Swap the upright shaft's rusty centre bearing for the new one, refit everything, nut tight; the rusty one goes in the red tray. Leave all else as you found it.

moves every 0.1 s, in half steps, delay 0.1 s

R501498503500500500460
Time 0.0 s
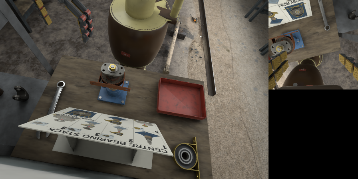C561 R457582349500600500407500536132e511467427

R506492501500502500460
R514482498500506500460
R530478492500526500500
R551484486500550500460
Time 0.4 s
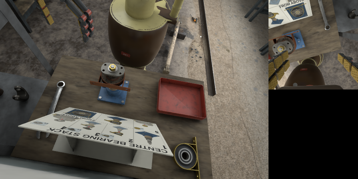C561 R460580348500600500410500543120e512466428

R564496481500572500460
R570504477498584499460
R570510477498590499460
R569514479499592497460
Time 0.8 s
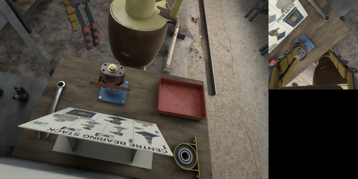C561 R474581343499600500447499585089e515466429

R566522480499592497460
R564530481499592497462
R558542485498594499500
R548550487498594499500
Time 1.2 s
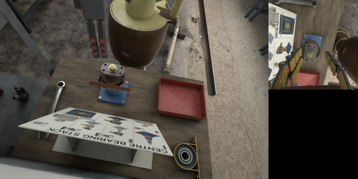C561 R487587339499600500511500599056e516467426

R535558490499586497500
R524566496499576497500
R512562499498554499500
R505552502498528499500
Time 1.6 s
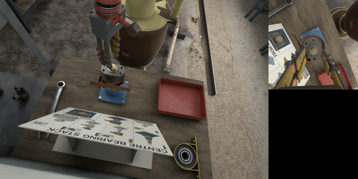C561 R493601337500600501560500580044e515469418

R501538503
R500530504
R498520504
hold
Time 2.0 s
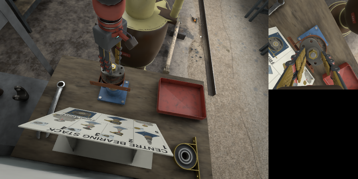C561 R493608337500600500563500578044e514471414

hold
hold
hold
hold
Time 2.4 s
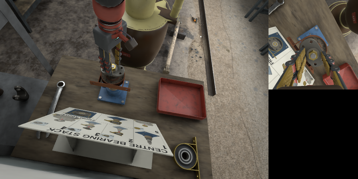C561 R493608337500600500562500578044e514471414

R498496504
hold
R498494504
R498496504
hold
R498498504500500500460
R499496502500500500460
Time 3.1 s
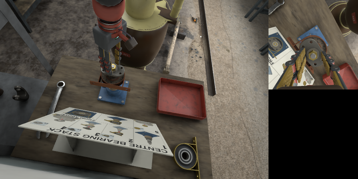C561 R493608337500600500562500578044e514471415

R499496502500500500460
hold
R498498504500500500461
hold
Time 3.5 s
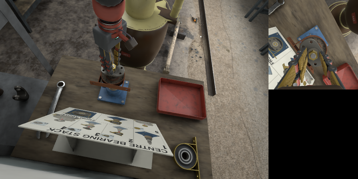C561 R493608337500600500562500578027e514471415

hold
hold
hold
hold
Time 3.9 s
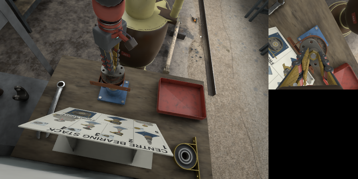C561 R493608337500600500562500578023e514471415

hold
R498498504500490500500
R498498504500474500500
R498498504500450500500
R498498504500430500500
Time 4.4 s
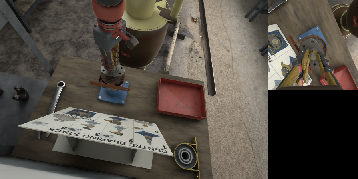C561 R493608337500600500548500588023e514471415

R498498504500408500500
R498498504500388500500
R498498504500376500500
R498498504500374500500
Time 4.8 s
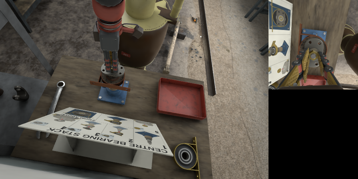C561 R493608337500600500476500597023e514471415

R498498504500374500500
R498498504500374500500
R498498504500374500500
R498498504500374500500
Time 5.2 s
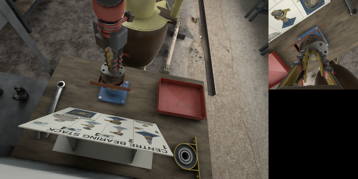C561 R493607337500600500410500543023e514471415

R498498504500374500500
R498498504500374500500
R498498505500374500500
R498498505500374500500
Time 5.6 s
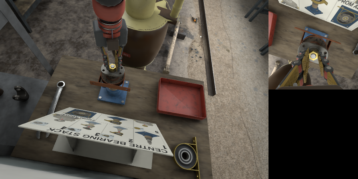C561 R493607337500600500410500457023e514471415

R498498505500374500500
R498498505500374500500
R497498503500374500500
R497498503500374500500
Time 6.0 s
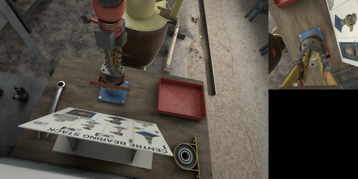C561 R493607337500600500477500403023e514471415

R497498503500374500500
R497500503500374500500
R497500503500374500500
R497500503500374500500
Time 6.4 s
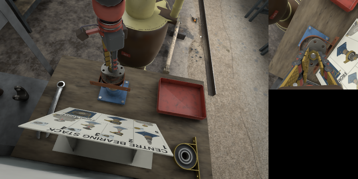C561 R493607337500600500561500421023e514471414

R497500503500404500500
R497500503500452500500
hold
hold
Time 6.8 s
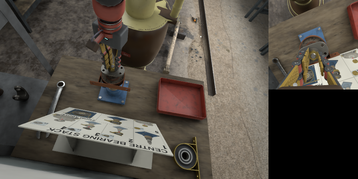C561 R493607337500600500589500454023e514471415

R498498504500500500500
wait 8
R498496504500500500510
R498496504500500500509
hold
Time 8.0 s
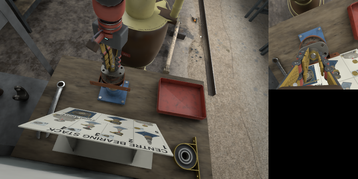C561 R493607337500600500589500454023e514471415

hold
hold
hold
R500498500500514500500
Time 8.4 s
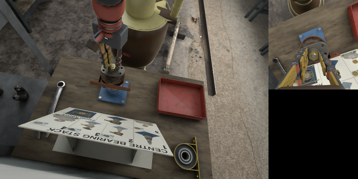C561 R493607337500600500589500454032e514471415

R500500500500556500500
R497500501500596500500
R497498503497616501500
R498498504499622502500
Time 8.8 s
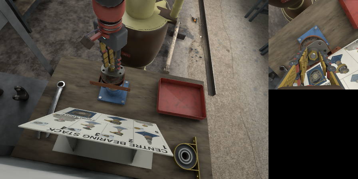C561 R493608337500600500559500420032e514471415

R500496504500622500500
R499496502500622500500
R497496501500622500500
R499498502500624500500
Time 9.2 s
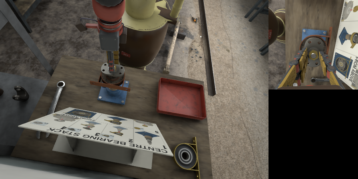C561 R493608337500600500477500403032e514471415

R498498504500624500500
R498498504500622500500
R498496504500622500500
R499496502500624500500
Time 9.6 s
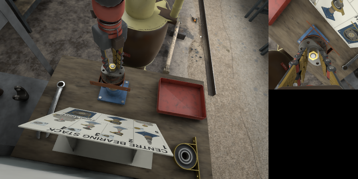C561 R493608337500600500411500455032e514472415

R499496502500624500500
R499498502500622500500
R498498504500622500500
R498496504500622500500
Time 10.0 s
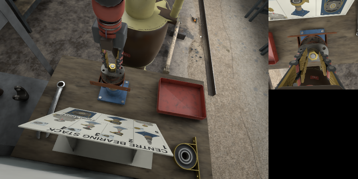C561 R493608337500600500408500540032e514472415

R498496504500622500500
R499496502500622500500
R499498502500624500500
R499498502500624500500
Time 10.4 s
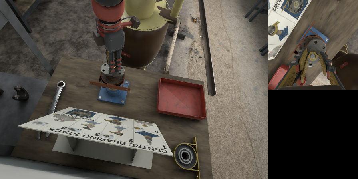C561 R493608337500600500471500596032e514472415

R500496504500622500500
R500496504500622500500
R498496504500622500500
R499498502500612500500
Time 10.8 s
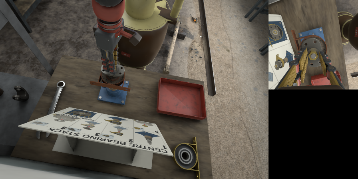C561 R493608337500600500555500584032e514472415

R499498502500570500500
hold
R498496504499504502500
hold
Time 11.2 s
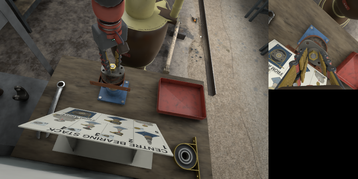C561 R493608337500600500584500554032e514472415

hold
R499498502500500500487
hold
hold
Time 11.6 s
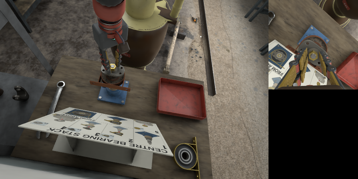C561 R493608337499600500584500554032e514472415

R498496504
hold
hold
hold
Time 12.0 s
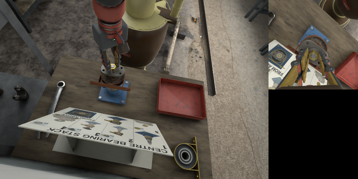C561 R493608337500600500584500554024e514472415

hold
R499496502500488500495
R499496502500446500500
R499496502499404497500
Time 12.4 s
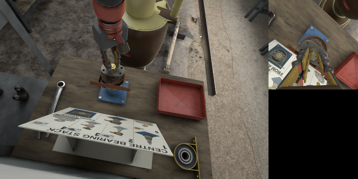C561 R493608337499600500581500559024e514472415

R499496502499382497500
R499496502500378500500
R499496502500376500500
R498496504500376500500
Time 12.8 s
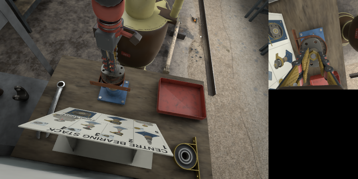C561 R493608337500600500511500599024e514472415

R498496504500378500500
R498496504500378500500
R498496504500378500500
R498496504501376498500
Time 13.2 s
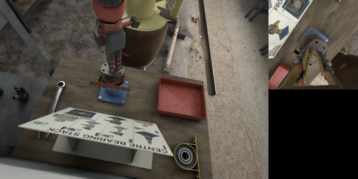C561 R493608337500600500431500573024e514472415

R498496504501376498500
R498496504500378500500
R498496504500378500500
R498496504500376500500
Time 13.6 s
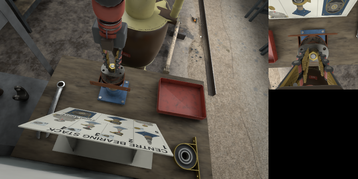C561 R493607337500600500400500494024e514472415

R498496504500376500500
R498496505500378500500
R498496505500378500500
R498496504500376500500
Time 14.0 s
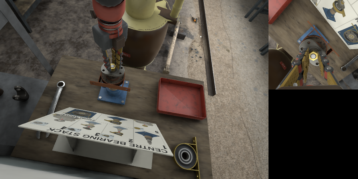C561 R493607337500600500440500420023e514472415

R497496503500376500500
R497496503500378500500
R497496503500378500500
R497496503500376500500
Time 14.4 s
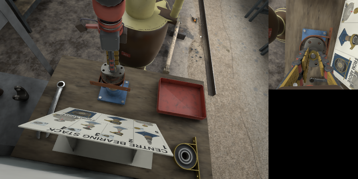C561 R493607337500600500523500403023e514472415

R497496503500376500500
R497496503498388499500
R497496503498430499500
hold
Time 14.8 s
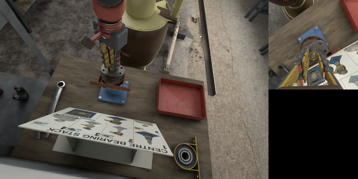C561 R493607337500600500587500450024e514472415

hold
R497496501500500500510
R497496501499500502509
hold
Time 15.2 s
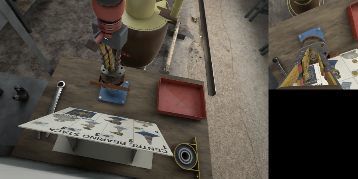C561 R493607337500600500589500454024e514472415

hold
R498498504
R500498504
hold
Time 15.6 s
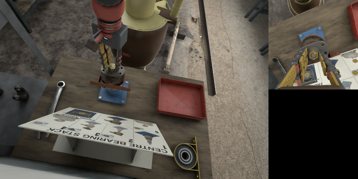C561 R493607337500600500589500454033e514472415

R500496504500532500500
R498498504500578500500
R499498502500610500500
R499498502500622500500
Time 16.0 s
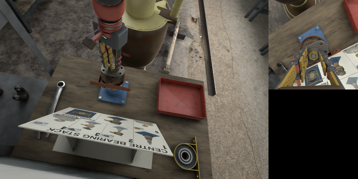C561 R493607337500600500568500427033e514472415

R499496502500624500500
R498496504500622500500
R498496504500622500500
R498498504500622500500
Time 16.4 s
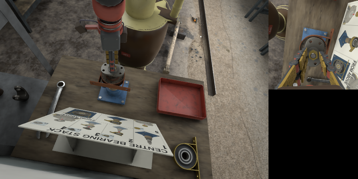C561 R493607337500600500488500401033e514472415

R499498502500624500500
R499498502500624500500
R499496502500622500500
R498496504500622500500
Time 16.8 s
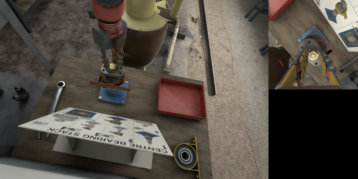C561 R493607337500600500416500446033e514472415

R498496504500622500500
R498498504500624500500
R498498504500624500500
R499498502500622500500
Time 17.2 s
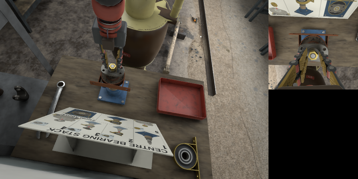C561 R493607337500600500405500530033e514472415

R501496503500622500500
R501496503500622500500
R498496504500622500500
R498498504500622500500
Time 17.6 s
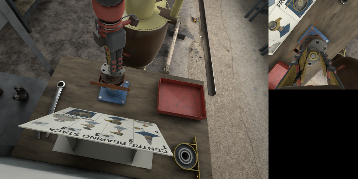C561 R493607337500600500471500596033e514472415

R498498504500624500500
R498498504500624500500
R498496504500622500500
R499496502500622500500
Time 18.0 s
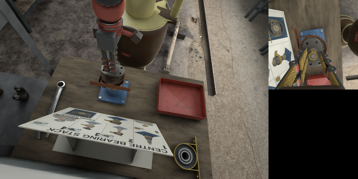C561 R493607337500600500546500589033e514472415

R499496502500592500500
R499498502500546500500
hold
hold
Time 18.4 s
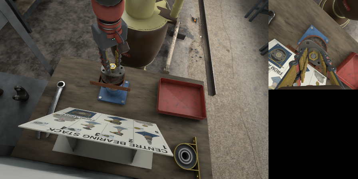C561 R493607337500600500584500554033e514472415

R498496504499500502487
hold
hold
hold
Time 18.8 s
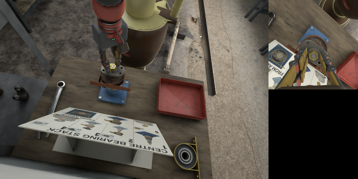C561 R493607337499600500585501553033e514472415

hold
hold
hold
R499498502500468500500
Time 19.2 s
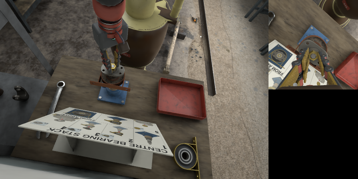C561 R493607337500600500584500553024e514472415

R499498502500422500495
R499498502498388499500
R499498502498378499500
R499498502500378500500
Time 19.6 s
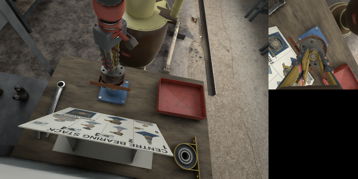C561 R493607337500600499532501595024e514472415

R501498503500378500500
R500498504500378500500
R500498504500378500500
R500498504500376500500
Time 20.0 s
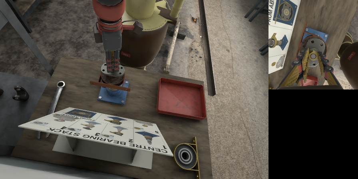C561 R493607337500600499458500591024e514472416

R500498504500376500500
R500498504500376500500
R500498504502378501500
R498498504502378501500
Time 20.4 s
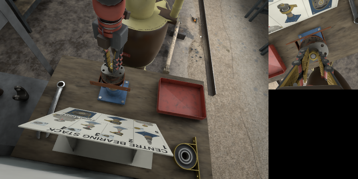C561 R493607337500600499403500526024e515472416

R498498505500378500500
R498498505500376500500
R498498505502376501500
R498498504502376501500
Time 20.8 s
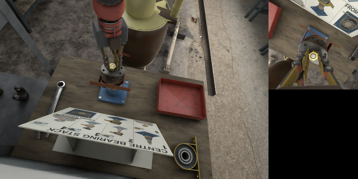C561 R493607337500600499418500443024e514472416

R498498505500378500500
R498498504500378500500
R498498504500376500500
R498498504499376502500
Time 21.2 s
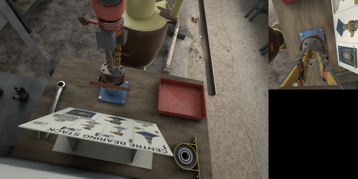C561 R493607337500600500491500400023e514472415

R497498503499378502500
R497498503500378500500
R497498503500378500500
R497498503500406500500
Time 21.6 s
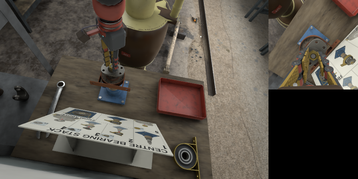C561 R493607337500600500570500429024e514472415

R498498504499454502500
R498498504499488502500
hold
R497498503500500500510
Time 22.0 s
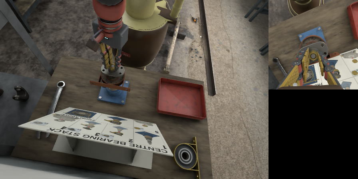C561 R493607337500600500589500454023e514472416

R497498503500500500509
hold
hold
R499496502
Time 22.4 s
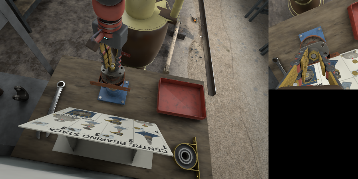C561 R493607337500600500589500454034e514472415

hold
hold
R499496502500532500500
R499496502500578500500
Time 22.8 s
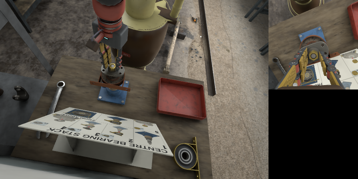C561 R493607337500600500585500448033e514472415

R499498502500610500500
R498498504500620500500
R498498504500624500500
R498496504500624500500
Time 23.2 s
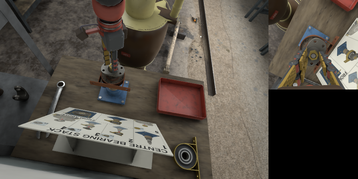C561 R493607337500600500520500402033e514472415

R499496502499622502500
R499496502499622502500
R501498503500624500500
R498498504498624499500
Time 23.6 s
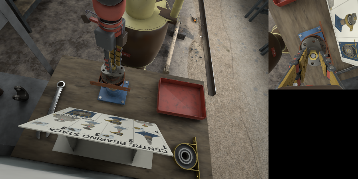C561 R493607337500600500438500422033e514472415

R498498504500622500500
R498496504500622500500
R499496502500622500500
R499496502500622500500
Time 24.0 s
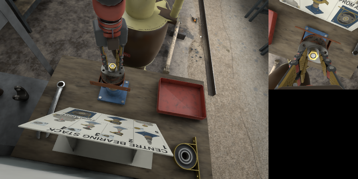C561 R493607337500600500400500497033e514472416

R498496504500624500500
R498496504500624500500
R498498504498622499500
R499498502498622499500
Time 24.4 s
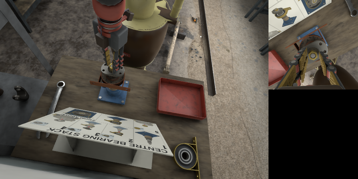C561 R493607337500600500433500575033e514472416

R499498502500622500500
R499496502500624500500
R499496502500624500500
R498496504500622500500
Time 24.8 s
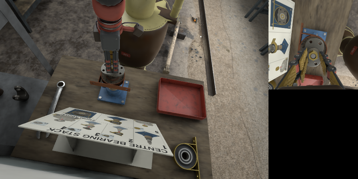C561 R493607337500600500515500599033e514472416

R498498504500622500500
R498498504500622500500
R501496503500592500500
R499496502500546500500
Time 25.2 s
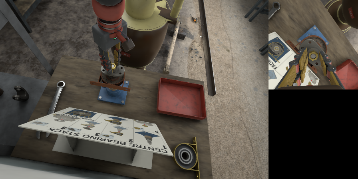C561 R493607337500600500581500558033e514472415

hold
hold
R498498504498500499487
hold
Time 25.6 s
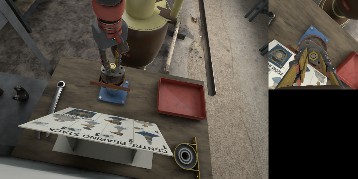C561 R493607337500600500584500554033e514472415

hold
hold
hold
hold
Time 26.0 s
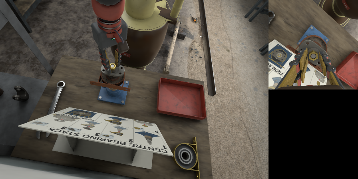C561 R493607337500600500584500554025e514472416

hold
R499496502
R499496502500498500500
R499496502499468502495
R499496502499422502500
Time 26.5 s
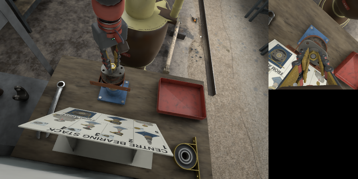C561 R493607337500600500580500560024e514472416

R499496502500390500500
R499496502500380500500
R500496504500378500500
R500496504500376500500
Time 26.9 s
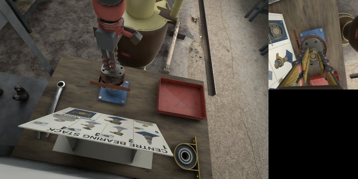C561 R493607337499600500511500599023e515472416

R500496504500376500500
R500496504500378500500
R500496504500378500500
R500496504501378498500
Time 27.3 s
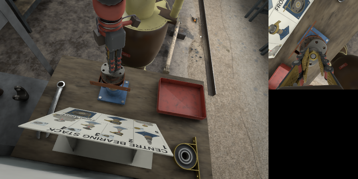C561 R493607337500600499431500572023e515472416

R500496504502378501500
R500496504500378500500
R500496504500376500500
R498496505500376500500
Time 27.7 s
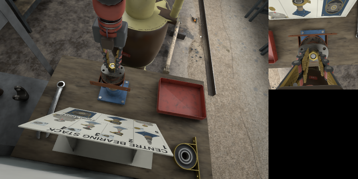C561 R493607337500600499400500494023e515472416

R498496505502376501500
R498496505502378501500
R498496505502378501500
R498496505500378500500
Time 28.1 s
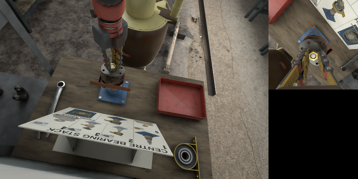C561 R493607337500600500441500420023e514472416

R498496504500376500500
R498496504499376502500
R498496504499376502500
R498496504500378500500
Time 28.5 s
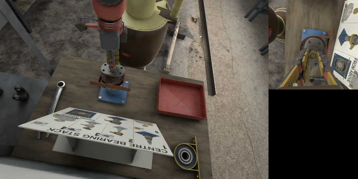C561 R493607337500600499524500403024e515472416

R498496504500378500500
R498496504500378500500e498496490
R498496504500408500500
R498496504500454500500
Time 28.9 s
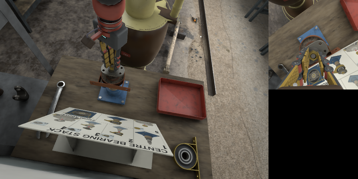C561 R493607337500600500586500449023e514471415

hold
hold
R498496504500500500510
R498496504500500500509
hold
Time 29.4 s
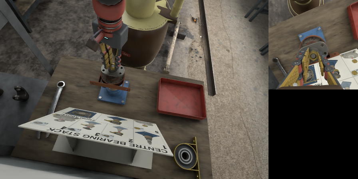C561 R493607337500600500589500454023e514471415

hold
hold
hold
hold
R499498502500530500500
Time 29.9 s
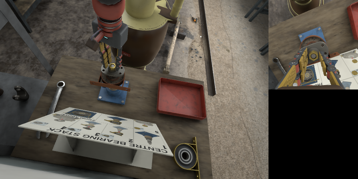C561 R493607337500600500589500454033e514471415

R499498502500578500500
R499496502500612500500
R498496504500622500500
R498496504499622502500
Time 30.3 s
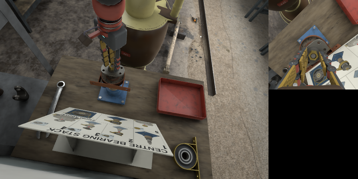C561 R493607337500600500541500409033e514471415

R498498504499622502500
R499498502500622500500
R499498502498624499500
R499496502500624500500
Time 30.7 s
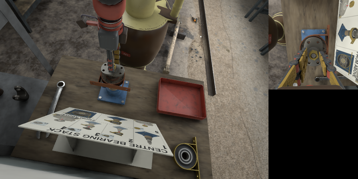C561 R493607337500600500467500406033e514471415

R498496504500622500500
R498496504500622500500
R498498504500622500500
R499498502500622500500
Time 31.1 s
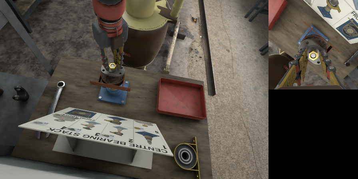C561 R493607337500600500406499465033e514471416

R499498502498624499500
R498496504498624499500
R498496504500622500500
R498496504500622500500
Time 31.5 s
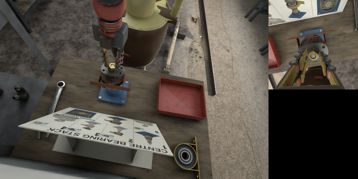C561 R493607337500600499413500549033e514471416

R499498502500622500500
R499498502498624499500
R499496502498624499500
R500496504500622500500
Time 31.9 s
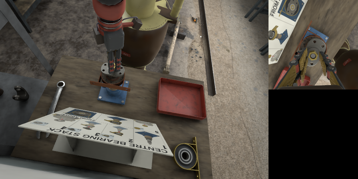C561 R493607337500600499482500598033e514471416

R500496504500622500500
R498498504500622500500
R499498502498622499500
R499498502498592499500
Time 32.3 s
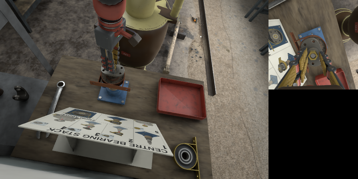C561 R493607337499600500563500577033e514471415

R498496504500546500500
R498496504
hold
R499498502498500499487
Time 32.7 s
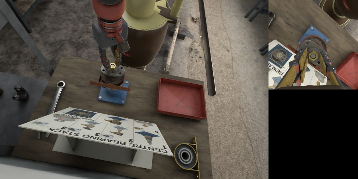C561 R493607337500600500584500554033e514471415

hold
R498496504500500500500
hold
hold
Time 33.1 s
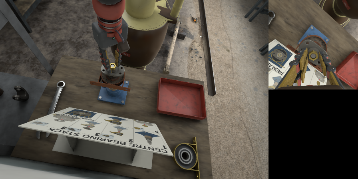C561 R493607337500600500584500554024e514471416

hold
hold
R499498502500470500495
R499498502500426500500
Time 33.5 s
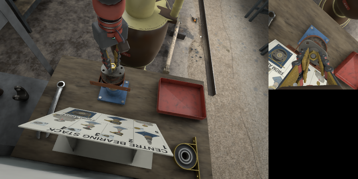C561 R493607337500600500580500560024e514471416

R499498502500394500500
R499498502500384500500
R499498502500382500500
R501498503500382500500
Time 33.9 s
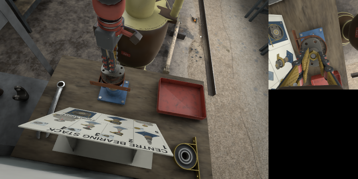C561 R493607337500600500515500599023e514471415

R501498503500382500500
R500498504500382500500
R500498504500382500500
R500498504500382500500
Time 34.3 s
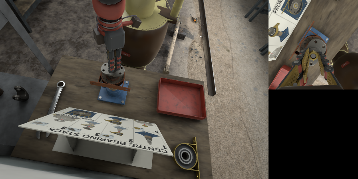C561 R493607337500600499436500577023e515471416

R500498504500380500500
R500498504500380500500
R500498504500382500500
R498498504500382500500
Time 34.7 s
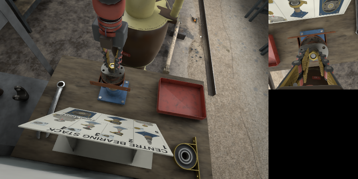C561 R493606337500600499400500504023e515471416

R498498504500382500500
R498498504500382500500
R498498504500382500500
R498498504500382500500
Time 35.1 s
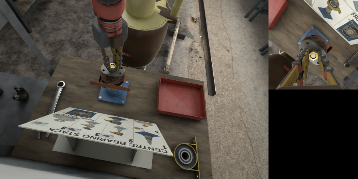C561 R493606337500600499431500428023e514471416

R498498504499382502500
R498498504499382502500
R498498504500382500500
R497498503500382500500
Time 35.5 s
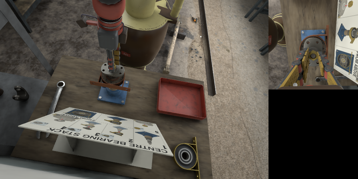C561 R493606337500600500507500400023e514471416

R497498503499382502500
R497498503499382502500
R497496503500410500500
R499494502500456500500
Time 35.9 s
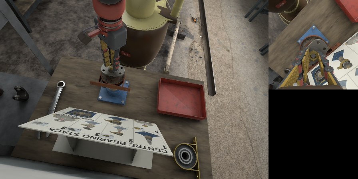C561 R493606337500600500575500434023e514471415

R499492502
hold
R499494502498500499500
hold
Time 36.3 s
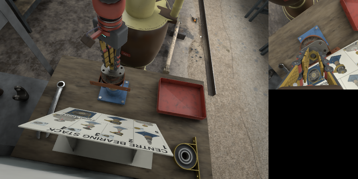C561 R493606337500600500578500437023e515471416

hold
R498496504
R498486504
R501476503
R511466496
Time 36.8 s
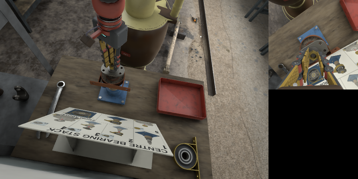C561 R493604337500600500578500437023e515471418

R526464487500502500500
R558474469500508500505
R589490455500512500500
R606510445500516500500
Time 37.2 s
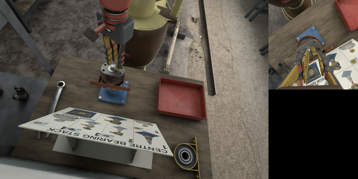C561 R501599332499600500576500435022e518470416

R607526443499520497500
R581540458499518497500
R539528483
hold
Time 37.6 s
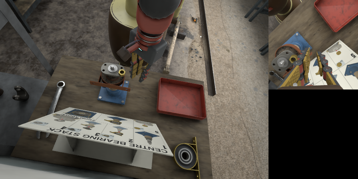C561 R521605322499600500567501426019e522474406

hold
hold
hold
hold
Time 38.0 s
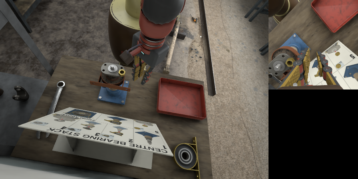C561 R520605322500600499567500426019e521473407

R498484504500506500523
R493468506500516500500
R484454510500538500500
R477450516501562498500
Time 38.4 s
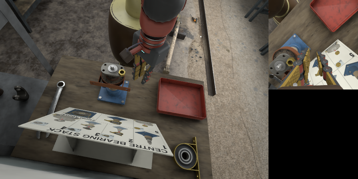C561 R520602322500600499561500421019e521472410

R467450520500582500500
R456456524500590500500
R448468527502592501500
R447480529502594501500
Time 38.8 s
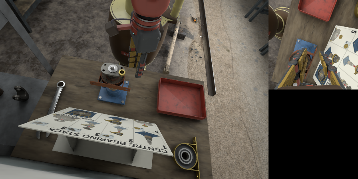C561 R512593326500600499508499400042e519469417

R453508527502594501500
R463534523500592500500
R476552513500582500500
R488554508501568503500
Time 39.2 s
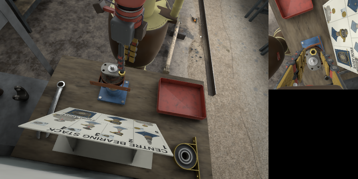C561 R504596331501600500445500416042e517470417

R495548506501542503500
R498540505500518500500
R498530505
R498522504
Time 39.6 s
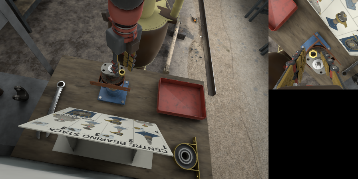C561 R503606331500600500425500433042e516472412

R499512502
hold
hold
hold
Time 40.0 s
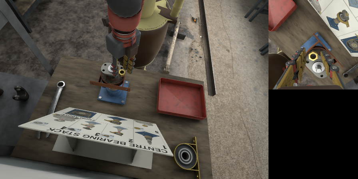C561 R503609331500600500426500433042e516473411

R499498506499502502460
R498498505499502502460
R498498505500500500460
hold
hold
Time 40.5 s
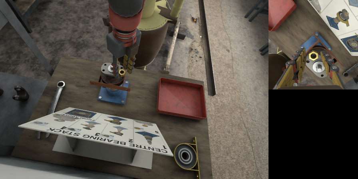C561 R503609332500600500425500434042e516473411

R499496502498500499460
hold
hold
hold
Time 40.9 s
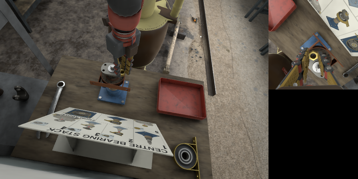C561 R503609332500600500425500434024e516473411

hold
hold
R498494504
R498482504
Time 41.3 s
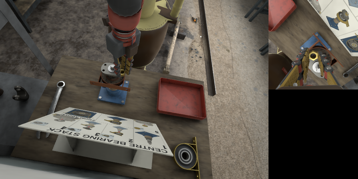C561 R503609332500600500425500434023e516473411

R501470503
R512462497500494500500
R525466489500486500500
R547494475500470500500
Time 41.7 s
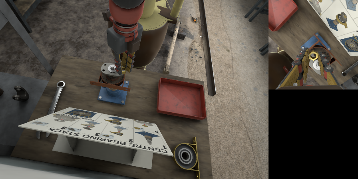C561 R505603331500600499428499430023e518471414

R561532467500454500500
R572566463500438500500
R572580463500428500500
R566590466499424497500
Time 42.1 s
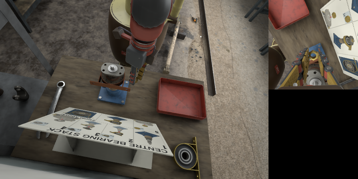C561 R519614323499600501461500408023e521476402

R557596471499424497500
R545604479497424497500
R536610484496426498500
R526612487496430498500
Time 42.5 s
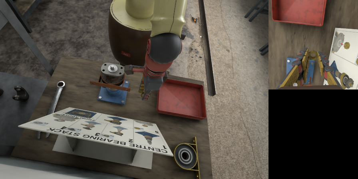C561 R529635317500600501514501401023e525487385

R518608495498438499500
R509588500498458499500
R502564501498478499500
R498540504
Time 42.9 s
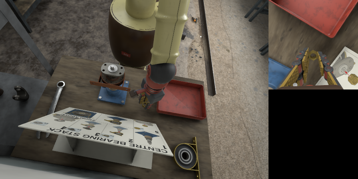C561 R532655315500600501544501410023e527498374

R496524505498498499500
R497508501
R499502502
hold
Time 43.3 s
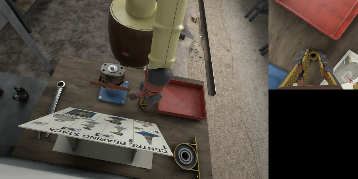C561 R532658316500600500545500411023e527500372

hold
R498500504500500500540
R498500504500500500540
R498500504500500500540
R499498502500500500540
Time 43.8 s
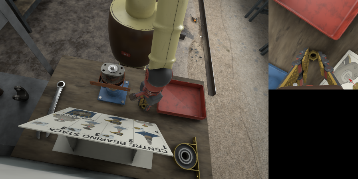C561 R532658316500600500545500411029e527500372

R499496502500500500540
R499496502498500499540
hold
R498496504500500500500
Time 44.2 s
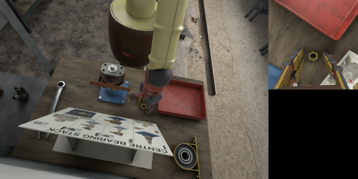C561 R532658316500600499545499411062e527500372

hold
hold
R499490502
R499476502
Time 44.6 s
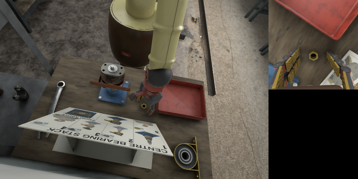C561 R532658316500600500545500411076e527500372

R499452502
R498428504500504500500
R496404505500512500500
R490386508500520500500
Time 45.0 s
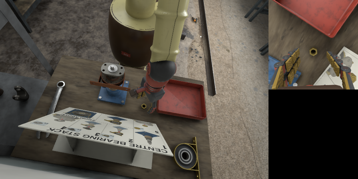C561 R532645316500600499542500409076e527492380

R482378511500528500500
R473376516500530500500
R461384524503530499500
R447390529503532499500
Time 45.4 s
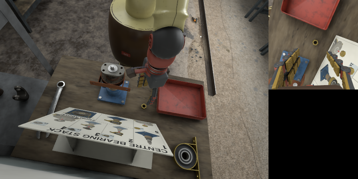C561 R527621319500600499523499403076e524479396

R432404537502532501500
R417418546502532501500
R407438554502532501500
R398454559502532501500
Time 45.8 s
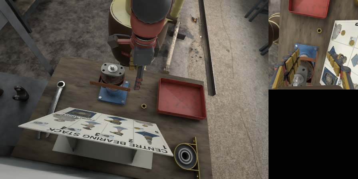C561 R511604327500600499500499400076e519472412

R403478554502526501500
R417502546502520501500
R444528531502512501500
R470546517
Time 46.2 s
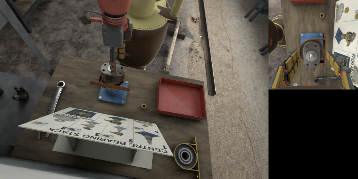C561 R494604336501600499486499401076e515471417

R490550508503502503500
R496540505
R498524504
hold
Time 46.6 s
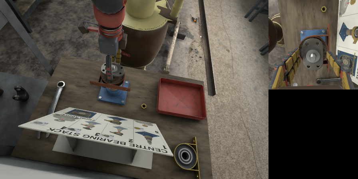C561 R493613337500600500485500401076e513473412

hold
R498496504498500499500
hold
hold
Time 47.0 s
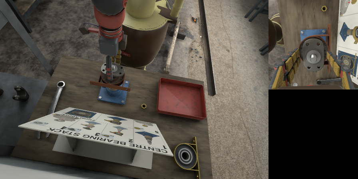C561 R493613337500600500485500401076e513473412

hold
R499496502500500500460
R499496502500500500460
R499498502500500500460
hold
R498498504500500500460
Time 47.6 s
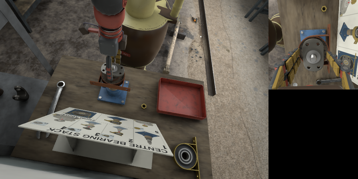C561 R493613337500600500485500401069e513473412

R498496504500500500460
R498496504500500500460
R498496504500500500490
R498496504500500500490
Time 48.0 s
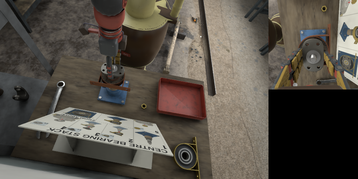C561 R493613337500600500485500401057e513473412

R499496502500500500490
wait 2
R499490502
R499476502
R497460501
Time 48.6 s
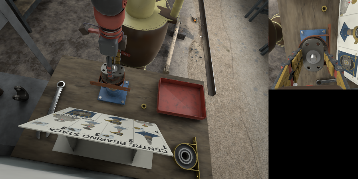C561 R493613337500600500485500401057e514473412

R499450502
R499444502
R499442502
R497442503
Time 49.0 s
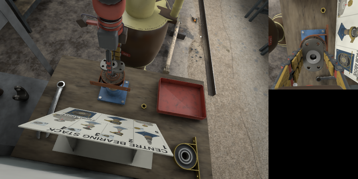C561 R493603337500600500485500401057e515470418

R496442505
R480448511
R458462520
R430490532
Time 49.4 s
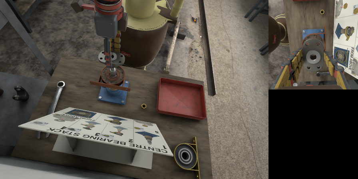C561 R491593338500600500485500401057e516468424

R406524543
R398554546
R403574544
R418588540
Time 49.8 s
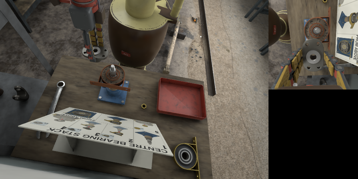C561 R472600345501600500485500401057e509470420

R434602534
R451612526
R465620519
R476622513
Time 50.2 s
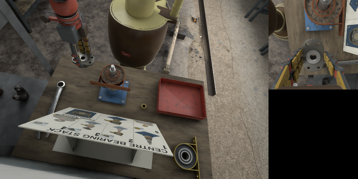C561 R459622351501600500485500401057e498478408

R485618509
R493600506
R500576504
R503548503
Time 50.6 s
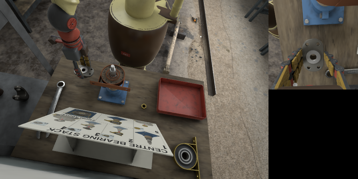C561 R456646352500600501485501401057e488489397

R503528503
R502512501
R502502501
hold
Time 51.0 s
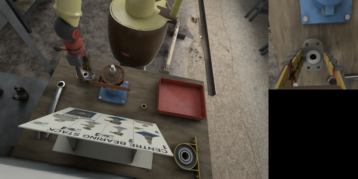C561 R456652352500600500485500401057e486492395

hold
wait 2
R503496499
hold
hold
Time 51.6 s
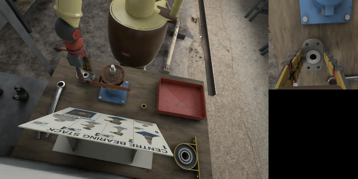C561 R456652352500600500485500401057e486492394

hold
R501498503500500500540
R501498503500500500540
R501498503500500500540
R501498503500500500540
R501498503500500500540
R501498503500500500540
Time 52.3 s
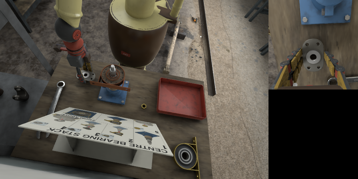C561 R456653352500600500485500401066e486492394

R501498503500500500540
R502498501500500500540
R502496501498500499539
hold
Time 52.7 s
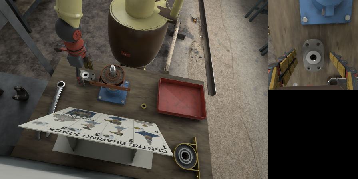C561 R456653352500600500485500401100e486492394

hold
hold
R499498502
hold
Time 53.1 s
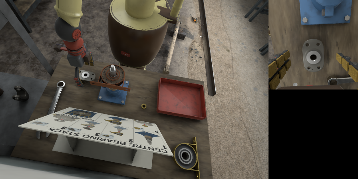C561 R456653352500600500485500401122e486492395

R499490502
R501476503
R505454502500506500500
R514430504500514500500
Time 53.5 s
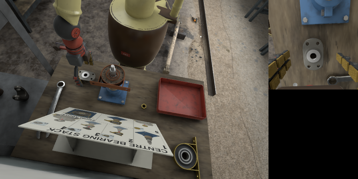C561 R456648352500600500483500401122e488490397

R530416507500532500500
R550416512500556500500
R569426516502574501500
R581434515503580499500
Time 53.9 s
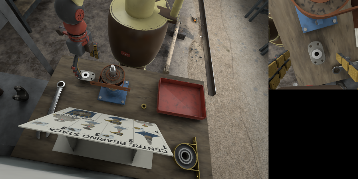C561 R466632354499600499450499413122e500479408

R585440506501580498500
R584442490501580498500
R574440468501580498500
R563440445499578497500
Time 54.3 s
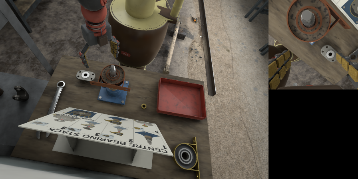C561 R482620352498600500411498454122e511473417

R548448429499576497500
R538460421500574496500
R530486430500562496500
R520520446499544497500
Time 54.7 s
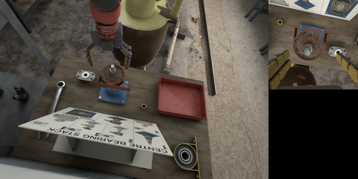C561 R491613337499600500400499504122e513473412

R512544468499526497500
R505552489
R500548500498502499500
R500538504
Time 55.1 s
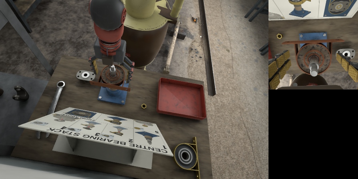C561 R493623333500600500401500515122e511477403

R501526503
hold
hold
hold
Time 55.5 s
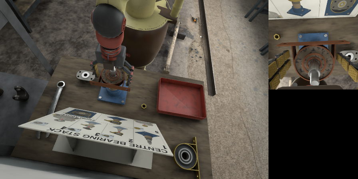C561 R493626333500600500401500515122e511479401

hold
hold
R497498503
hold
hold
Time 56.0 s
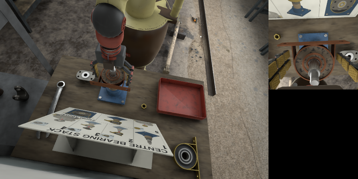C561 R493626333500600500401500515122e510479401

R498496504
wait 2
R499496502500500500460
R499496502500500500460
R499498502500500500460
R498498504
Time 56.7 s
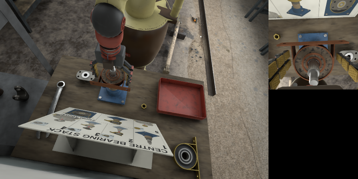C561 R493626333500600500401500515119e510479401

R498498504500500500460
R498496504500500500460
R499496502500500500490
R499496502500500500490
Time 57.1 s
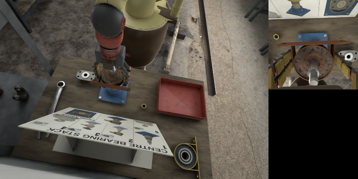C561 R492626333500600500401500515104e510479401

R499494502500500500490
R499484502
R499470502
R499452502
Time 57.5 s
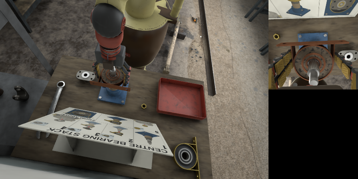C561 R493625333500600500401500515103e511478402

R498444504
R498438504
R499438502
R498440499
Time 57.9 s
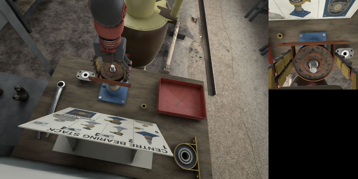C561 R493615333500600500401500515103e513474409

R499442502
R502438501
R508436502
R532440497
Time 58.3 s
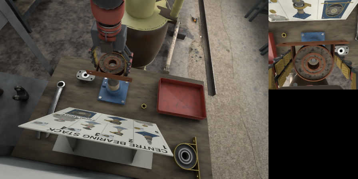C561 R493604333500600500401500515103e515471415

R562452495
R594480492500500500500
R613504488
R620524489
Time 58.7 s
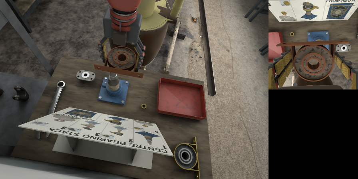C561 R507597331499600500401499515103e520470417

R620534489
R617542490
R614548491
R612552490
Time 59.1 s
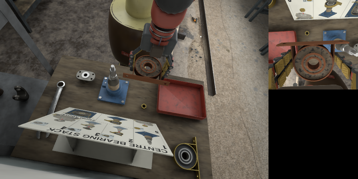C561 R532606328498600500401498515103e526473410

R610556491
R607562492
R603566490
R597574489
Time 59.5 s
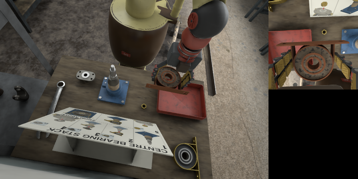C561 R555619326499600500401499515103e536479399

R589582492
R579592495
R568596496
R547598497
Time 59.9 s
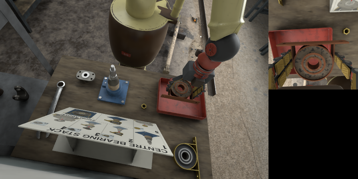C561 R573637324499600500401499515103e547490386

R529592498
R513570501
R503546503
R498524504
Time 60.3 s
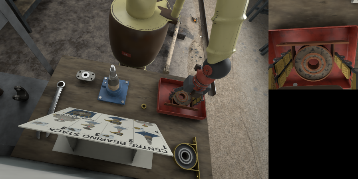C561 R579655323499600500401499515103e553500378

R497516503
R499506502
hold
hold
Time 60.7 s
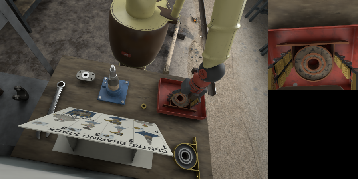C561 R579659323500600500401500515104e554502376

hold
R499492502
hold
hold
hold
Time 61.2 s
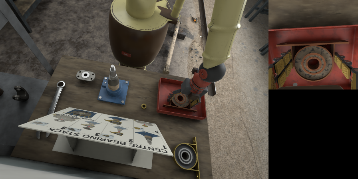C561 R579659323500600500401500515103e554502376

hold
R499496502500500500518
hold
hold
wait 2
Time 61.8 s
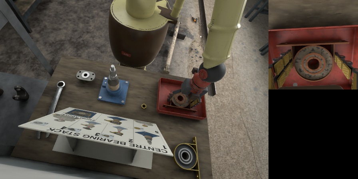C561 R579658323500600500401500515111e554502376

R498498504
hold
hold
R498494504
R498482504
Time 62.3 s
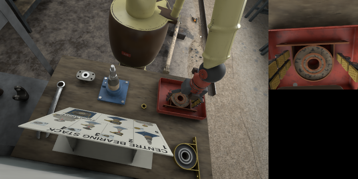C561 R579659323500600500401500515122e554502376

R498466499500498500500
R498446490500494500500
R498436475500484500500
R499436445500460500500
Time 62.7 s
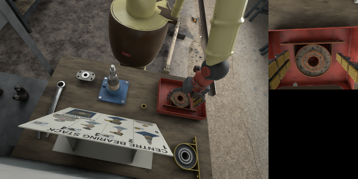C561 R579651322500600500401500512122e551497379

R497450420500440500500
R496466403500428500500
R496476397500424500500
R495480395500422500500
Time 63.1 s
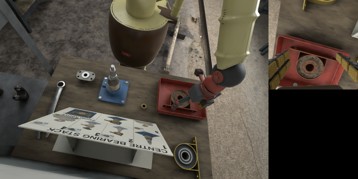C561 R579642305500600500405500469122e550500373

R496486397500422500500
R496490397498422499500
R496496397497422501500
R496502397497422501500
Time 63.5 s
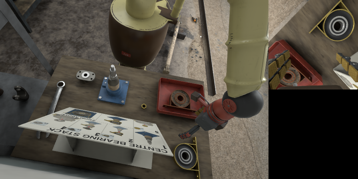C561 R578640283500600501436501423122e550510361

R496512399498424499500
R496526408496434498500
R496536428496450498500
R499536460496472498500
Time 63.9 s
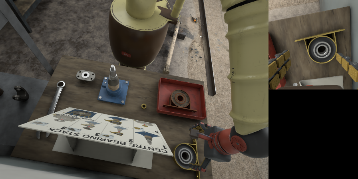C561 R578645262500600501482501402122e550526349

R499528484
R500512500496498500500
R498500504497500501500
hold
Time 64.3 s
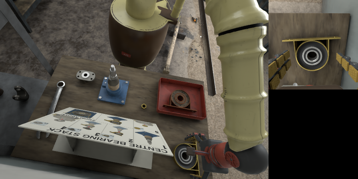C561 R577650258500600500490500400122e550529347

hold
R503506503
R506514507
R506528507
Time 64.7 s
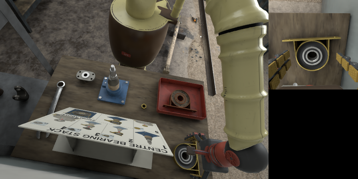C561 R578651258500600500490500401122e551531347

R502536505498498499500
R500536504
R498524504
R498510504
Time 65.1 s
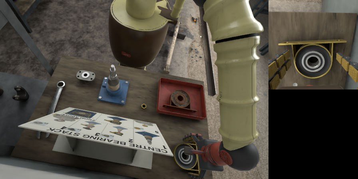C561 R579658259500600500491500400122e551535346

hold
hold
hold
R499496502
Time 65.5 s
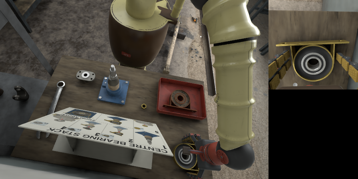C561 R579659259500600499491499400122e551535346

hold
R499496502500500500460
R498496504500500500460
R498494504500500500460
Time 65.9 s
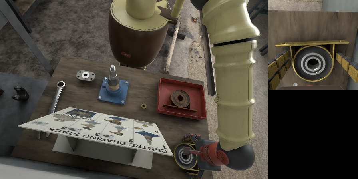C561 R579660259500600500491500400122e551535346

hold
hold
R499496502500500500460
R499496502500500500460
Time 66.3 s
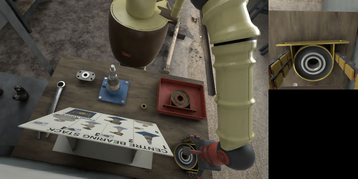C561 R579659259500600500491500400104e551535346

R499496502500500500460
R499496502500500500490
R498498504500500500490
R498490504500500500490
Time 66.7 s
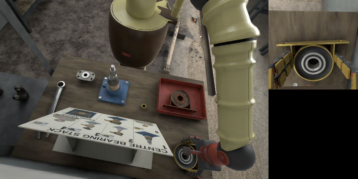C561 R579659259500600500491500400104e552535345

R498476504
R496448509
R490412517
R478388538
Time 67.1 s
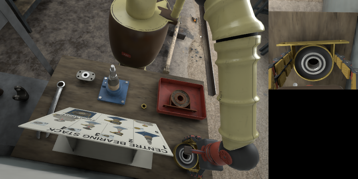C561 R578652260500600500491500400103e550528348

R464386560
R453398580
R446414590
R441426596
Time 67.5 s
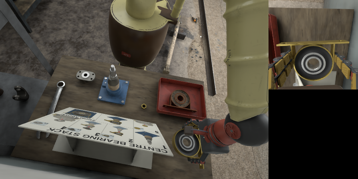C561 R569632275500600499491499400103e544506362

R437432599
R433436599502510501500
R432438596502526501500
R427440592504544502500
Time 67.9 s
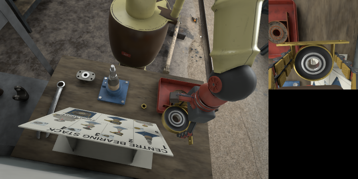C561 R556620294500600498483499402103e536489379

R424442584504558502500
R419442577502566501500
R415442571502568501500
R413442566502570501500
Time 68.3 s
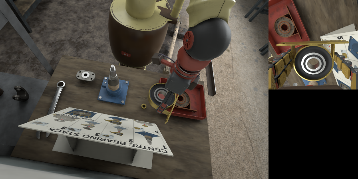C561 R539610310500600499442499418103e528479396

R408442561502570501500
R404444555502570501500
R402444552502570501500
R399448548504570502500
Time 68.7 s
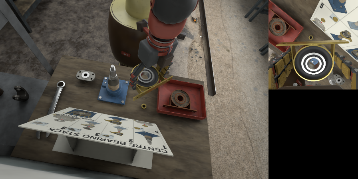C561 R520600322501600499410500456103e521472410

R394454548504570502500
R395472547501566503500
R402494545501560503500
R422522537501546503500
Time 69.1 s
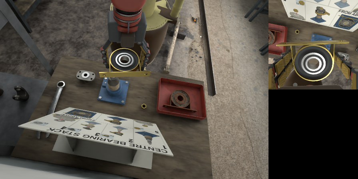C561 R500595331501600499400501501103e517470418

R450546523502530501500
R475554511501516503500
R491546505
R498534504
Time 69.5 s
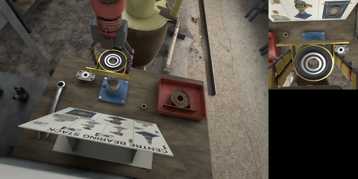C561 R493606333500600500401500515103e514472414

R500526504
R498516504
hold
hold
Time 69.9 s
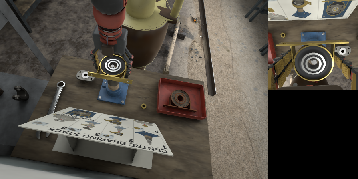C561 R493611334500600500401500515103e514473411

hold
hold
R497496501
R496498500501500498500
R496502500
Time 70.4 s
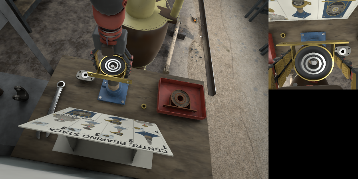C561 R493611333500600500401500515103e513474411

R497504503
R498504504
R498504504
R498504504
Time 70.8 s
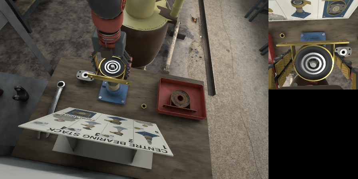C561 R493613333500600500401500515103e513474409

R498506504
R499504502
R499504502
R499504502
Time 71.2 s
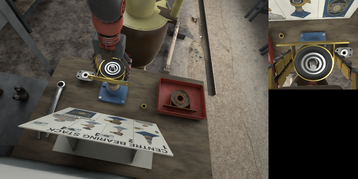C561 R492616333500600500401500515103e512475408

R500506504
R500504504
R498504504
R499504502
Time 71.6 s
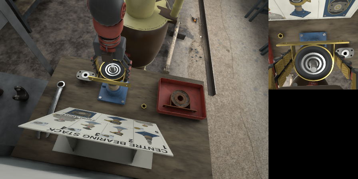C561 R493618333500600500401500515103e512476407

R499506502
R498506504
R498504504
R498504504
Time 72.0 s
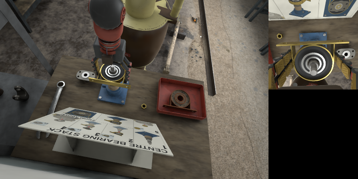C561 R492621333500600500401500515103e511477405

R499504502
R499506502
R499504502
R498504504
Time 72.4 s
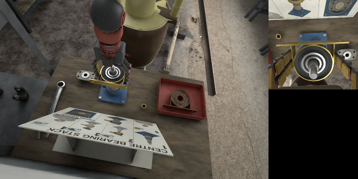C561 R493623333500600500401500515103e511478403

R498504504
R500506504
R499504502
R499504502
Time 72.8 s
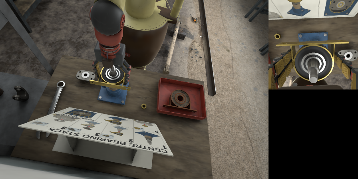C561 R493625333500600500401500515103e511479402

R498504504
R498504504
hold
hold
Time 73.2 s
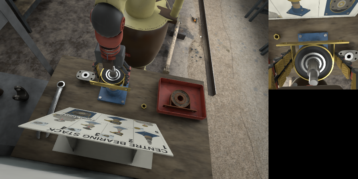C561 R492626333500600500401500515103e510479401

R499494502
hold
hold
hold
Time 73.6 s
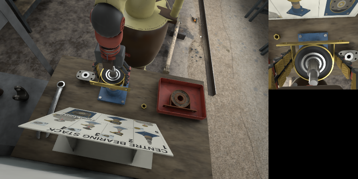C561 R492626333500600500401500515103e510479401

hold
hold
hold
hold
R498496504500500500514
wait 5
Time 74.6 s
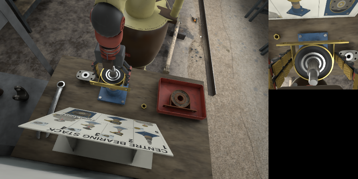C561 R492626333500600500401500515118e510479401

hold
hold
R499496502
R501486503
R500470504
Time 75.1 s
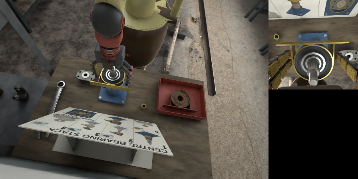C561 R492626333500600500401500515118e511479402

R498446505500498500500
R494434513500492500500
R489440530500476500500
R480464553500460500500
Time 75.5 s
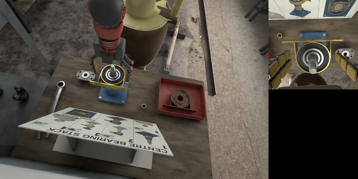C561 R492616334500600500401500511118e513474410

R469496572500442500500
R460522583500428500500
R451540579502420501500
R438546564502418501500
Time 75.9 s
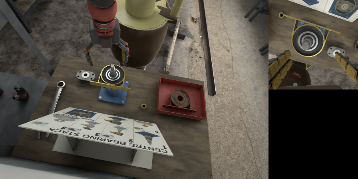C561 R485616349500600499405500468118e511473418

R423548539502418501500
R411550517500418500500
R409550496499418502500
R415556488499422502500
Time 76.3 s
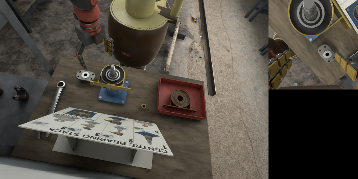C561 R470627355502600500440501420118e501478411

R432564489499430502500
R451570491498444504500
R473558496498466504500
R489540499498486504500
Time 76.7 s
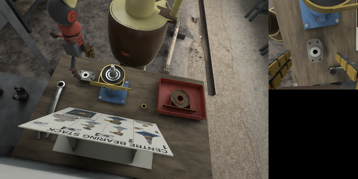C561 R457640353501600500481501402118e491486401

R498516499
R502504501499500502500
hold
hold
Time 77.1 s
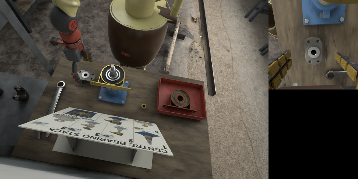C561 R456644353500600500485500401118e490487400

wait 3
R502498501
hold
hold
R501500503500500500460
R502512501500500500460
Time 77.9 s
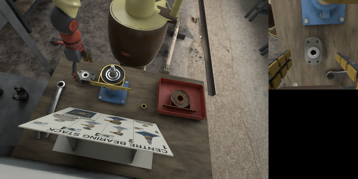C561 R456644352500600500484500401118e490488399

R502528501500500500460
R502536501
R500534500
R500520500499500502464
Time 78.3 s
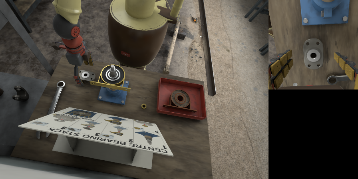C561 R456651352500600500485500401105e487492395

R501506503
hold
hold
hold
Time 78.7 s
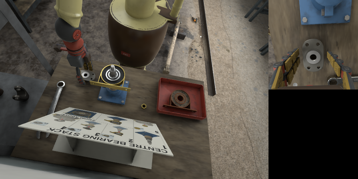C561 R456652352500600500484500401076e487492395

hold
R501496503500498500460
R501496503500498500460
R501496503500500500460
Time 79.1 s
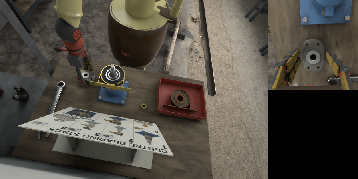C561 R456652352500600500485500401066e487492395

R502498501500502500460
R502498501500500500460
R502498501500500500490
R501498503500500500490
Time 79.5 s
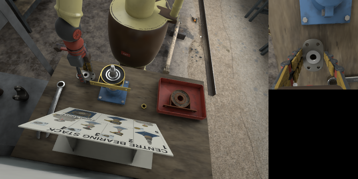C561 R456652352500600500485500401057e487492395

R501498503500500500490
R501490503
R499476502
R500448500
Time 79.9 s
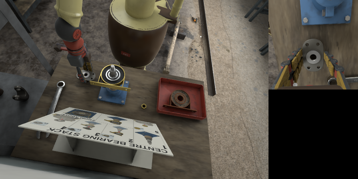C561 R456651352500600500485500401057e487492396

R503414499
R508386497
R513370495
R522368490
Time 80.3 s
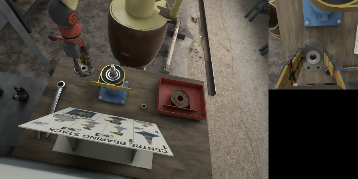C561 R458631352499600500485500401057e496481407

R531370486
R545376479
R558382474
R575396471
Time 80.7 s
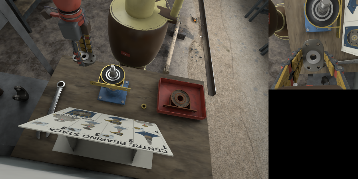C561 R467607348499600500485500401057e508472419

R589410464
R598430459
R596450458
R581480467
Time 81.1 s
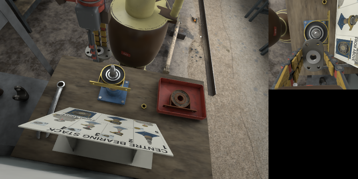C561 R486593340499600500485500401057e515469424

R554512478
R527532488
R508536497
R501530503
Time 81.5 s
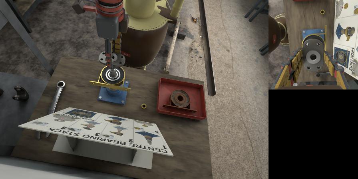C561 R493598336500600500485500401057e516470420

R500522504
R501512503
R499504502
hold
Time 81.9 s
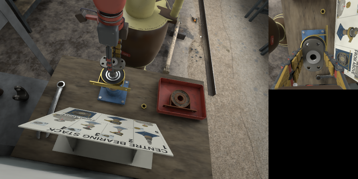C561 R494602337500600500485500401057e515471418

hold
R498494504
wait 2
R498494505
hold
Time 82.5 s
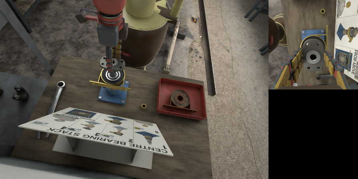C561 R493603337500600500485500401057e515471418

hold
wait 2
R499498502
R499500502
R499504502
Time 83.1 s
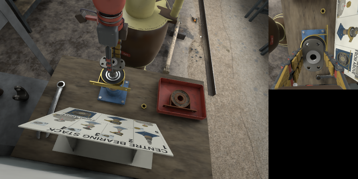C561 R493603337500600500485500401057e515471418

R499504502
R499506502
R498504504
R498506504
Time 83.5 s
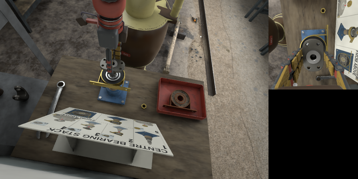C561 R493605337500600500485500401057e515472416

R498504504
R499506502
R499504502
R499506502
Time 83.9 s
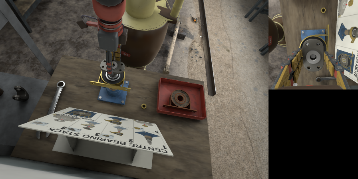C561 R493608337500600500485500401057e514472415

R498504504
R498506504
R498504504
R501506503
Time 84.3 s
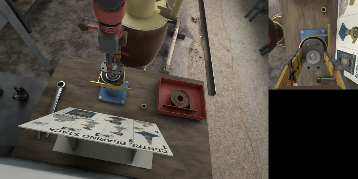C561 R493610337500600500485500401057e514473414

R501504503
R498506504
R498504504
R499506502
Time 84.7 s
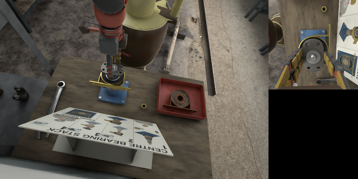C561 R493612337500600500485500401057e514473412

R499502502
hold
hold
R499494502
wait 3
R499498502500500500514
hold
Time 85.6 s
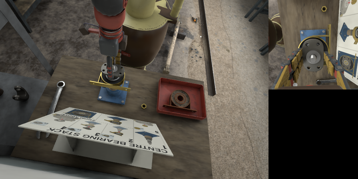C561 R493613337500600500485500401057e514474412

hold
hold
hold
hold
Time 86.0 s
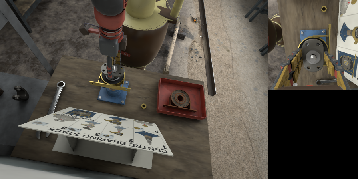C561 R493613336500600500485500401063e513474412

hold
hold
R498492504
R498482504
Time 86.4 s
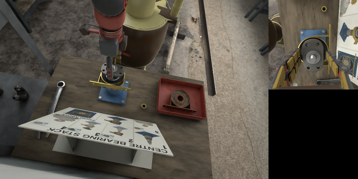C561 R493613336500600500485500401071e514474412

R501464503498498499500
R504442502
R513430495500494500500
R534440483500488500500
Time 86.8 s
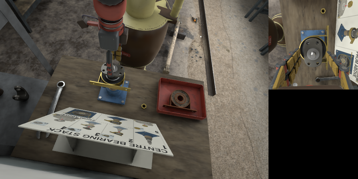C561 R495601336500600499488499401071e515471418

R558468469501480498500
R579506457501474498500
R590536451500470500500
R592558452500468500500
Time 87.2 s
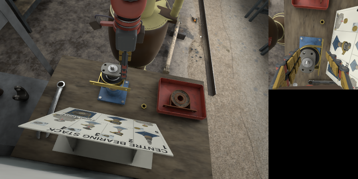C561 R509602328499600500504500400071e519472412

R587570458499468497500
R577582462499466497500
R565594468499466497500
R551604475498466499500
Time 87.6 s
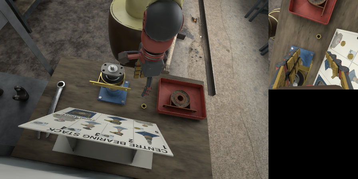C561 R526619319499600501527501404071e523479396

R539608483496470498500
R524604491496476498500
R512588497497482497500
R504562502
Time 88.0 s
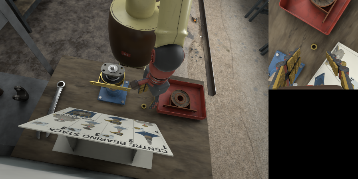C561 R532640316500600501544501410071e527490382

R499534502498496499500
R499512502
R498502504
hold
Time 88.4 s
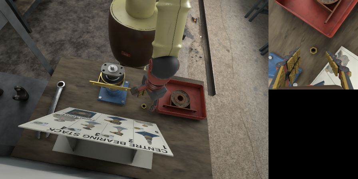C561 R532645316500600500546500411071e527493379

hold
R497510501498500499471
R497524501
R497542503
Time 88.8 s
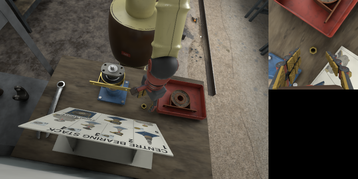C561 R532648316500600500546500411071e527494378

R499548502
R498544504
R499530502
R499514502
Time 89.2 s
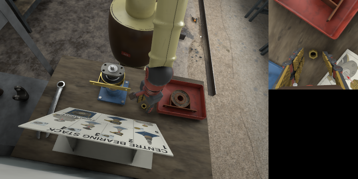C561 R532657315500600500546500411044e527500373

hold
hold
hold
R498498504500500500476
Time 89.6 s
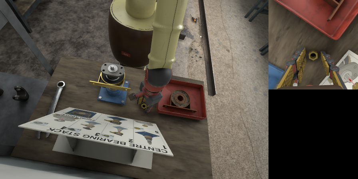C561 R532658316500600500546500411042e527500372

hold
hold
R499496502
hold
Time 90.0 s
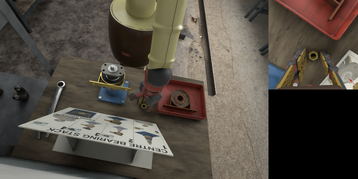C561 R532658316500600500546500411033e527500372

hold
R499496502
hold
R499494502500500500493
R499482502
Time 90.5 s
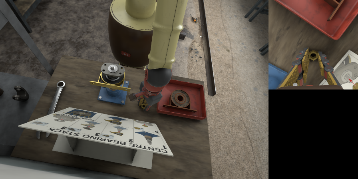C561 R532658316500600500546500411023e527500372

R499464502
R498434504500496500500
R496408505500490500504
R493386506500482500500
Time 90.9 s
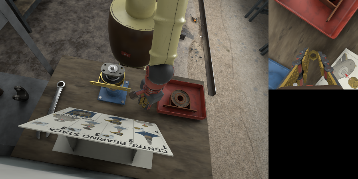C561 R532649316500600499547499412023e526493379

R490376508500476500500
R483372512502472501500
R475374515502470501500
R465378519502468501500
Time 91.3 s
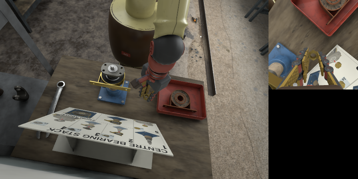C561 R529625317500600499562499421023e524480395

R453384527503468499500
R434400538503470499500
R416420549502470501500
R399448557502470501500
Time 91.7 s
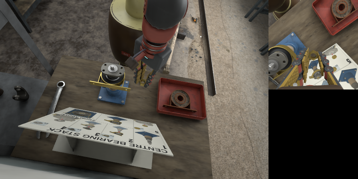C561 R518603323501600499577499436023e520472411

R393472561502472501500
R399494557501476503500
R414508549501484503500
R446520532501492503500
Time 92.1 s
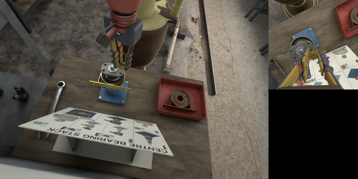C561 R498599334501600499588499452023e516470419

R475524517
R492516507501498503500
hold
hold
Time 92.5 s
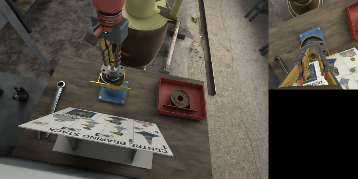C561 R493603337500600500589500454023e515471418

hold
R498498504
R497500501
R498502499
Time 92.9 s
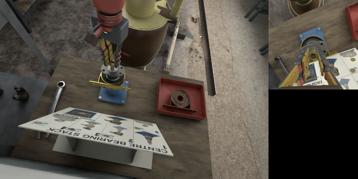C561 R493603337500600500589500454023e515471418

R498504499
R499508502
R498508504
R500508504
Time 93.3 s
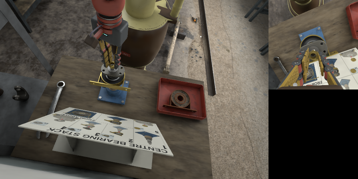C561 R493605337500600500589500454023e515471417

R498508504
R498508504
R499508502
R499508502
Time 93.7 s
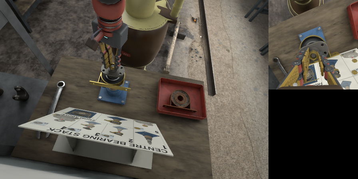C561 R493607337500600500589500454023e514472416

hold
hold
hold
R498498504500500500510
hold
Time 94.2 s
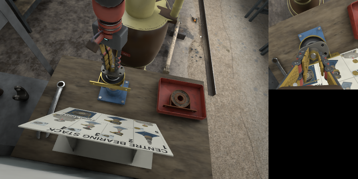C561 R493608337500600500589500454023e514472415

hold
hold
hold
hold
hold
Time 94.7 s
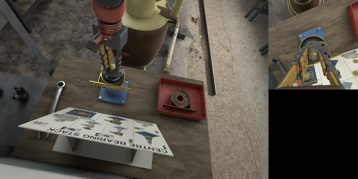C561 R493608337500600500589500454034e514472415

hold
R497494501
R495492496
R494492493
hold
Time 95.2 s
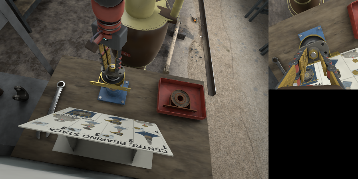C561 R492607336500600500589500454034e514472414

hold
hold
R498496504500500500466
hold
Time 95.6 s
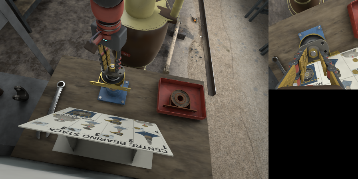C561 R492607336500600500589500454034e514472414

hold
hold
hold
hold
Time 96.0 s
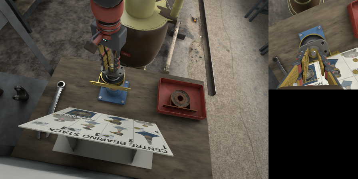C561 R492607335500600500589500454024e514472414

hold
hold
R499496502
R499488502
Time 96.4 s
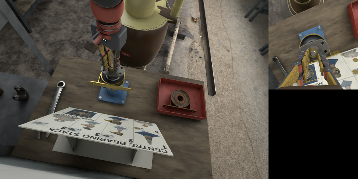C561 R492607335500600500589500454023e514472414

R499476502
R499468502
R505466498
R524472482500502500500
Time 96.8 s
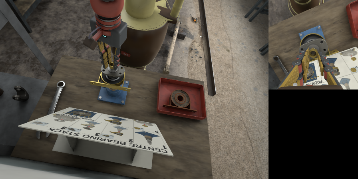C561 R493602335500600500589500454023e515471417

R547482460500506500500
R569496439500514500500
R583504424498522499500
R592510419499528497500
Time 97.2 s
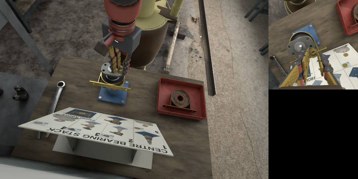C561 R505601323499600500584501446023e517473409

R592514419499530497500
R591518421499532497500
R591520421496532498500
R591520421496532498500
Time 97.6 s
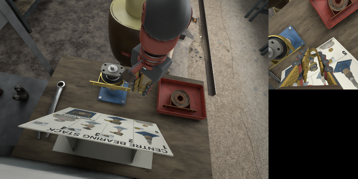C561 R525605306499600501570501429023e523479394

R591522421496532498500
R591524421498532499500
R591526421498532499500
R589528420496532498500
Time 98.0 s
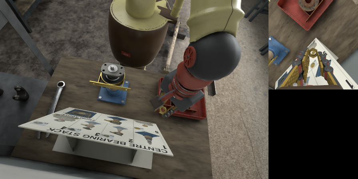C561 R544610289499600501552501415023e531488379

R589530422497532497500
R588536424497532497500
R585540425496530498500
R575550433498524499500
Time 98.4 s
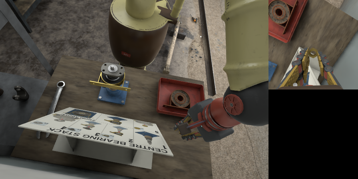C561 R562618273499600501532501405023e540501365

R563552445498516499500
R537546466496510498500
R516532485
R500514500
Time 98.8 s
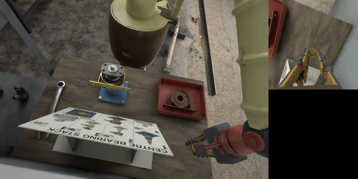C561 R572628265499600500525500403023e546512357

hold
hold
hold
hold
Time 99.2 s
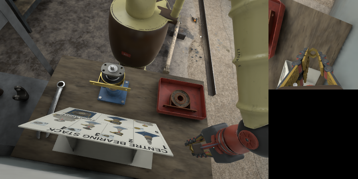C561 R572629265500600499525499403023e546512356

R499496502
hold
R499494502
hold
hold
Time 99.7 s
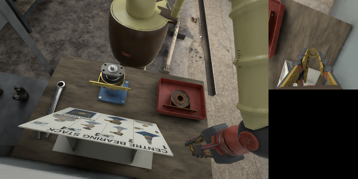C561 R572629264500600499525499403023e546512356

hold
R499500502498500508500
R500504504496500518500
R504512506490500535500
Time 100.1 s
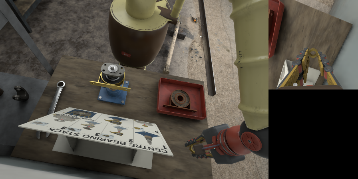C561 R572629264494600499525500403023e548513356

R508518506486500549500
R509522504486500560500
R509522504484500563500
R507524503482500562500
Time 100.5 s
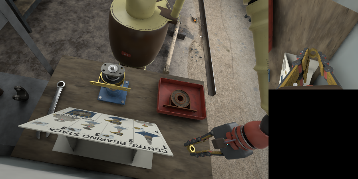C561 R573634265458590490524501403023e562522356

R507526503482498562500
R506528505482498562500
R508532506482500562500
R508536506483500561500
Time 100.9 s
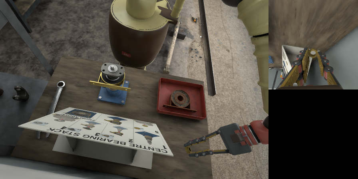C561 R575641265425564481524500403023e578542355

R508542506484500559500
R506548505487498553500
R506552507488498545500
R501544507490498531500
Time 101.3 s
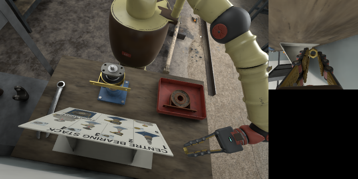C561 R577651265408532478524500403023e587574354

R498532508495498515500
R498514505498498505500
hold
hold
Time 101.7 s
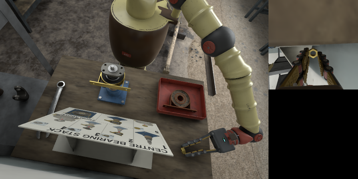C561 R578656266406524476525500403023e588584355

hold
hold
hold
R496494505
hold
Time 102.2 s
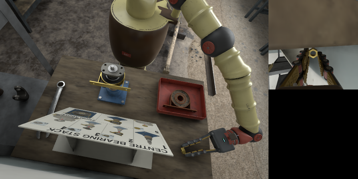C561 R578656266406524476525500403023e588584355

hold
hold
R498496505
R498500505
R498502505
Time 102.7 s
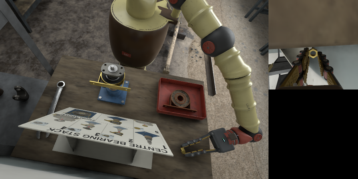C561 R577656266406524476525500403023e588584355

R498502504
R498500504
R496500505
R496500505
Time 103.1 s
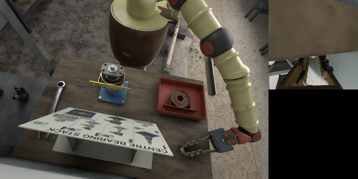C561 R578657266406524476524500403023e588586355

R498494505
hold
hold
hold
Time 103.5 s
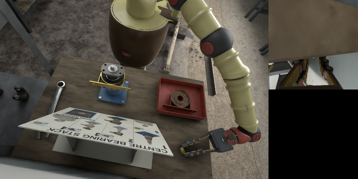C561 R578657266406524476525500403023e588585355

hold
hold
R497496503500500500519
hold
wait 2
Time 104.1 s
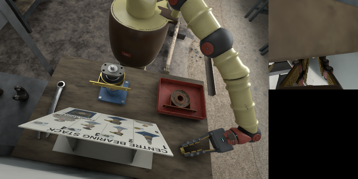C561 R578657266406524476524500403023e588586355

hold
hold
hold
hold
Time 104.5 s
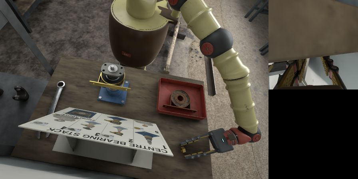C561 R577657266406524476525500403042e588586355

hold
R498494505
hold
R504488506
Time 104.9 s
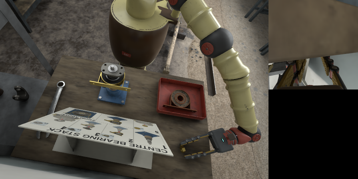C561 R577657266406524476525500403042e588586355

R512480508
R518458508
R519438511
R509432509493510490500
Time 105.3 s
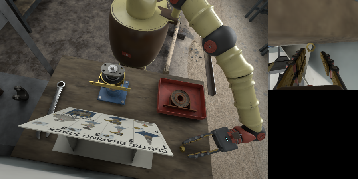C561 R581650267406524476525500403042e589580355

R498448505486524478500
R486468502482534468500
R484482501480538462500
R484486501476540461500
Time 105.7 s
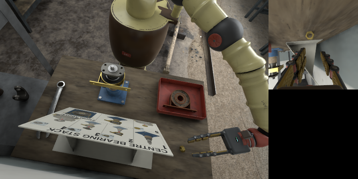C561 R580643267409541491503486401042e586573352

R485490504476542461500
R487494505476542461500
R487496505478542461500
R487496505478540461500
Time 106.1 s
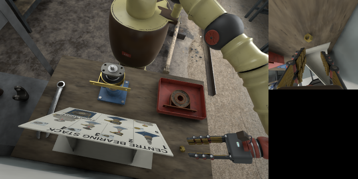C561 R578643266424564507469473409042e578566348

R485498504476540461500
R486496502476540461500
R488498503479542460500
R488498501479542460500
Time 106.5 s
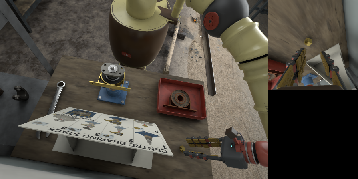C561 R575644266447584514438473427042e568550346

R489500499476540461500
R489498499476540461500
R489498499476540461500
R487498499478540461500
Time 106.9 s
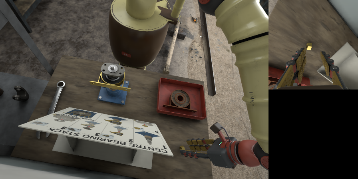C561 R573645265475596510414483452042e556535349

R489500499478538461500
R491500500484530468500
R493498501488520479500
R497498501494510489500
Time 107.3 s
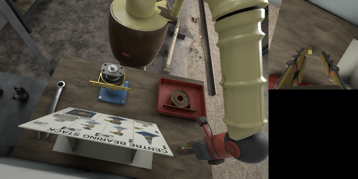C561 R572645265498600501404498474042e547525353

Re496514500
R498496504
hold
hold
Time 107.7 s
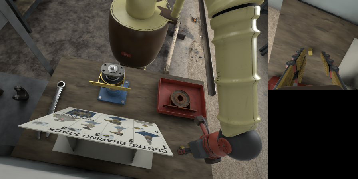C561 R572645264500600500403500475042e546525354

hold
R505500509498500499496
R509508513498498499500
R511524514
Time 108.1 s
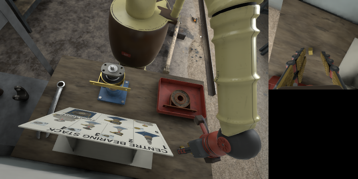C561 R573646266500600499403500475042e547525355

R508534510500498500500
R504536506
R501524503
hold
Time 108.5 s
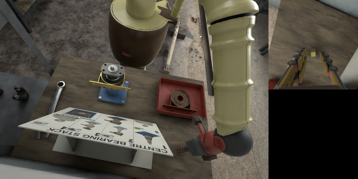C561 R574654266500600500403500474038e548529353

R498498504
hold
hold
hold
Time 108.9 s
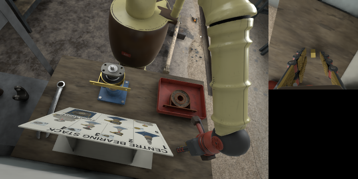C561 R574654266500600500403500474038e548529353

hold
R501496503
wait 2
R499496502
hold
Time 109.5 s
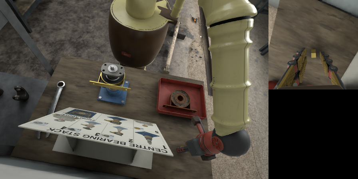C561 R574654266500600500403500474038e548529353

hold
R499498502499498502462
R499500502
R498500504
hold
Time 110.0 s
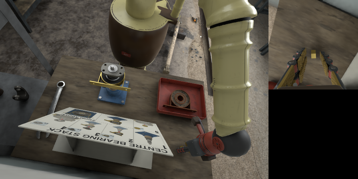C561 R574655266499600499404499473038e548529353

hold
hold
R499496502
hold
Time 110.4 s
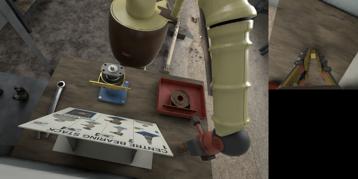C561 R574655266500600499404499473013e548529353

hold
hold
R498488504
R498480504
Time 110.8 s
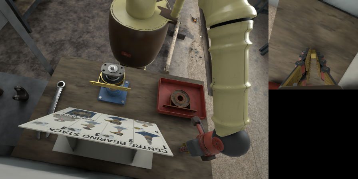C561 R574654266499600500404499473012e548529353

R499466502
R498460504
R499470502
hold
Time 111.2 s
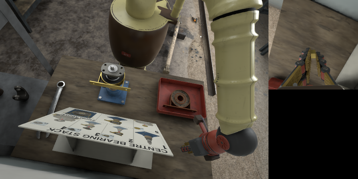C561 R574648266500600499404499473012e548526354

R499496502
hold
hold
R500494504498500508500
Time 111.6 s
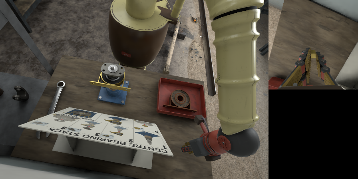C561 R574648266500600499404499473012e548526354

R500492504495500515500
R505492504492500532500
R505492502488500545500
R508496502485500557500
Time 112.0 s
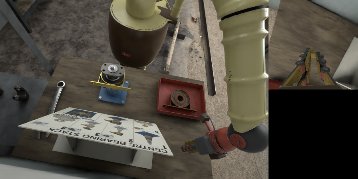C561 R575648266480598495406480474012e555527356

R506502501482500558500
R506512501484500554500
R504522500485500548500
R502528501490500533500
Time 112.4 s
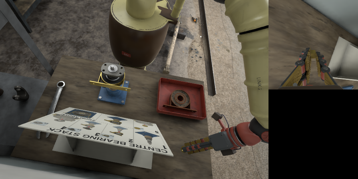C561 R576650266446583486420444478012e569539356

R498526504494498517500
R498512504
hold
hold
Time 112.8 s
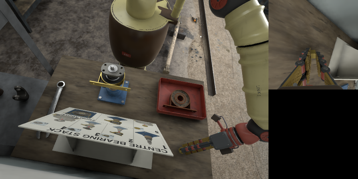C561 R576654266440578483424438479012e572544356

hold
hold
R498500504
R498502504
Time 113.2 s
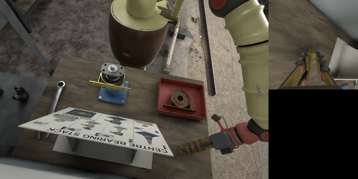C561 R577655266440579483424438479012e572544356

R497502503
R499500502
R498500504
R498502504
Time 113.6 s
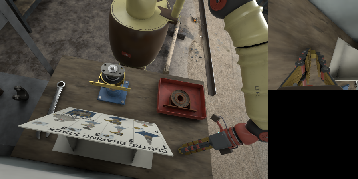C561 R577656266440578483424438479012e572545355

R498502504
R498496504
hold
hold
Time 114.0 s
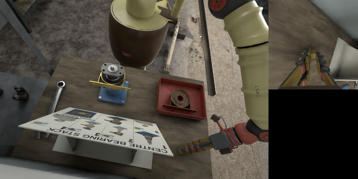C561 R577656266440578483424438479012e572545355

hold
hold
hold
R498496504500500500510
R498496504500500500505
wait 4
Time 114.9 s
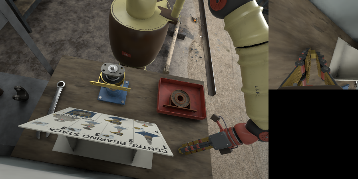C561 R576656266440578483424438479017e572545355

hold
R499494502
R499492502
R501492503
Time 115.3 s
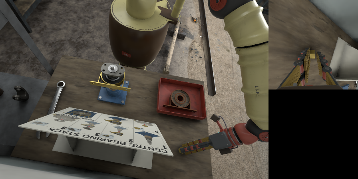C561 R577655266440578483424438479017e572545355

R500492504
R502490505
R503490503
R505488504
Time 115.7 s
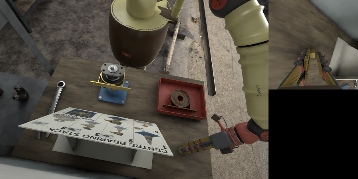C561 R577654266440578483424438479017e573544356

R505488504
R506486505
R508484506
R508482506
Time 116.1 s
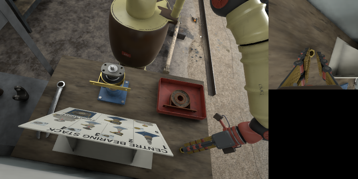C561 R579653267440578483424438479017e573543356

R508482506
R505486504
hold
hold
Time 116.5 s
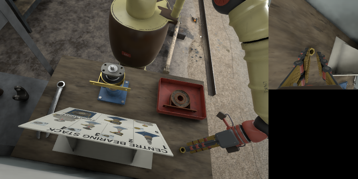C561 R580651267440578483424438479017e574542357

R498496504501502498524
R497494503502502492500
R495492502503500484500
R489488499506500472500
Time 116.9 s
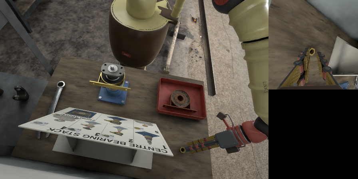C561 R580651267445582485421442478024e572540357

R487484500511500461500
R483482499514500451500
R483482499515500448500
R485480500514500449500
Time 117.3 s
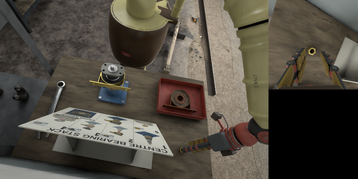C561 R577648266472596492408471474041e559529356

R487480499513500453500
R491484500509500462500
R494488499505500474500
R497494503504500486500
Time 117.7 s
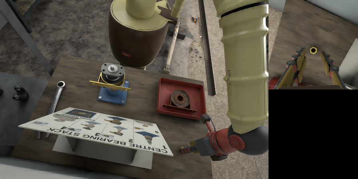C561 R575646266498600499404497473041e549524355

R499494502
hold
hold
R496508505
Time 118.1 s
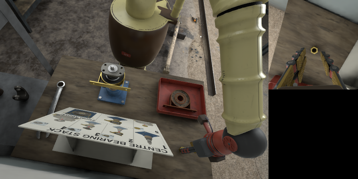C561 R575645265500600500404500473041e548524354

R492522503
R492540503
R497546503
R498544504
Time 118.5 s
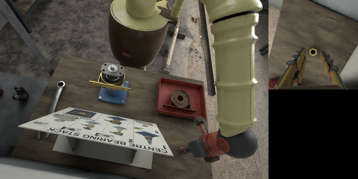C561 R574653265500600500404500473041e548529352

R500530504
R498514504
hold
hold
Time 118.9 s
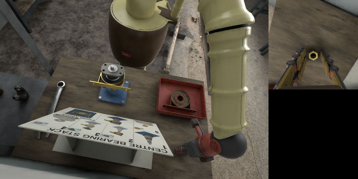C561 R574658266500600500404500473041e548531351

hold
R499496502500500500476
hold
hold
hold
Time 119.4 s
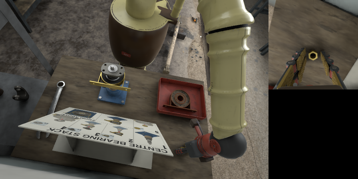C561 R574658265500600500404500473041e549531351

hold
hold
hold
hold
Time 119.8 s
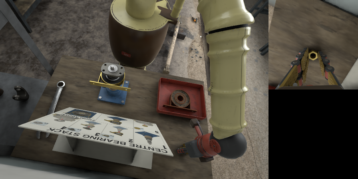C561 R574658265500600500404500473024e549531351

hold
R501496503500500500493
hold
R500496504498500499504
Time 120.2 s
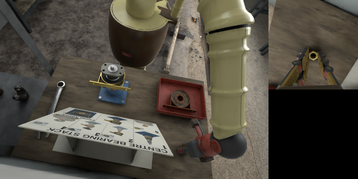C561 R574658265500600500404500473023e549532351

R498494504
R498482504
R496464505
R487434514500492500500
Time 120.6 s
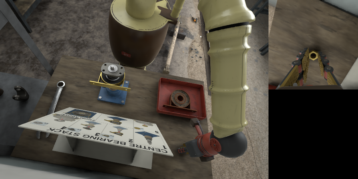C561 R574655266500600499404500473023e548529352

R472414527502482501500
R454404543502462501500
R440408554502446501500
R432416561502434501500
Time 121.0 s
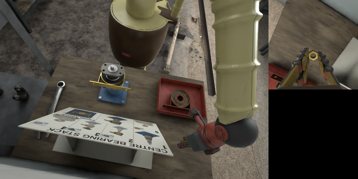C561 R566638273500600499413499451023e543513361

R429422564502430501500
R427430568502428501500
R425432567502428501500
R422436570502428501500
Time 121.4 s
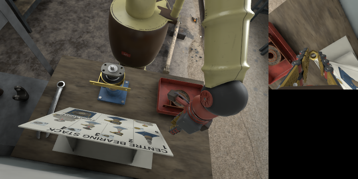C561 R550622288501600498453499412023e534498375

R422438570502428501500
R421442572504428502500
R421442572503428503500
R420444573501428503500
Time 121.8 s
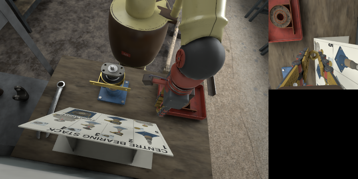C561 R536612300500600499495499400023e527487390

R418444573502426501500
R418446574502426501500
R416450574502428501500
R417454576501428503500
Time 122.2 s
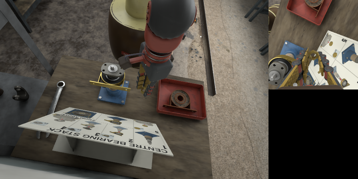C561 R519602315501600499545499411023e521479406

R415458575501428503500
R413466579501430503500
R411478578502436501500e488492556
R423500568502454501500
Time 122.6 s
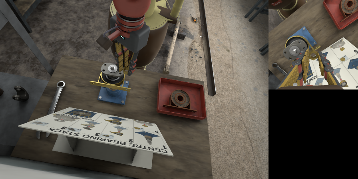C561 R502596330501600498582498442023e518474420

R437524555504472502500
R464534532503486503500
R484534515
R496520505
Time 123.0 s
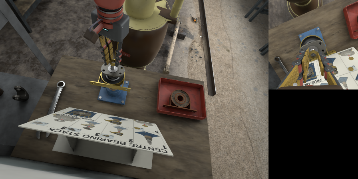C561 R493602337500600500588500453023e516475422

hold
hold
hold
hold
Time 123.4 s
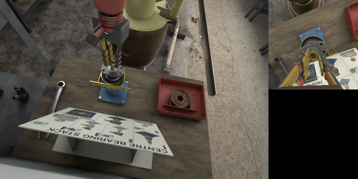C561 R493603337500600500588500453023e516476422

hold
hold
R497500501
R496502498
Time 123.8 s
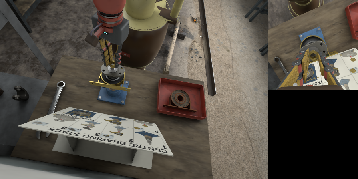C561 R493603337500600500588500453023e516476421

R497506501
R499508502
R500508504
R498508504498498499500
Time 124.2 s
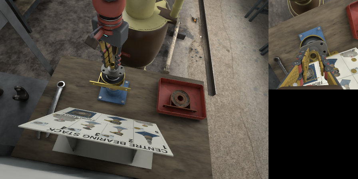C561 R493605337500600500588500453023e516476420

R498508504
R499508502
R499508502
R499496502
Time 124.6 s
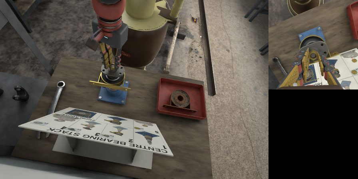C561 R493606337500600499589500454023e516477419

hold
hold
hold
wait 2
R499496502500550500500
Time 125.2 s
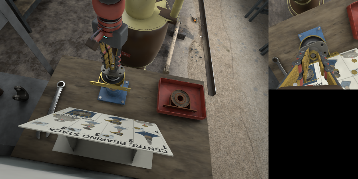C561 R493606337500600499589500454023e516477420

R499496502500598500500
R499496502500622500500
R499496502500622500500
R499496502500622500500
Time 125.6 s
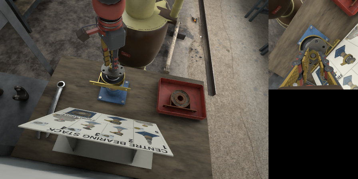C561 R493606337500600499533500405023e516476419

R499496502501622498500
R499496502501624498500
R499496502500624500500
R499496502500624500500
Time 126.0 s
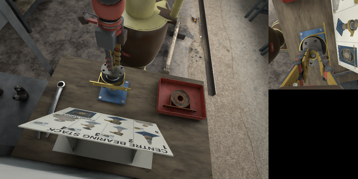C561 R493606337500600500449500414023e515476419

R499496502500624500500
R499496502500624500500
R499496502500622500500
R499496502500622500500
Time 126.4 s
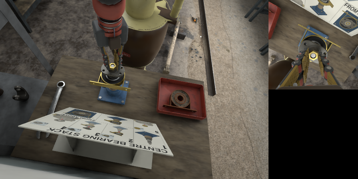C561 R493607337500600500401500484023e515476419

R499496502500622500500
R499496502498624499500
R499496502498624499500
R499496502500622500500
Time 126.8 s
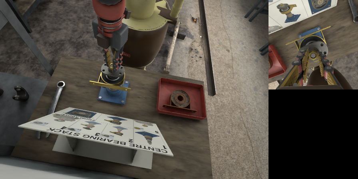C561 R493607337500600500425500566023e515476419

R499496502500622500500
R499496502498622499500
R499496502500624500500
R499496502500624500500
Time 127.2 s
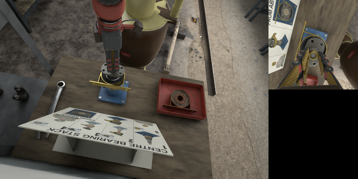C561 R493607337500600500501500600023e515476418

R499496502500622500500
R499496502500622500500
R499496502500616500500
R499496502500576500500
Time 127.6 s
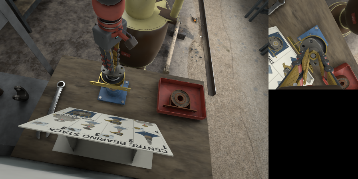C561 R493607337500600500576500565023e515476418

hold
hold
hold
R499496502500500500510
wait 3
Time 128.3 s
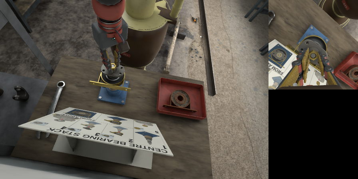C561 R493607337500600500584500554023e515476418

hold
Re501508503
hold
hold
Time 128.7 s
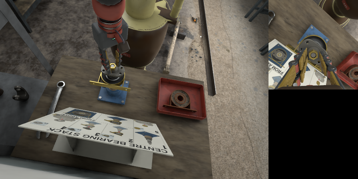C561 R493606336500600500584500554034e515476419

R498498504500474500500
R498498504498428499500
R499498502498392499500
R500496504500378500500
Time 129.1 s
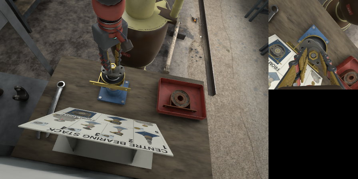C561 R493607337500600500563500578034e515476419

R498496504500376500500
R498498504500378500500
R499498502500378500500
R499496502500378500500
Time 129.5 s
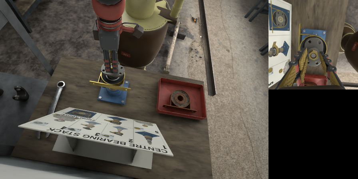C561 R493607337500600500481500598034e515476419

R499496502498376499500e499506497
R498498504498376499500
R498498504500378500500
R498494504500378500500
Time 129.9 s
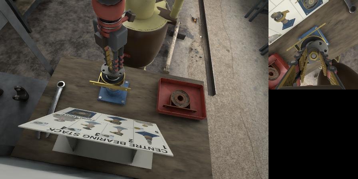C561 R493607337500600500412501548034e515476419

R499496502500378500500
R499498502500378500500
R499498502498376499500
R498496504498376499500
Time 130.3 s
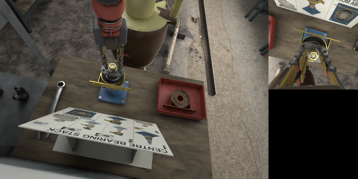C561 R493607336500600500407500464034e515476419

R498496504497378501500
R498496504499378502500
R499498502500378500500
R499498502500378500500
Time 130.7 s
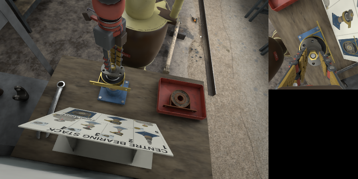C561 R493606337500600500468500405034e515476419

R499496502500376500500
R498496504498376499500
R498496504498378499500
R498498504500378500500
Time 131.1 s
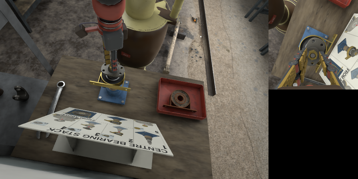C561 R493606337500600500561499421034e515476419

R499496502500404500500
R501496503500450500500
R498496504
hold
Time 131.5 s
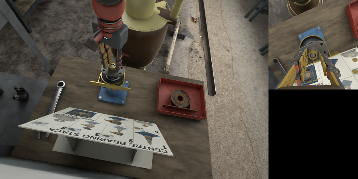C561 R493606336500600500589500454034e515476419

R498498504498500499500
hold
R499498502500500500500
R499496502500500500486
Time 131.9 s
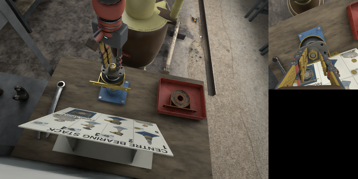C561 R493606337500600499589500454034e515476419

hold
R498496504
hold
hold
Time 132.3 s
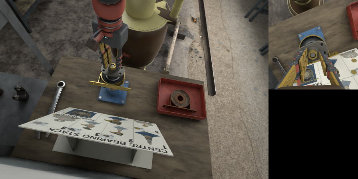C561 R493606336500600499589500454028e515476419

hold
hold
R501498503500500500495
R501498503500526500500
R501498503500572500500
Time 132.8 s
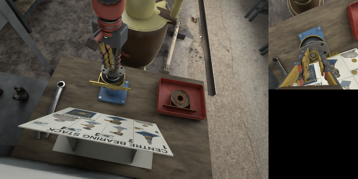C561 R493606337500600500588500453024e515476419

R501498503500608500500
R501498503500622500500
R501498503501626498500
R501498503501626498500
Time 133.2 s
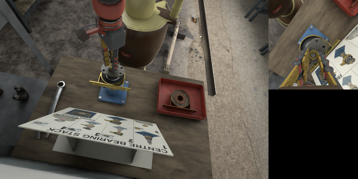C561 R493606337500600499534500406024e515476419

R501498503500624500500
R501498503500624500500
R501498503501624498500
R501498503501624498500
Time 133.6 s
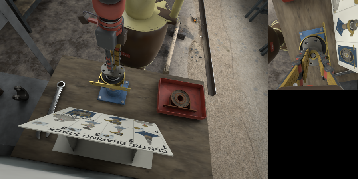C561 R493606337500600500449500414024e515476419

R501500503500624500500
R499500502500624500500
R499500502500624500500
R499500502500624500500
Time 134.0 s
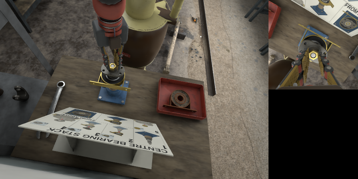C561 R493606337500600500401500483023e515476418

R499500502498624499500
R499500502498624499500
R499500502500624500500
R499500502500624500500
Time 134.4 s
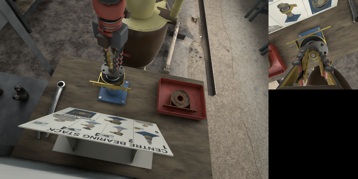C561 R493606337500600500424500565023e515475418

R499500502500624500500
R499500502500624500500
R499500502500624500500
R498500504500624500500
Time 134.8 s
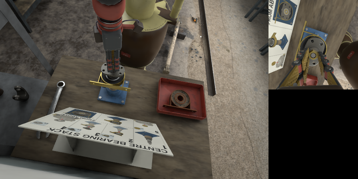C561 R493607337500600500501500600023e515475418

R498500504500624500500
R498500504500624500500
R498500504500598500500
R498500504500552500500
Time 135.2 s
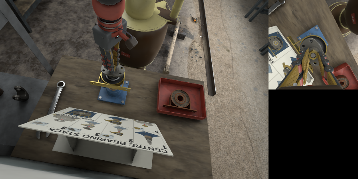C561 R493607337500600500576500565023e515475418

hold
hold
hold
R498500504500500500510
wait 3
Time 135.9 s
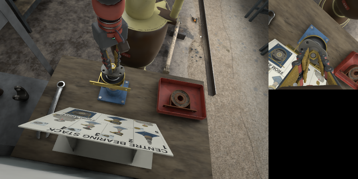C561 R493607337500600500584500554023e515475418

hold
hold
hold
hold
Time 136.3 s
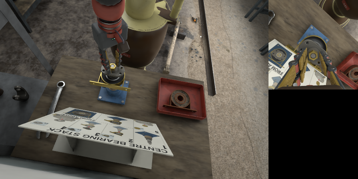C561 R493607337500600500584500554034e515475418

R499496502500474500500
R499496502500428500500
R499498502500392500500
R498498504500380500500
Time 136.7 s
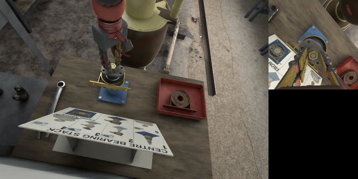C561 R493607337500600500562500578034e515475418

R498498504498378499500
R498496504498378499500
R498496504500376500500
R498496504500376500500
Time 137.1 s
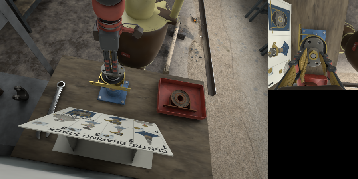C561 R493607337500600500481500598034e515475418

R499498502500378500500
R499498502500378500500
R499498502500376500500
R498496504498376499500
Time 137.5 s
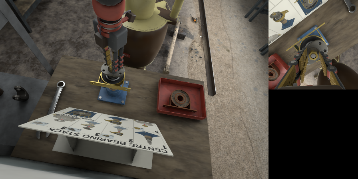C561 R493607337500600500412500548034e515475418

R498496504498378499500
R498496504500378500500
R499498502500378500500
R499498502500378500500
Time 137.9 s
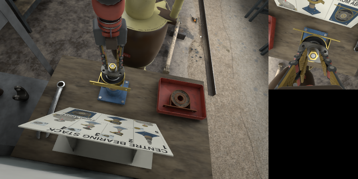C561 R493607337500600500407500464034e515475418

R499498502500378500500
R498496504498376499500
R498496504498376499500
R498496504498378499500
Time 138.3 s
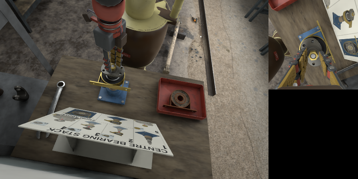C561 R493607337501600500468500405034e515475418

R501498503499378502500
R499498502500378500500
R499496502500376500500
R498496504498378499500
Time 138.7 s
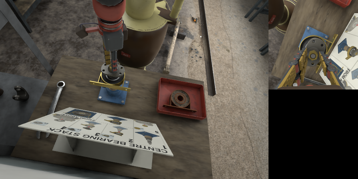C561 R493607337500600500552500414034e515475417

R498496504498404499500
R498496504500450500500
hold
hold
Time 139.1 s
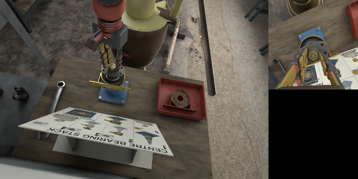C561 R493607337500600500589500454034e515475418

hold
R500498504498500499486
hold
R498498504500500500500
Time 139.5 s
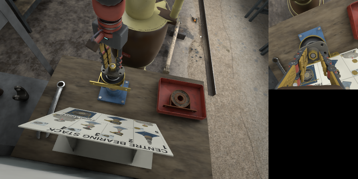C561 R493607337500600500589500454034e515475418

hold
hold
hold
hold
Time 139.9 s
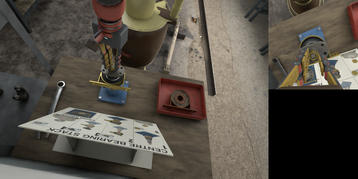C561 R493607337500600500589500454024e515475418

R499496502500500500495
R499496502500526500500
R499496502500572500500
R499496502500608500500
R499498502500622500500
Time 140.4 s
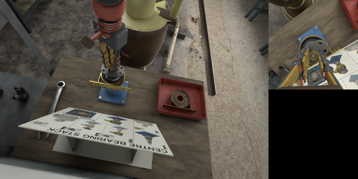C561 R493607337500600500562500421024e515475417

R498498504500622500500
R498498504500622500500
R498498504500624500500
R498498504500624500500
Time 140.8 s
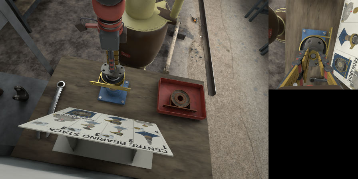C561 R493607337500600500479500402023e515475418

R498498504500622500500
R498498504500622500500
R498498504500624500500
R498498504500624500500
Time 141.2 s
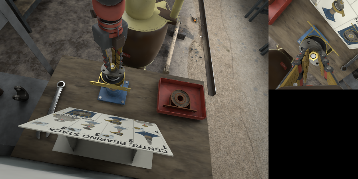C561 R493607337500600499412500453023e515475418

R498498504500622500500
R498498504501622498500
R498498504501622498500
R500498504500624500500
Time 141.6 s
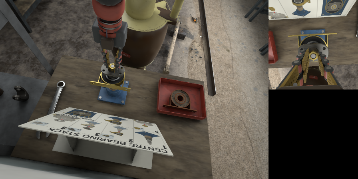C561 R493607337500600500407500537024e515475417

R500498504500624500500
R500498504500624500500
R500498504501622498500
R500498504501622498500
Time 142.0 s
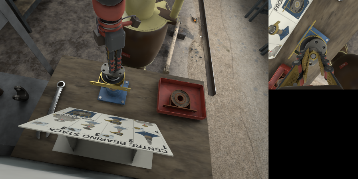C561 R493607337500600499469500595023e515474418

R500498504501624498500
R500498504500624500500
R501498503500622500500
R499498502501622498500
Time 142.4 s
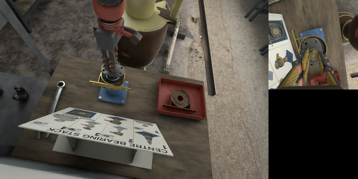C561 R493607337500600499553501585023e515474418

R499498502501598498500
R499498502500552500500
hold
hold
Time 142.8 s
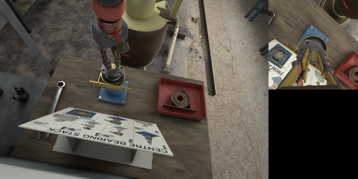C561 R493607337500600500584500554024e515474417

hold
R499498502500500500510
R499498502500500500509
hold
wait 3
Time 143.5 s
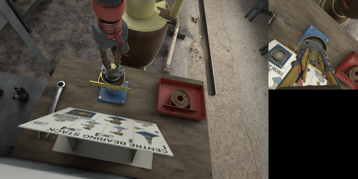C561 R493608337500600500584500554032e515474417

R500498504500474500500
R500498504500428500500
R498496504500392500500
R498496504498378499500
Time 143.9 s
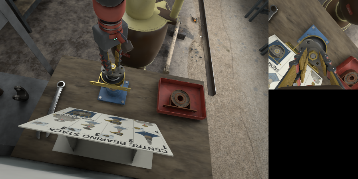C561 R493608337500600500563500578033e515474417

R498496504498376499500
R498498504500376500500
R499498502500378500500
R499498502500378500500
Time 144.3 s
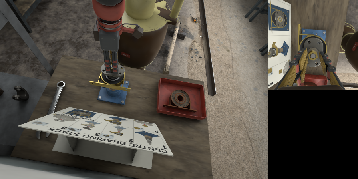C561 R493608337500600500481500598033e515474417

R499496502500378500500
R498496504500376500500
R498496504500376500500
R498498504500378500500
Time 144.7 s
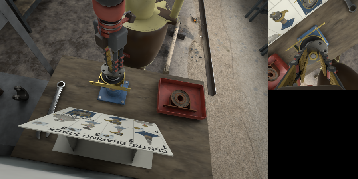C561 R493608337500600500412500548033e515474417

R499498502500378500500
R499498502498378499500
R499496502498378499500
R498496504500376500500
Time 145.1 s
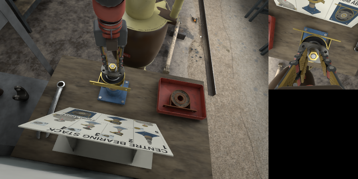C561 R493608337500600500407500464033e515474417

R498496504500376500500
R498498504500378500500
R498498504498378499500
R498498504498378499500
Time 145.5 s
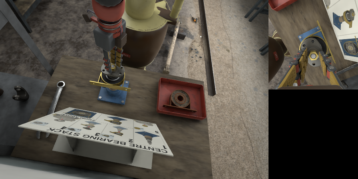C561 R493608337500600500467500405033e515474417

R499496502498378499500
R499496502499376502500
R499496502499376502500
R498498504500378500500
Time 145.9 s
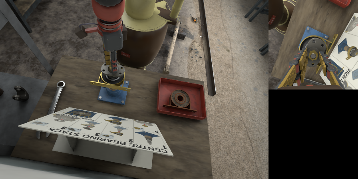C561 R493608337500600500552500414033e515474417

R498498504498404499500
R498498504498450499500
hold
hold
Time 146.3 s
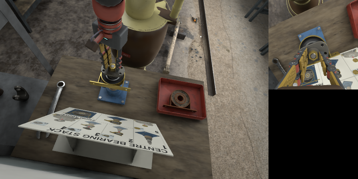C561 R493608337500600499589500454033e515474417

R499496502500500500500
hold
R499496502500500500487
hold
hold
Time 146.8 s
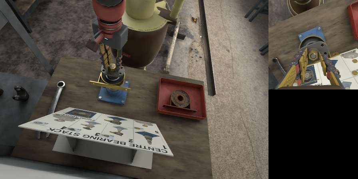C561 R493607337500600500589500454033e515474417

hold
hold
hold
hold
hold
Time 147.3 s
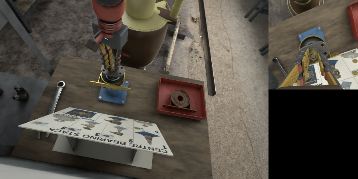C561 R493607337500600500589500454024e515474417

R498498504500526500495
R499498502500572500500
R499498502500608500500
R499498502500622500500
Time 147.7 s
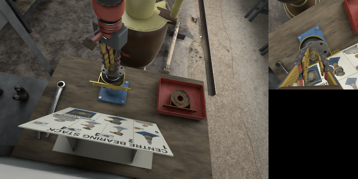C561 R493607337500600500570500428024e515474417

R499498502500624500500
R499498502500622500500e499508497
R499498502501622498500
R499498502501622498500
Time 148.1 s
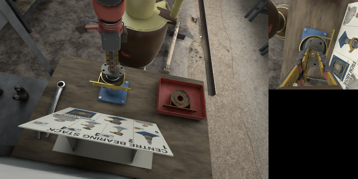C561 R493608337500600500490500401023e515475417

R499498502500624500500
R499498502500624500500
R499498502500622500500
R499498502500622500500
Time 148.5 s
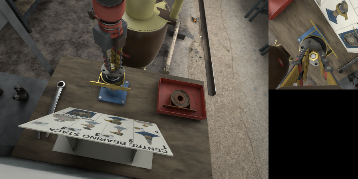C561 R493608337500600500417500444023e515475417

R499498502500622500500
R499498502500624500500
R499498502500624500500
R499498502500624500500
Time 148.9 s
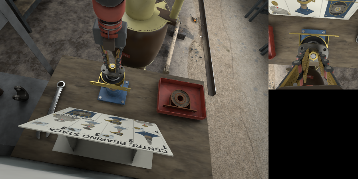C561 R493608337500600500404500527023e515475417

R499498502500622500500
R499498502500622500500
R499498502500622500500
R499498502500624500500
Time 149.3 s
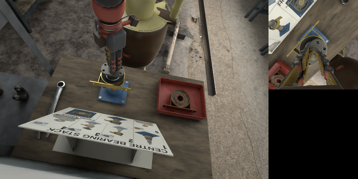C561 R493608337500600500459500591024e515475417

R499498502499624502500
R499498502499622502500
R499498502500622500500
R499498502500624500500
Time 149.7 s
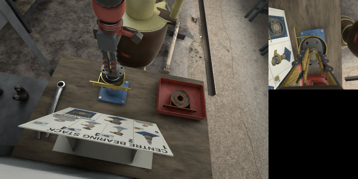C561 R493608337500600500543500590024e515475417

R499498502500598500500
R499498502500550500500
hold
hold
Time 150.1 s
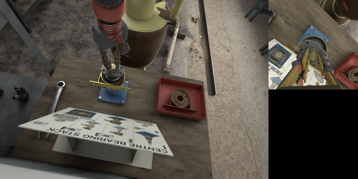C561 R493608337500600500584500554024e515475417

R499498502500500500510
R499498502500500500509
hold
hold
hold
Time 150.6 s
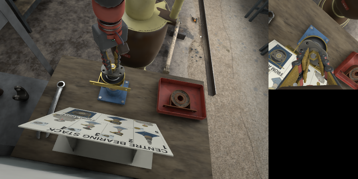C561 R493608336500600500584500554027e515475416

hold
R499496506498492499500
R499496506498452499500
R498496504500406500500
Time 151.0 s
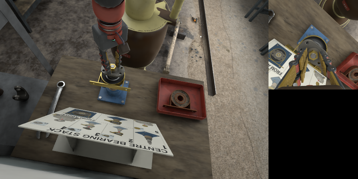C561 R493608337500600500577500564033e515475417

R499496502500382500500
R499498502500378500500
R498498504498378499500
R498496504498376499500
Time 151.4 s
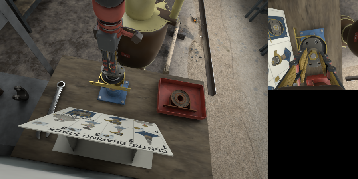C561 R493608337500600500503500600033e515475417

R498496504500376500500
R499496502500378500500
R499498502500378500500
R499498502500378500500
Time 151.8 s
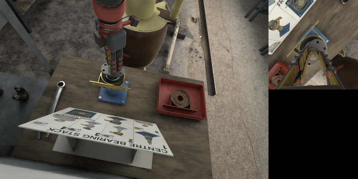C561 R493608337500600500425500566033e515475417

R498498504500376500500
R498496504500376500500
R498496504498378499500
R499496502498378499500
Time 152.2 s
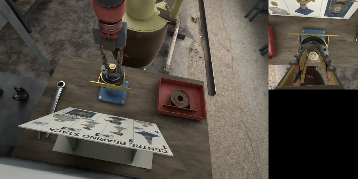C561 R493608337500600500401500485033e515475417

R499498502500378500500
R499498502500376500500
R499498502500376500500
R498496504500378500500
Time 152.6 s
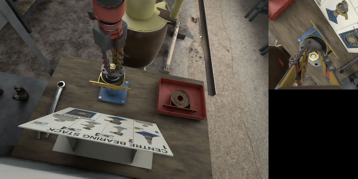C561 R493608337500600500448500415033e515475417

R498496504500378500500
R498496504498378499500
R499498502498378499500
R499498502500378500500
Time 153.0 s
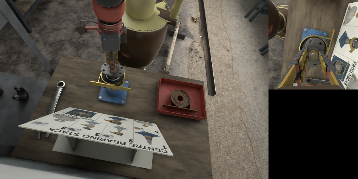C561 R493608337500600500532500405033e515475417

R499496502500376500500
R498496504498384499500
R498496504498426499500
R498498504500470500500
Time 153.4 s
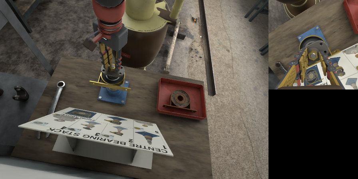C561 R493608337500600500588500452033e515475417

hold
hold
R498496504500502500467
R500496504
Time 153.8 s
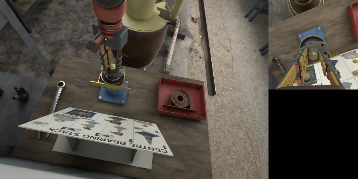C561 R493608337500600500589500454033e515475417

hold
hold
hold
hold
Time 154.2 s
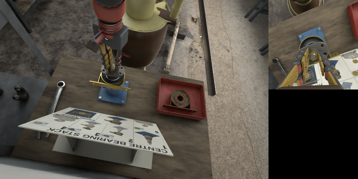C561 R493608337500600500589500454024e515475417

hold
hold
R499498502498508499500
R499498502498548499500
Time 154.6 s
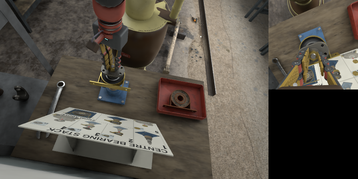C561 R493608337500600500588500452023e515475417

R499498502500590500500
R499498502500614500500
R499498502500620500500
R499498502500622500500
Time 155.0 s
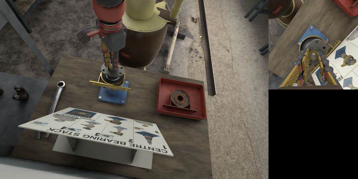C561 R493608337500600500534500406023e515475417

R499498502500622500500
R499498502500620500500
R498498504500620500500
R498498504500622500500
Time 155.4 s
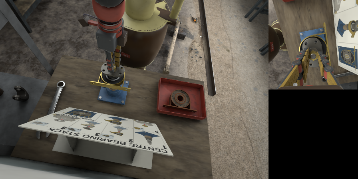C561 R493608337500600500451500413023e515475417

R498498504500622500500
R498498504500620500500
R498498504500620500500
R498498504500622500500
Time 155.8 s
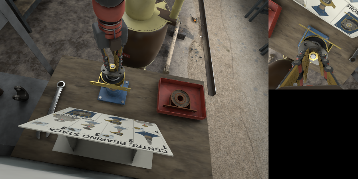C561 R493608337500600499402500480023e515474417

R498498504500622500500
R500498504500620500500
R500498504501620498500
R500498504501622498500
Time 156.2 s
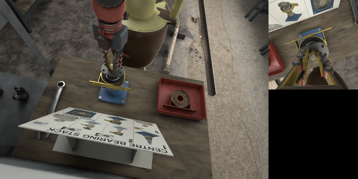C561 R493608337500600499421500561023e515474417

R500498504501622498500
R500498504501620498500
R501498503501612498500
R501498503501574498500
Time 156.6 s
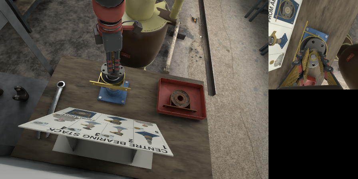C561 R493608337500600500492500600023e515474417

hold
R501498503500508500500
hold
hold
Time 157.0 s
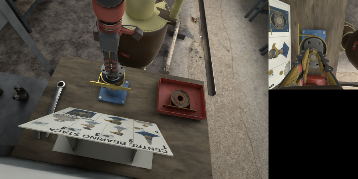C561 R493608337500600500506500600023e515474417

R501498503500500500521
hold
hold
hold
hold
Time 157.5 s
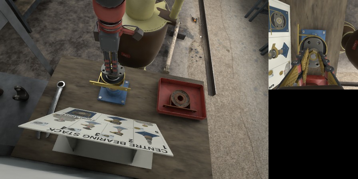C561 R493608337500600500506500600032e515474417

hold
R497494503
R498480504
R497468503
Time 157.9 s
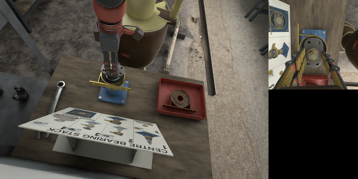C561 R493608337500600500506500600044e515474417

R482462496500498500500
R462468487500494500500
R429486472501478498500
R403504462501460498500
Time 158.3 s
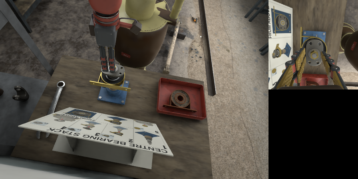C561 R488601335500600500502500600044e513474416

R388518457500444500500
R386524457499436502500
R388528457499434502500
R388530457497432501500
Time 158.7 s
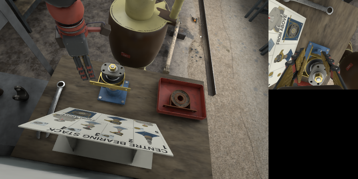C561 R466606325501600501464500593044e501480403

R389534458497432503500
R391542459497432503500
R397554460498432504500
R401564461499432502500
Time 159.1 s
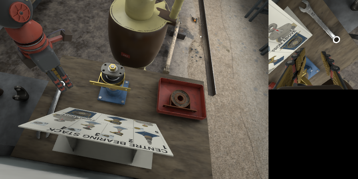C561 R443614316501600500425501566044e487490390

R415578465498432504500
R426590470497434503500
R449598481497444503500
R466596489497458503500
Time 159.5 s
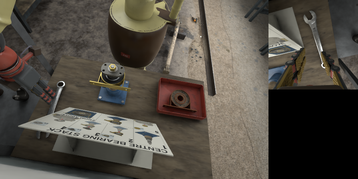C561 R426631309501600500403501525044e475505379

R486576496498474504500
R496548498
R503520499
hold
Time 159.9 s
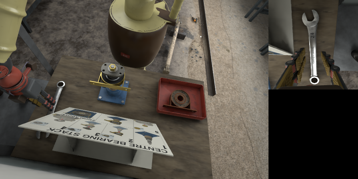C561 R422645307500600500400500509044e471512375

hold
hold
R502498501500498500500
hold
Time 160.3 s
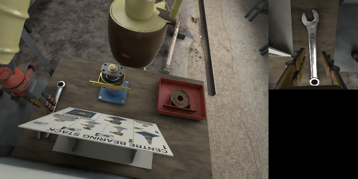C561 R423646307500600500400500509044e472512375

R502504501
R503514499
R503530499
R501544498
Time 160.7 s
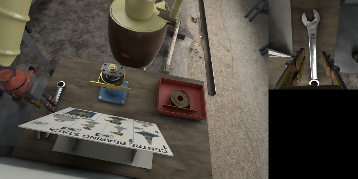C561 R423649307500600500400500509044e471514374

R502548501
R503540503
R502520501
R502506501
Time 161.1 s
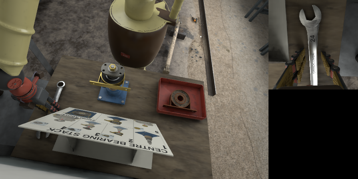C561 R423658307500600500400500509044e469519371

hold
hold
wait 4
R504496502
hold
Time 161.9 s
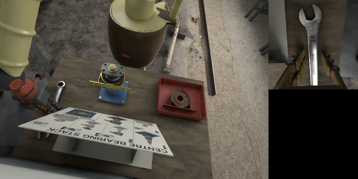C561 R423658307500600500400500509044e469519371

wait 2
R502496501500500500460
R502496501500500500460
R502496501500500500460
hold
R501496503500500500460
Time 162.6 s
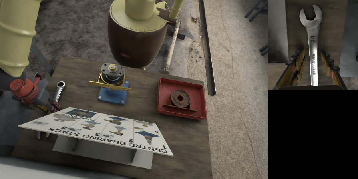C561 R423658307500600500400500509039e469519371

R501496503500500500464
hold
hold
hold
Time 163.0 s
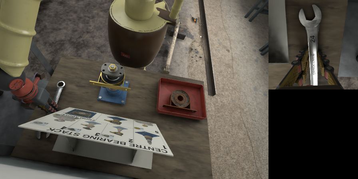C561 R423658307500600500400500509025e469519371

hold
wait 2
R499490502
R499476502
R502450510
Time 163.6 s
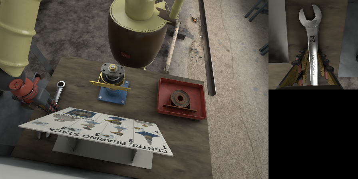C561 R423657307500600500400500509025e469518372

R507422527
R511400547
R513388563
R515388573
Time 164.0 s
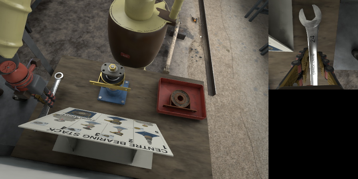C561 R424639315500600499400500509025e475504382

R519394575
R524400568501488498500
R530402560503468499500
R536404552503446499500
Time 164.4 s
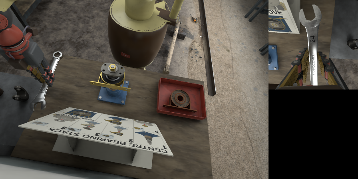C561 R429619329500600499400500499025e483489397

R543406541502430501500
R549406531500422500500
R556406526503420499500
R562410518503420499500
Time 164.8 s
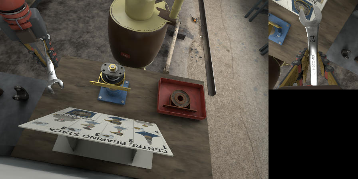C561 R438601336499600499414499449025e495479409

R568416511501420498500
R567432507501424498500
R567462508501434498500
R557504506501440498500
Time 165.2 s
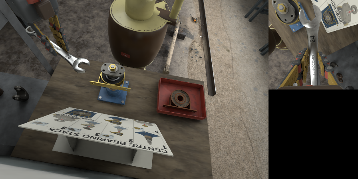C561 R452588338500600500451499413025e504473417

R540548505501440498500
R523572504500448500500
R512574503500466500500
R504554502498484499500
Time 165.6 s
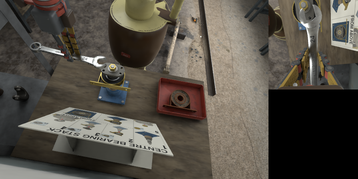C561 R458601338500600500485500401025e504476414

R502536505
R500518504
hold
R499496502
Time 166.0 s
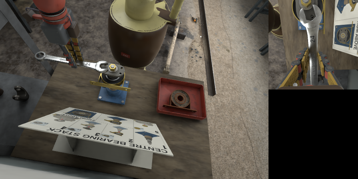C561 R458607339500600500487500401025e502477412

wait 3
R501496503
R504498502
R505500502499500502500
R507500503
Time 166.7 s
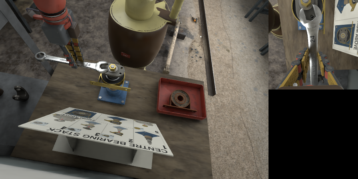C561 R458607338500600500487500401025e503477412

R507500503
R510498502
R510498502
R507496508500504500500
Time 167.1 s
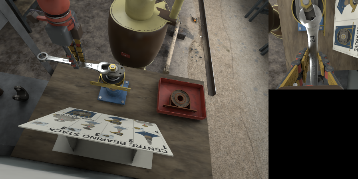C561 R460608339500600500486499401025e503477412

R506496511500506500500
R502494514500506500500
R502494514500506500500
R503496512500508500500
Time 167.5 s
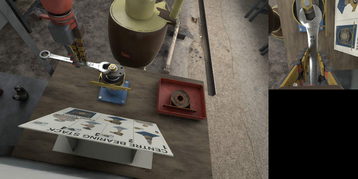C561 R461608341499600499481499402025e504476414

R503496512501508498500
R503496512501506498500
R503496512500506500500
R503496512500506500500
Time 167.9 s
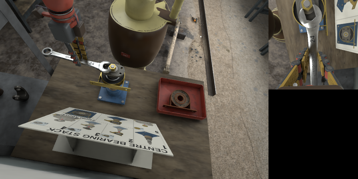C561 R461608342500600499476499403025e505476415

R503494512502506501500
R503494512502506501500
R504496511500506500500
R507496508
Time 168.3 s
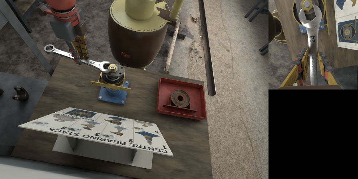C561 R462608344499600500470499405025e506476416

R509496504
R510496502
R510496502
R513496501
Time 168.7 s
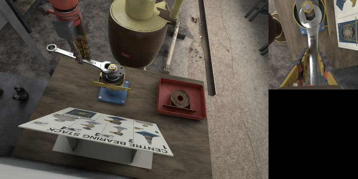C561 R464608344500600500469499405025e506475417

R513494501
R511494501
R508494502
R508496502
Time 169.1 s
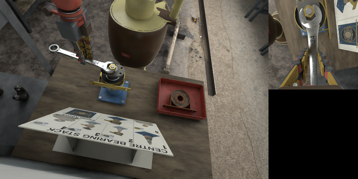C561 R466608344500600500470500405025e507475417

R510496502
hold
hold
hold
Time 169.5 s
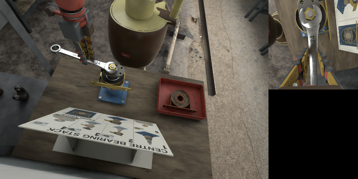C561 R467608344499600500470499405025e508475417

R505494509501508498500e495490491
R508494517500518500500
R509494524500526500500
R514496528499530497500
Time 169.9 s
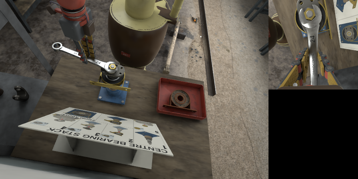C561 R468608346499600500460500408025e508473419

R515496529501532498500
R516496527501530498500
R517496525501530498500
R518496524501530498500
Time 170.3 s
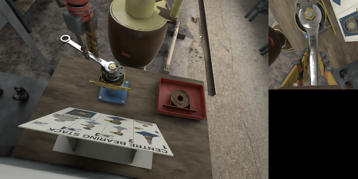C561 R471608351499600499442499419025e511472423

R518496524501528498500
R519496522501528498500
R521496521501528498500
R521496521501526498500
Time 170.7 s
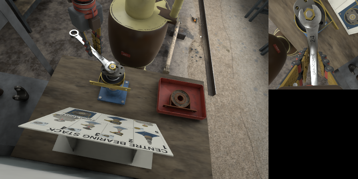C561 R474608355499600499427499431025e513471426

R522496519501526498500
R522496519501526498500
R523496517501526498500
R523496517501526498500
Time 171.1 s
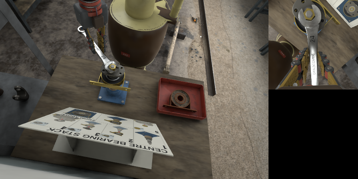C561 R477608358499600499417499445025e515471430

R524496515501524498500
R522496514502524496500
R521496512502520496500
R519496511502518496500
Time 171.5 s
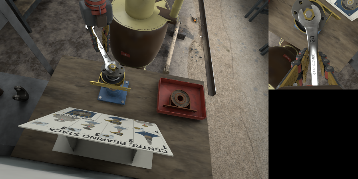C561 R480608360498600500410498457025e517470432

hold
hold
hold
R505496502499500497500
R503496503499498497500
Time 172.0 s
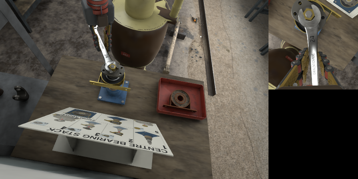C561 R481608361499600500408499460025e517470432

R499496502501496498500
R496496505501494498500
R486496516
R476494529
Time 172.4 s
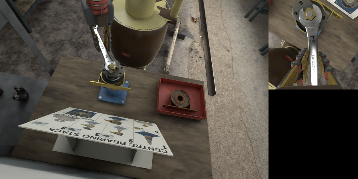C561 R481608361500600500409500458025e516470432

R472490538
R471484535
R478472525
R478462510
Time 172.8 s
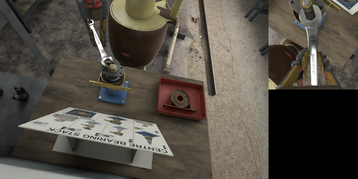C561 R475606367500600499410500457025e518470436

R457468498502502501500
R426486493500506500500
R399512489500510500500
R384530489499514502500
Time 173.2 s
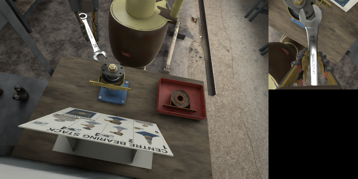C561 R465602367501600500409501460025e512470431

R382542488501518503500
R386546485501520503500
R391552474500520504500
R400556459498518504500
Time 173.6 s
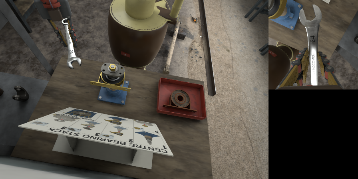C561 R441612363501600501404501471025e495476417

R416558439498518504500
R431558420498520504500
R454558404498520504500
R474556394499518502500
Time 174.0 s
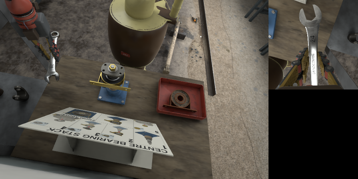C561 R424625350501600501401501485025e479488402

R492552388499518502500
R502550384497518503500
R508554387497520503500
R510560392497518501500
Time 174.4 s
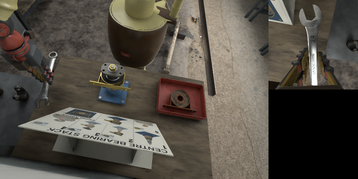C561 R421637327500600501400500498025e473501385

R508568405497514501500
R510572421497510501500
R507562451497508501500
R506546477
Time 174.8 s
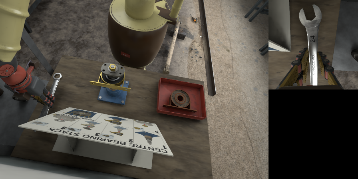C561 R422652309501600501400501508025e469515373

R505528494
R503516497
R503506499
hold
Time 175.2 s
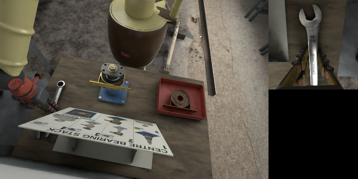C561 R423658307500600500400500509025e469519371

hold
R502496501
hold
hold
hold
R501498503500500500525
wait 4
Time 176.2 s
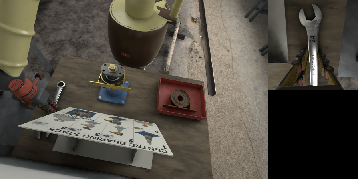C561 R423658307500600500400500509025e468519371

R502496501
hold
hold
hold
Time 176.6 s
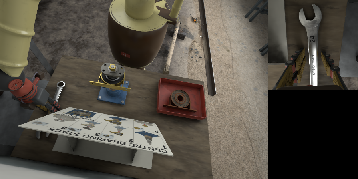C561 R423658307500600500400500509050e469519371

hold
R501492503
R501478503499500502500
R502452501
R504416502
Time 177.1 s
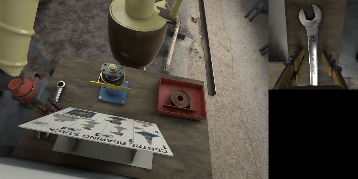C561 R423656307500600500400500509050e470516372

R504390502
R502378501
R502390501
R502420501
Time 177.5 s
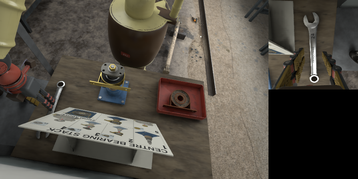C561 R423634307499600499400499509050e475504379

R502452501
hold
R500492500
hold
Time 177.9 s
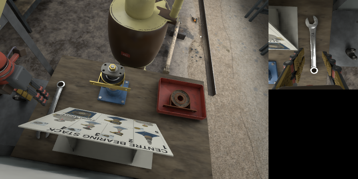C561 R423626307499600500400500509050e475502380

hold
hold
hold
hold
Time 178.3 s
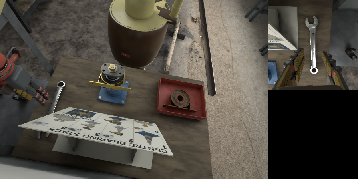C561 R423626307500600500400500509050e476501380

hold
hold
hold
hold
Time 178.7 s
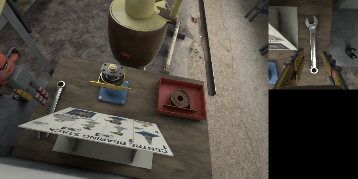C561 R423626307500600500400500509050e475501380

done
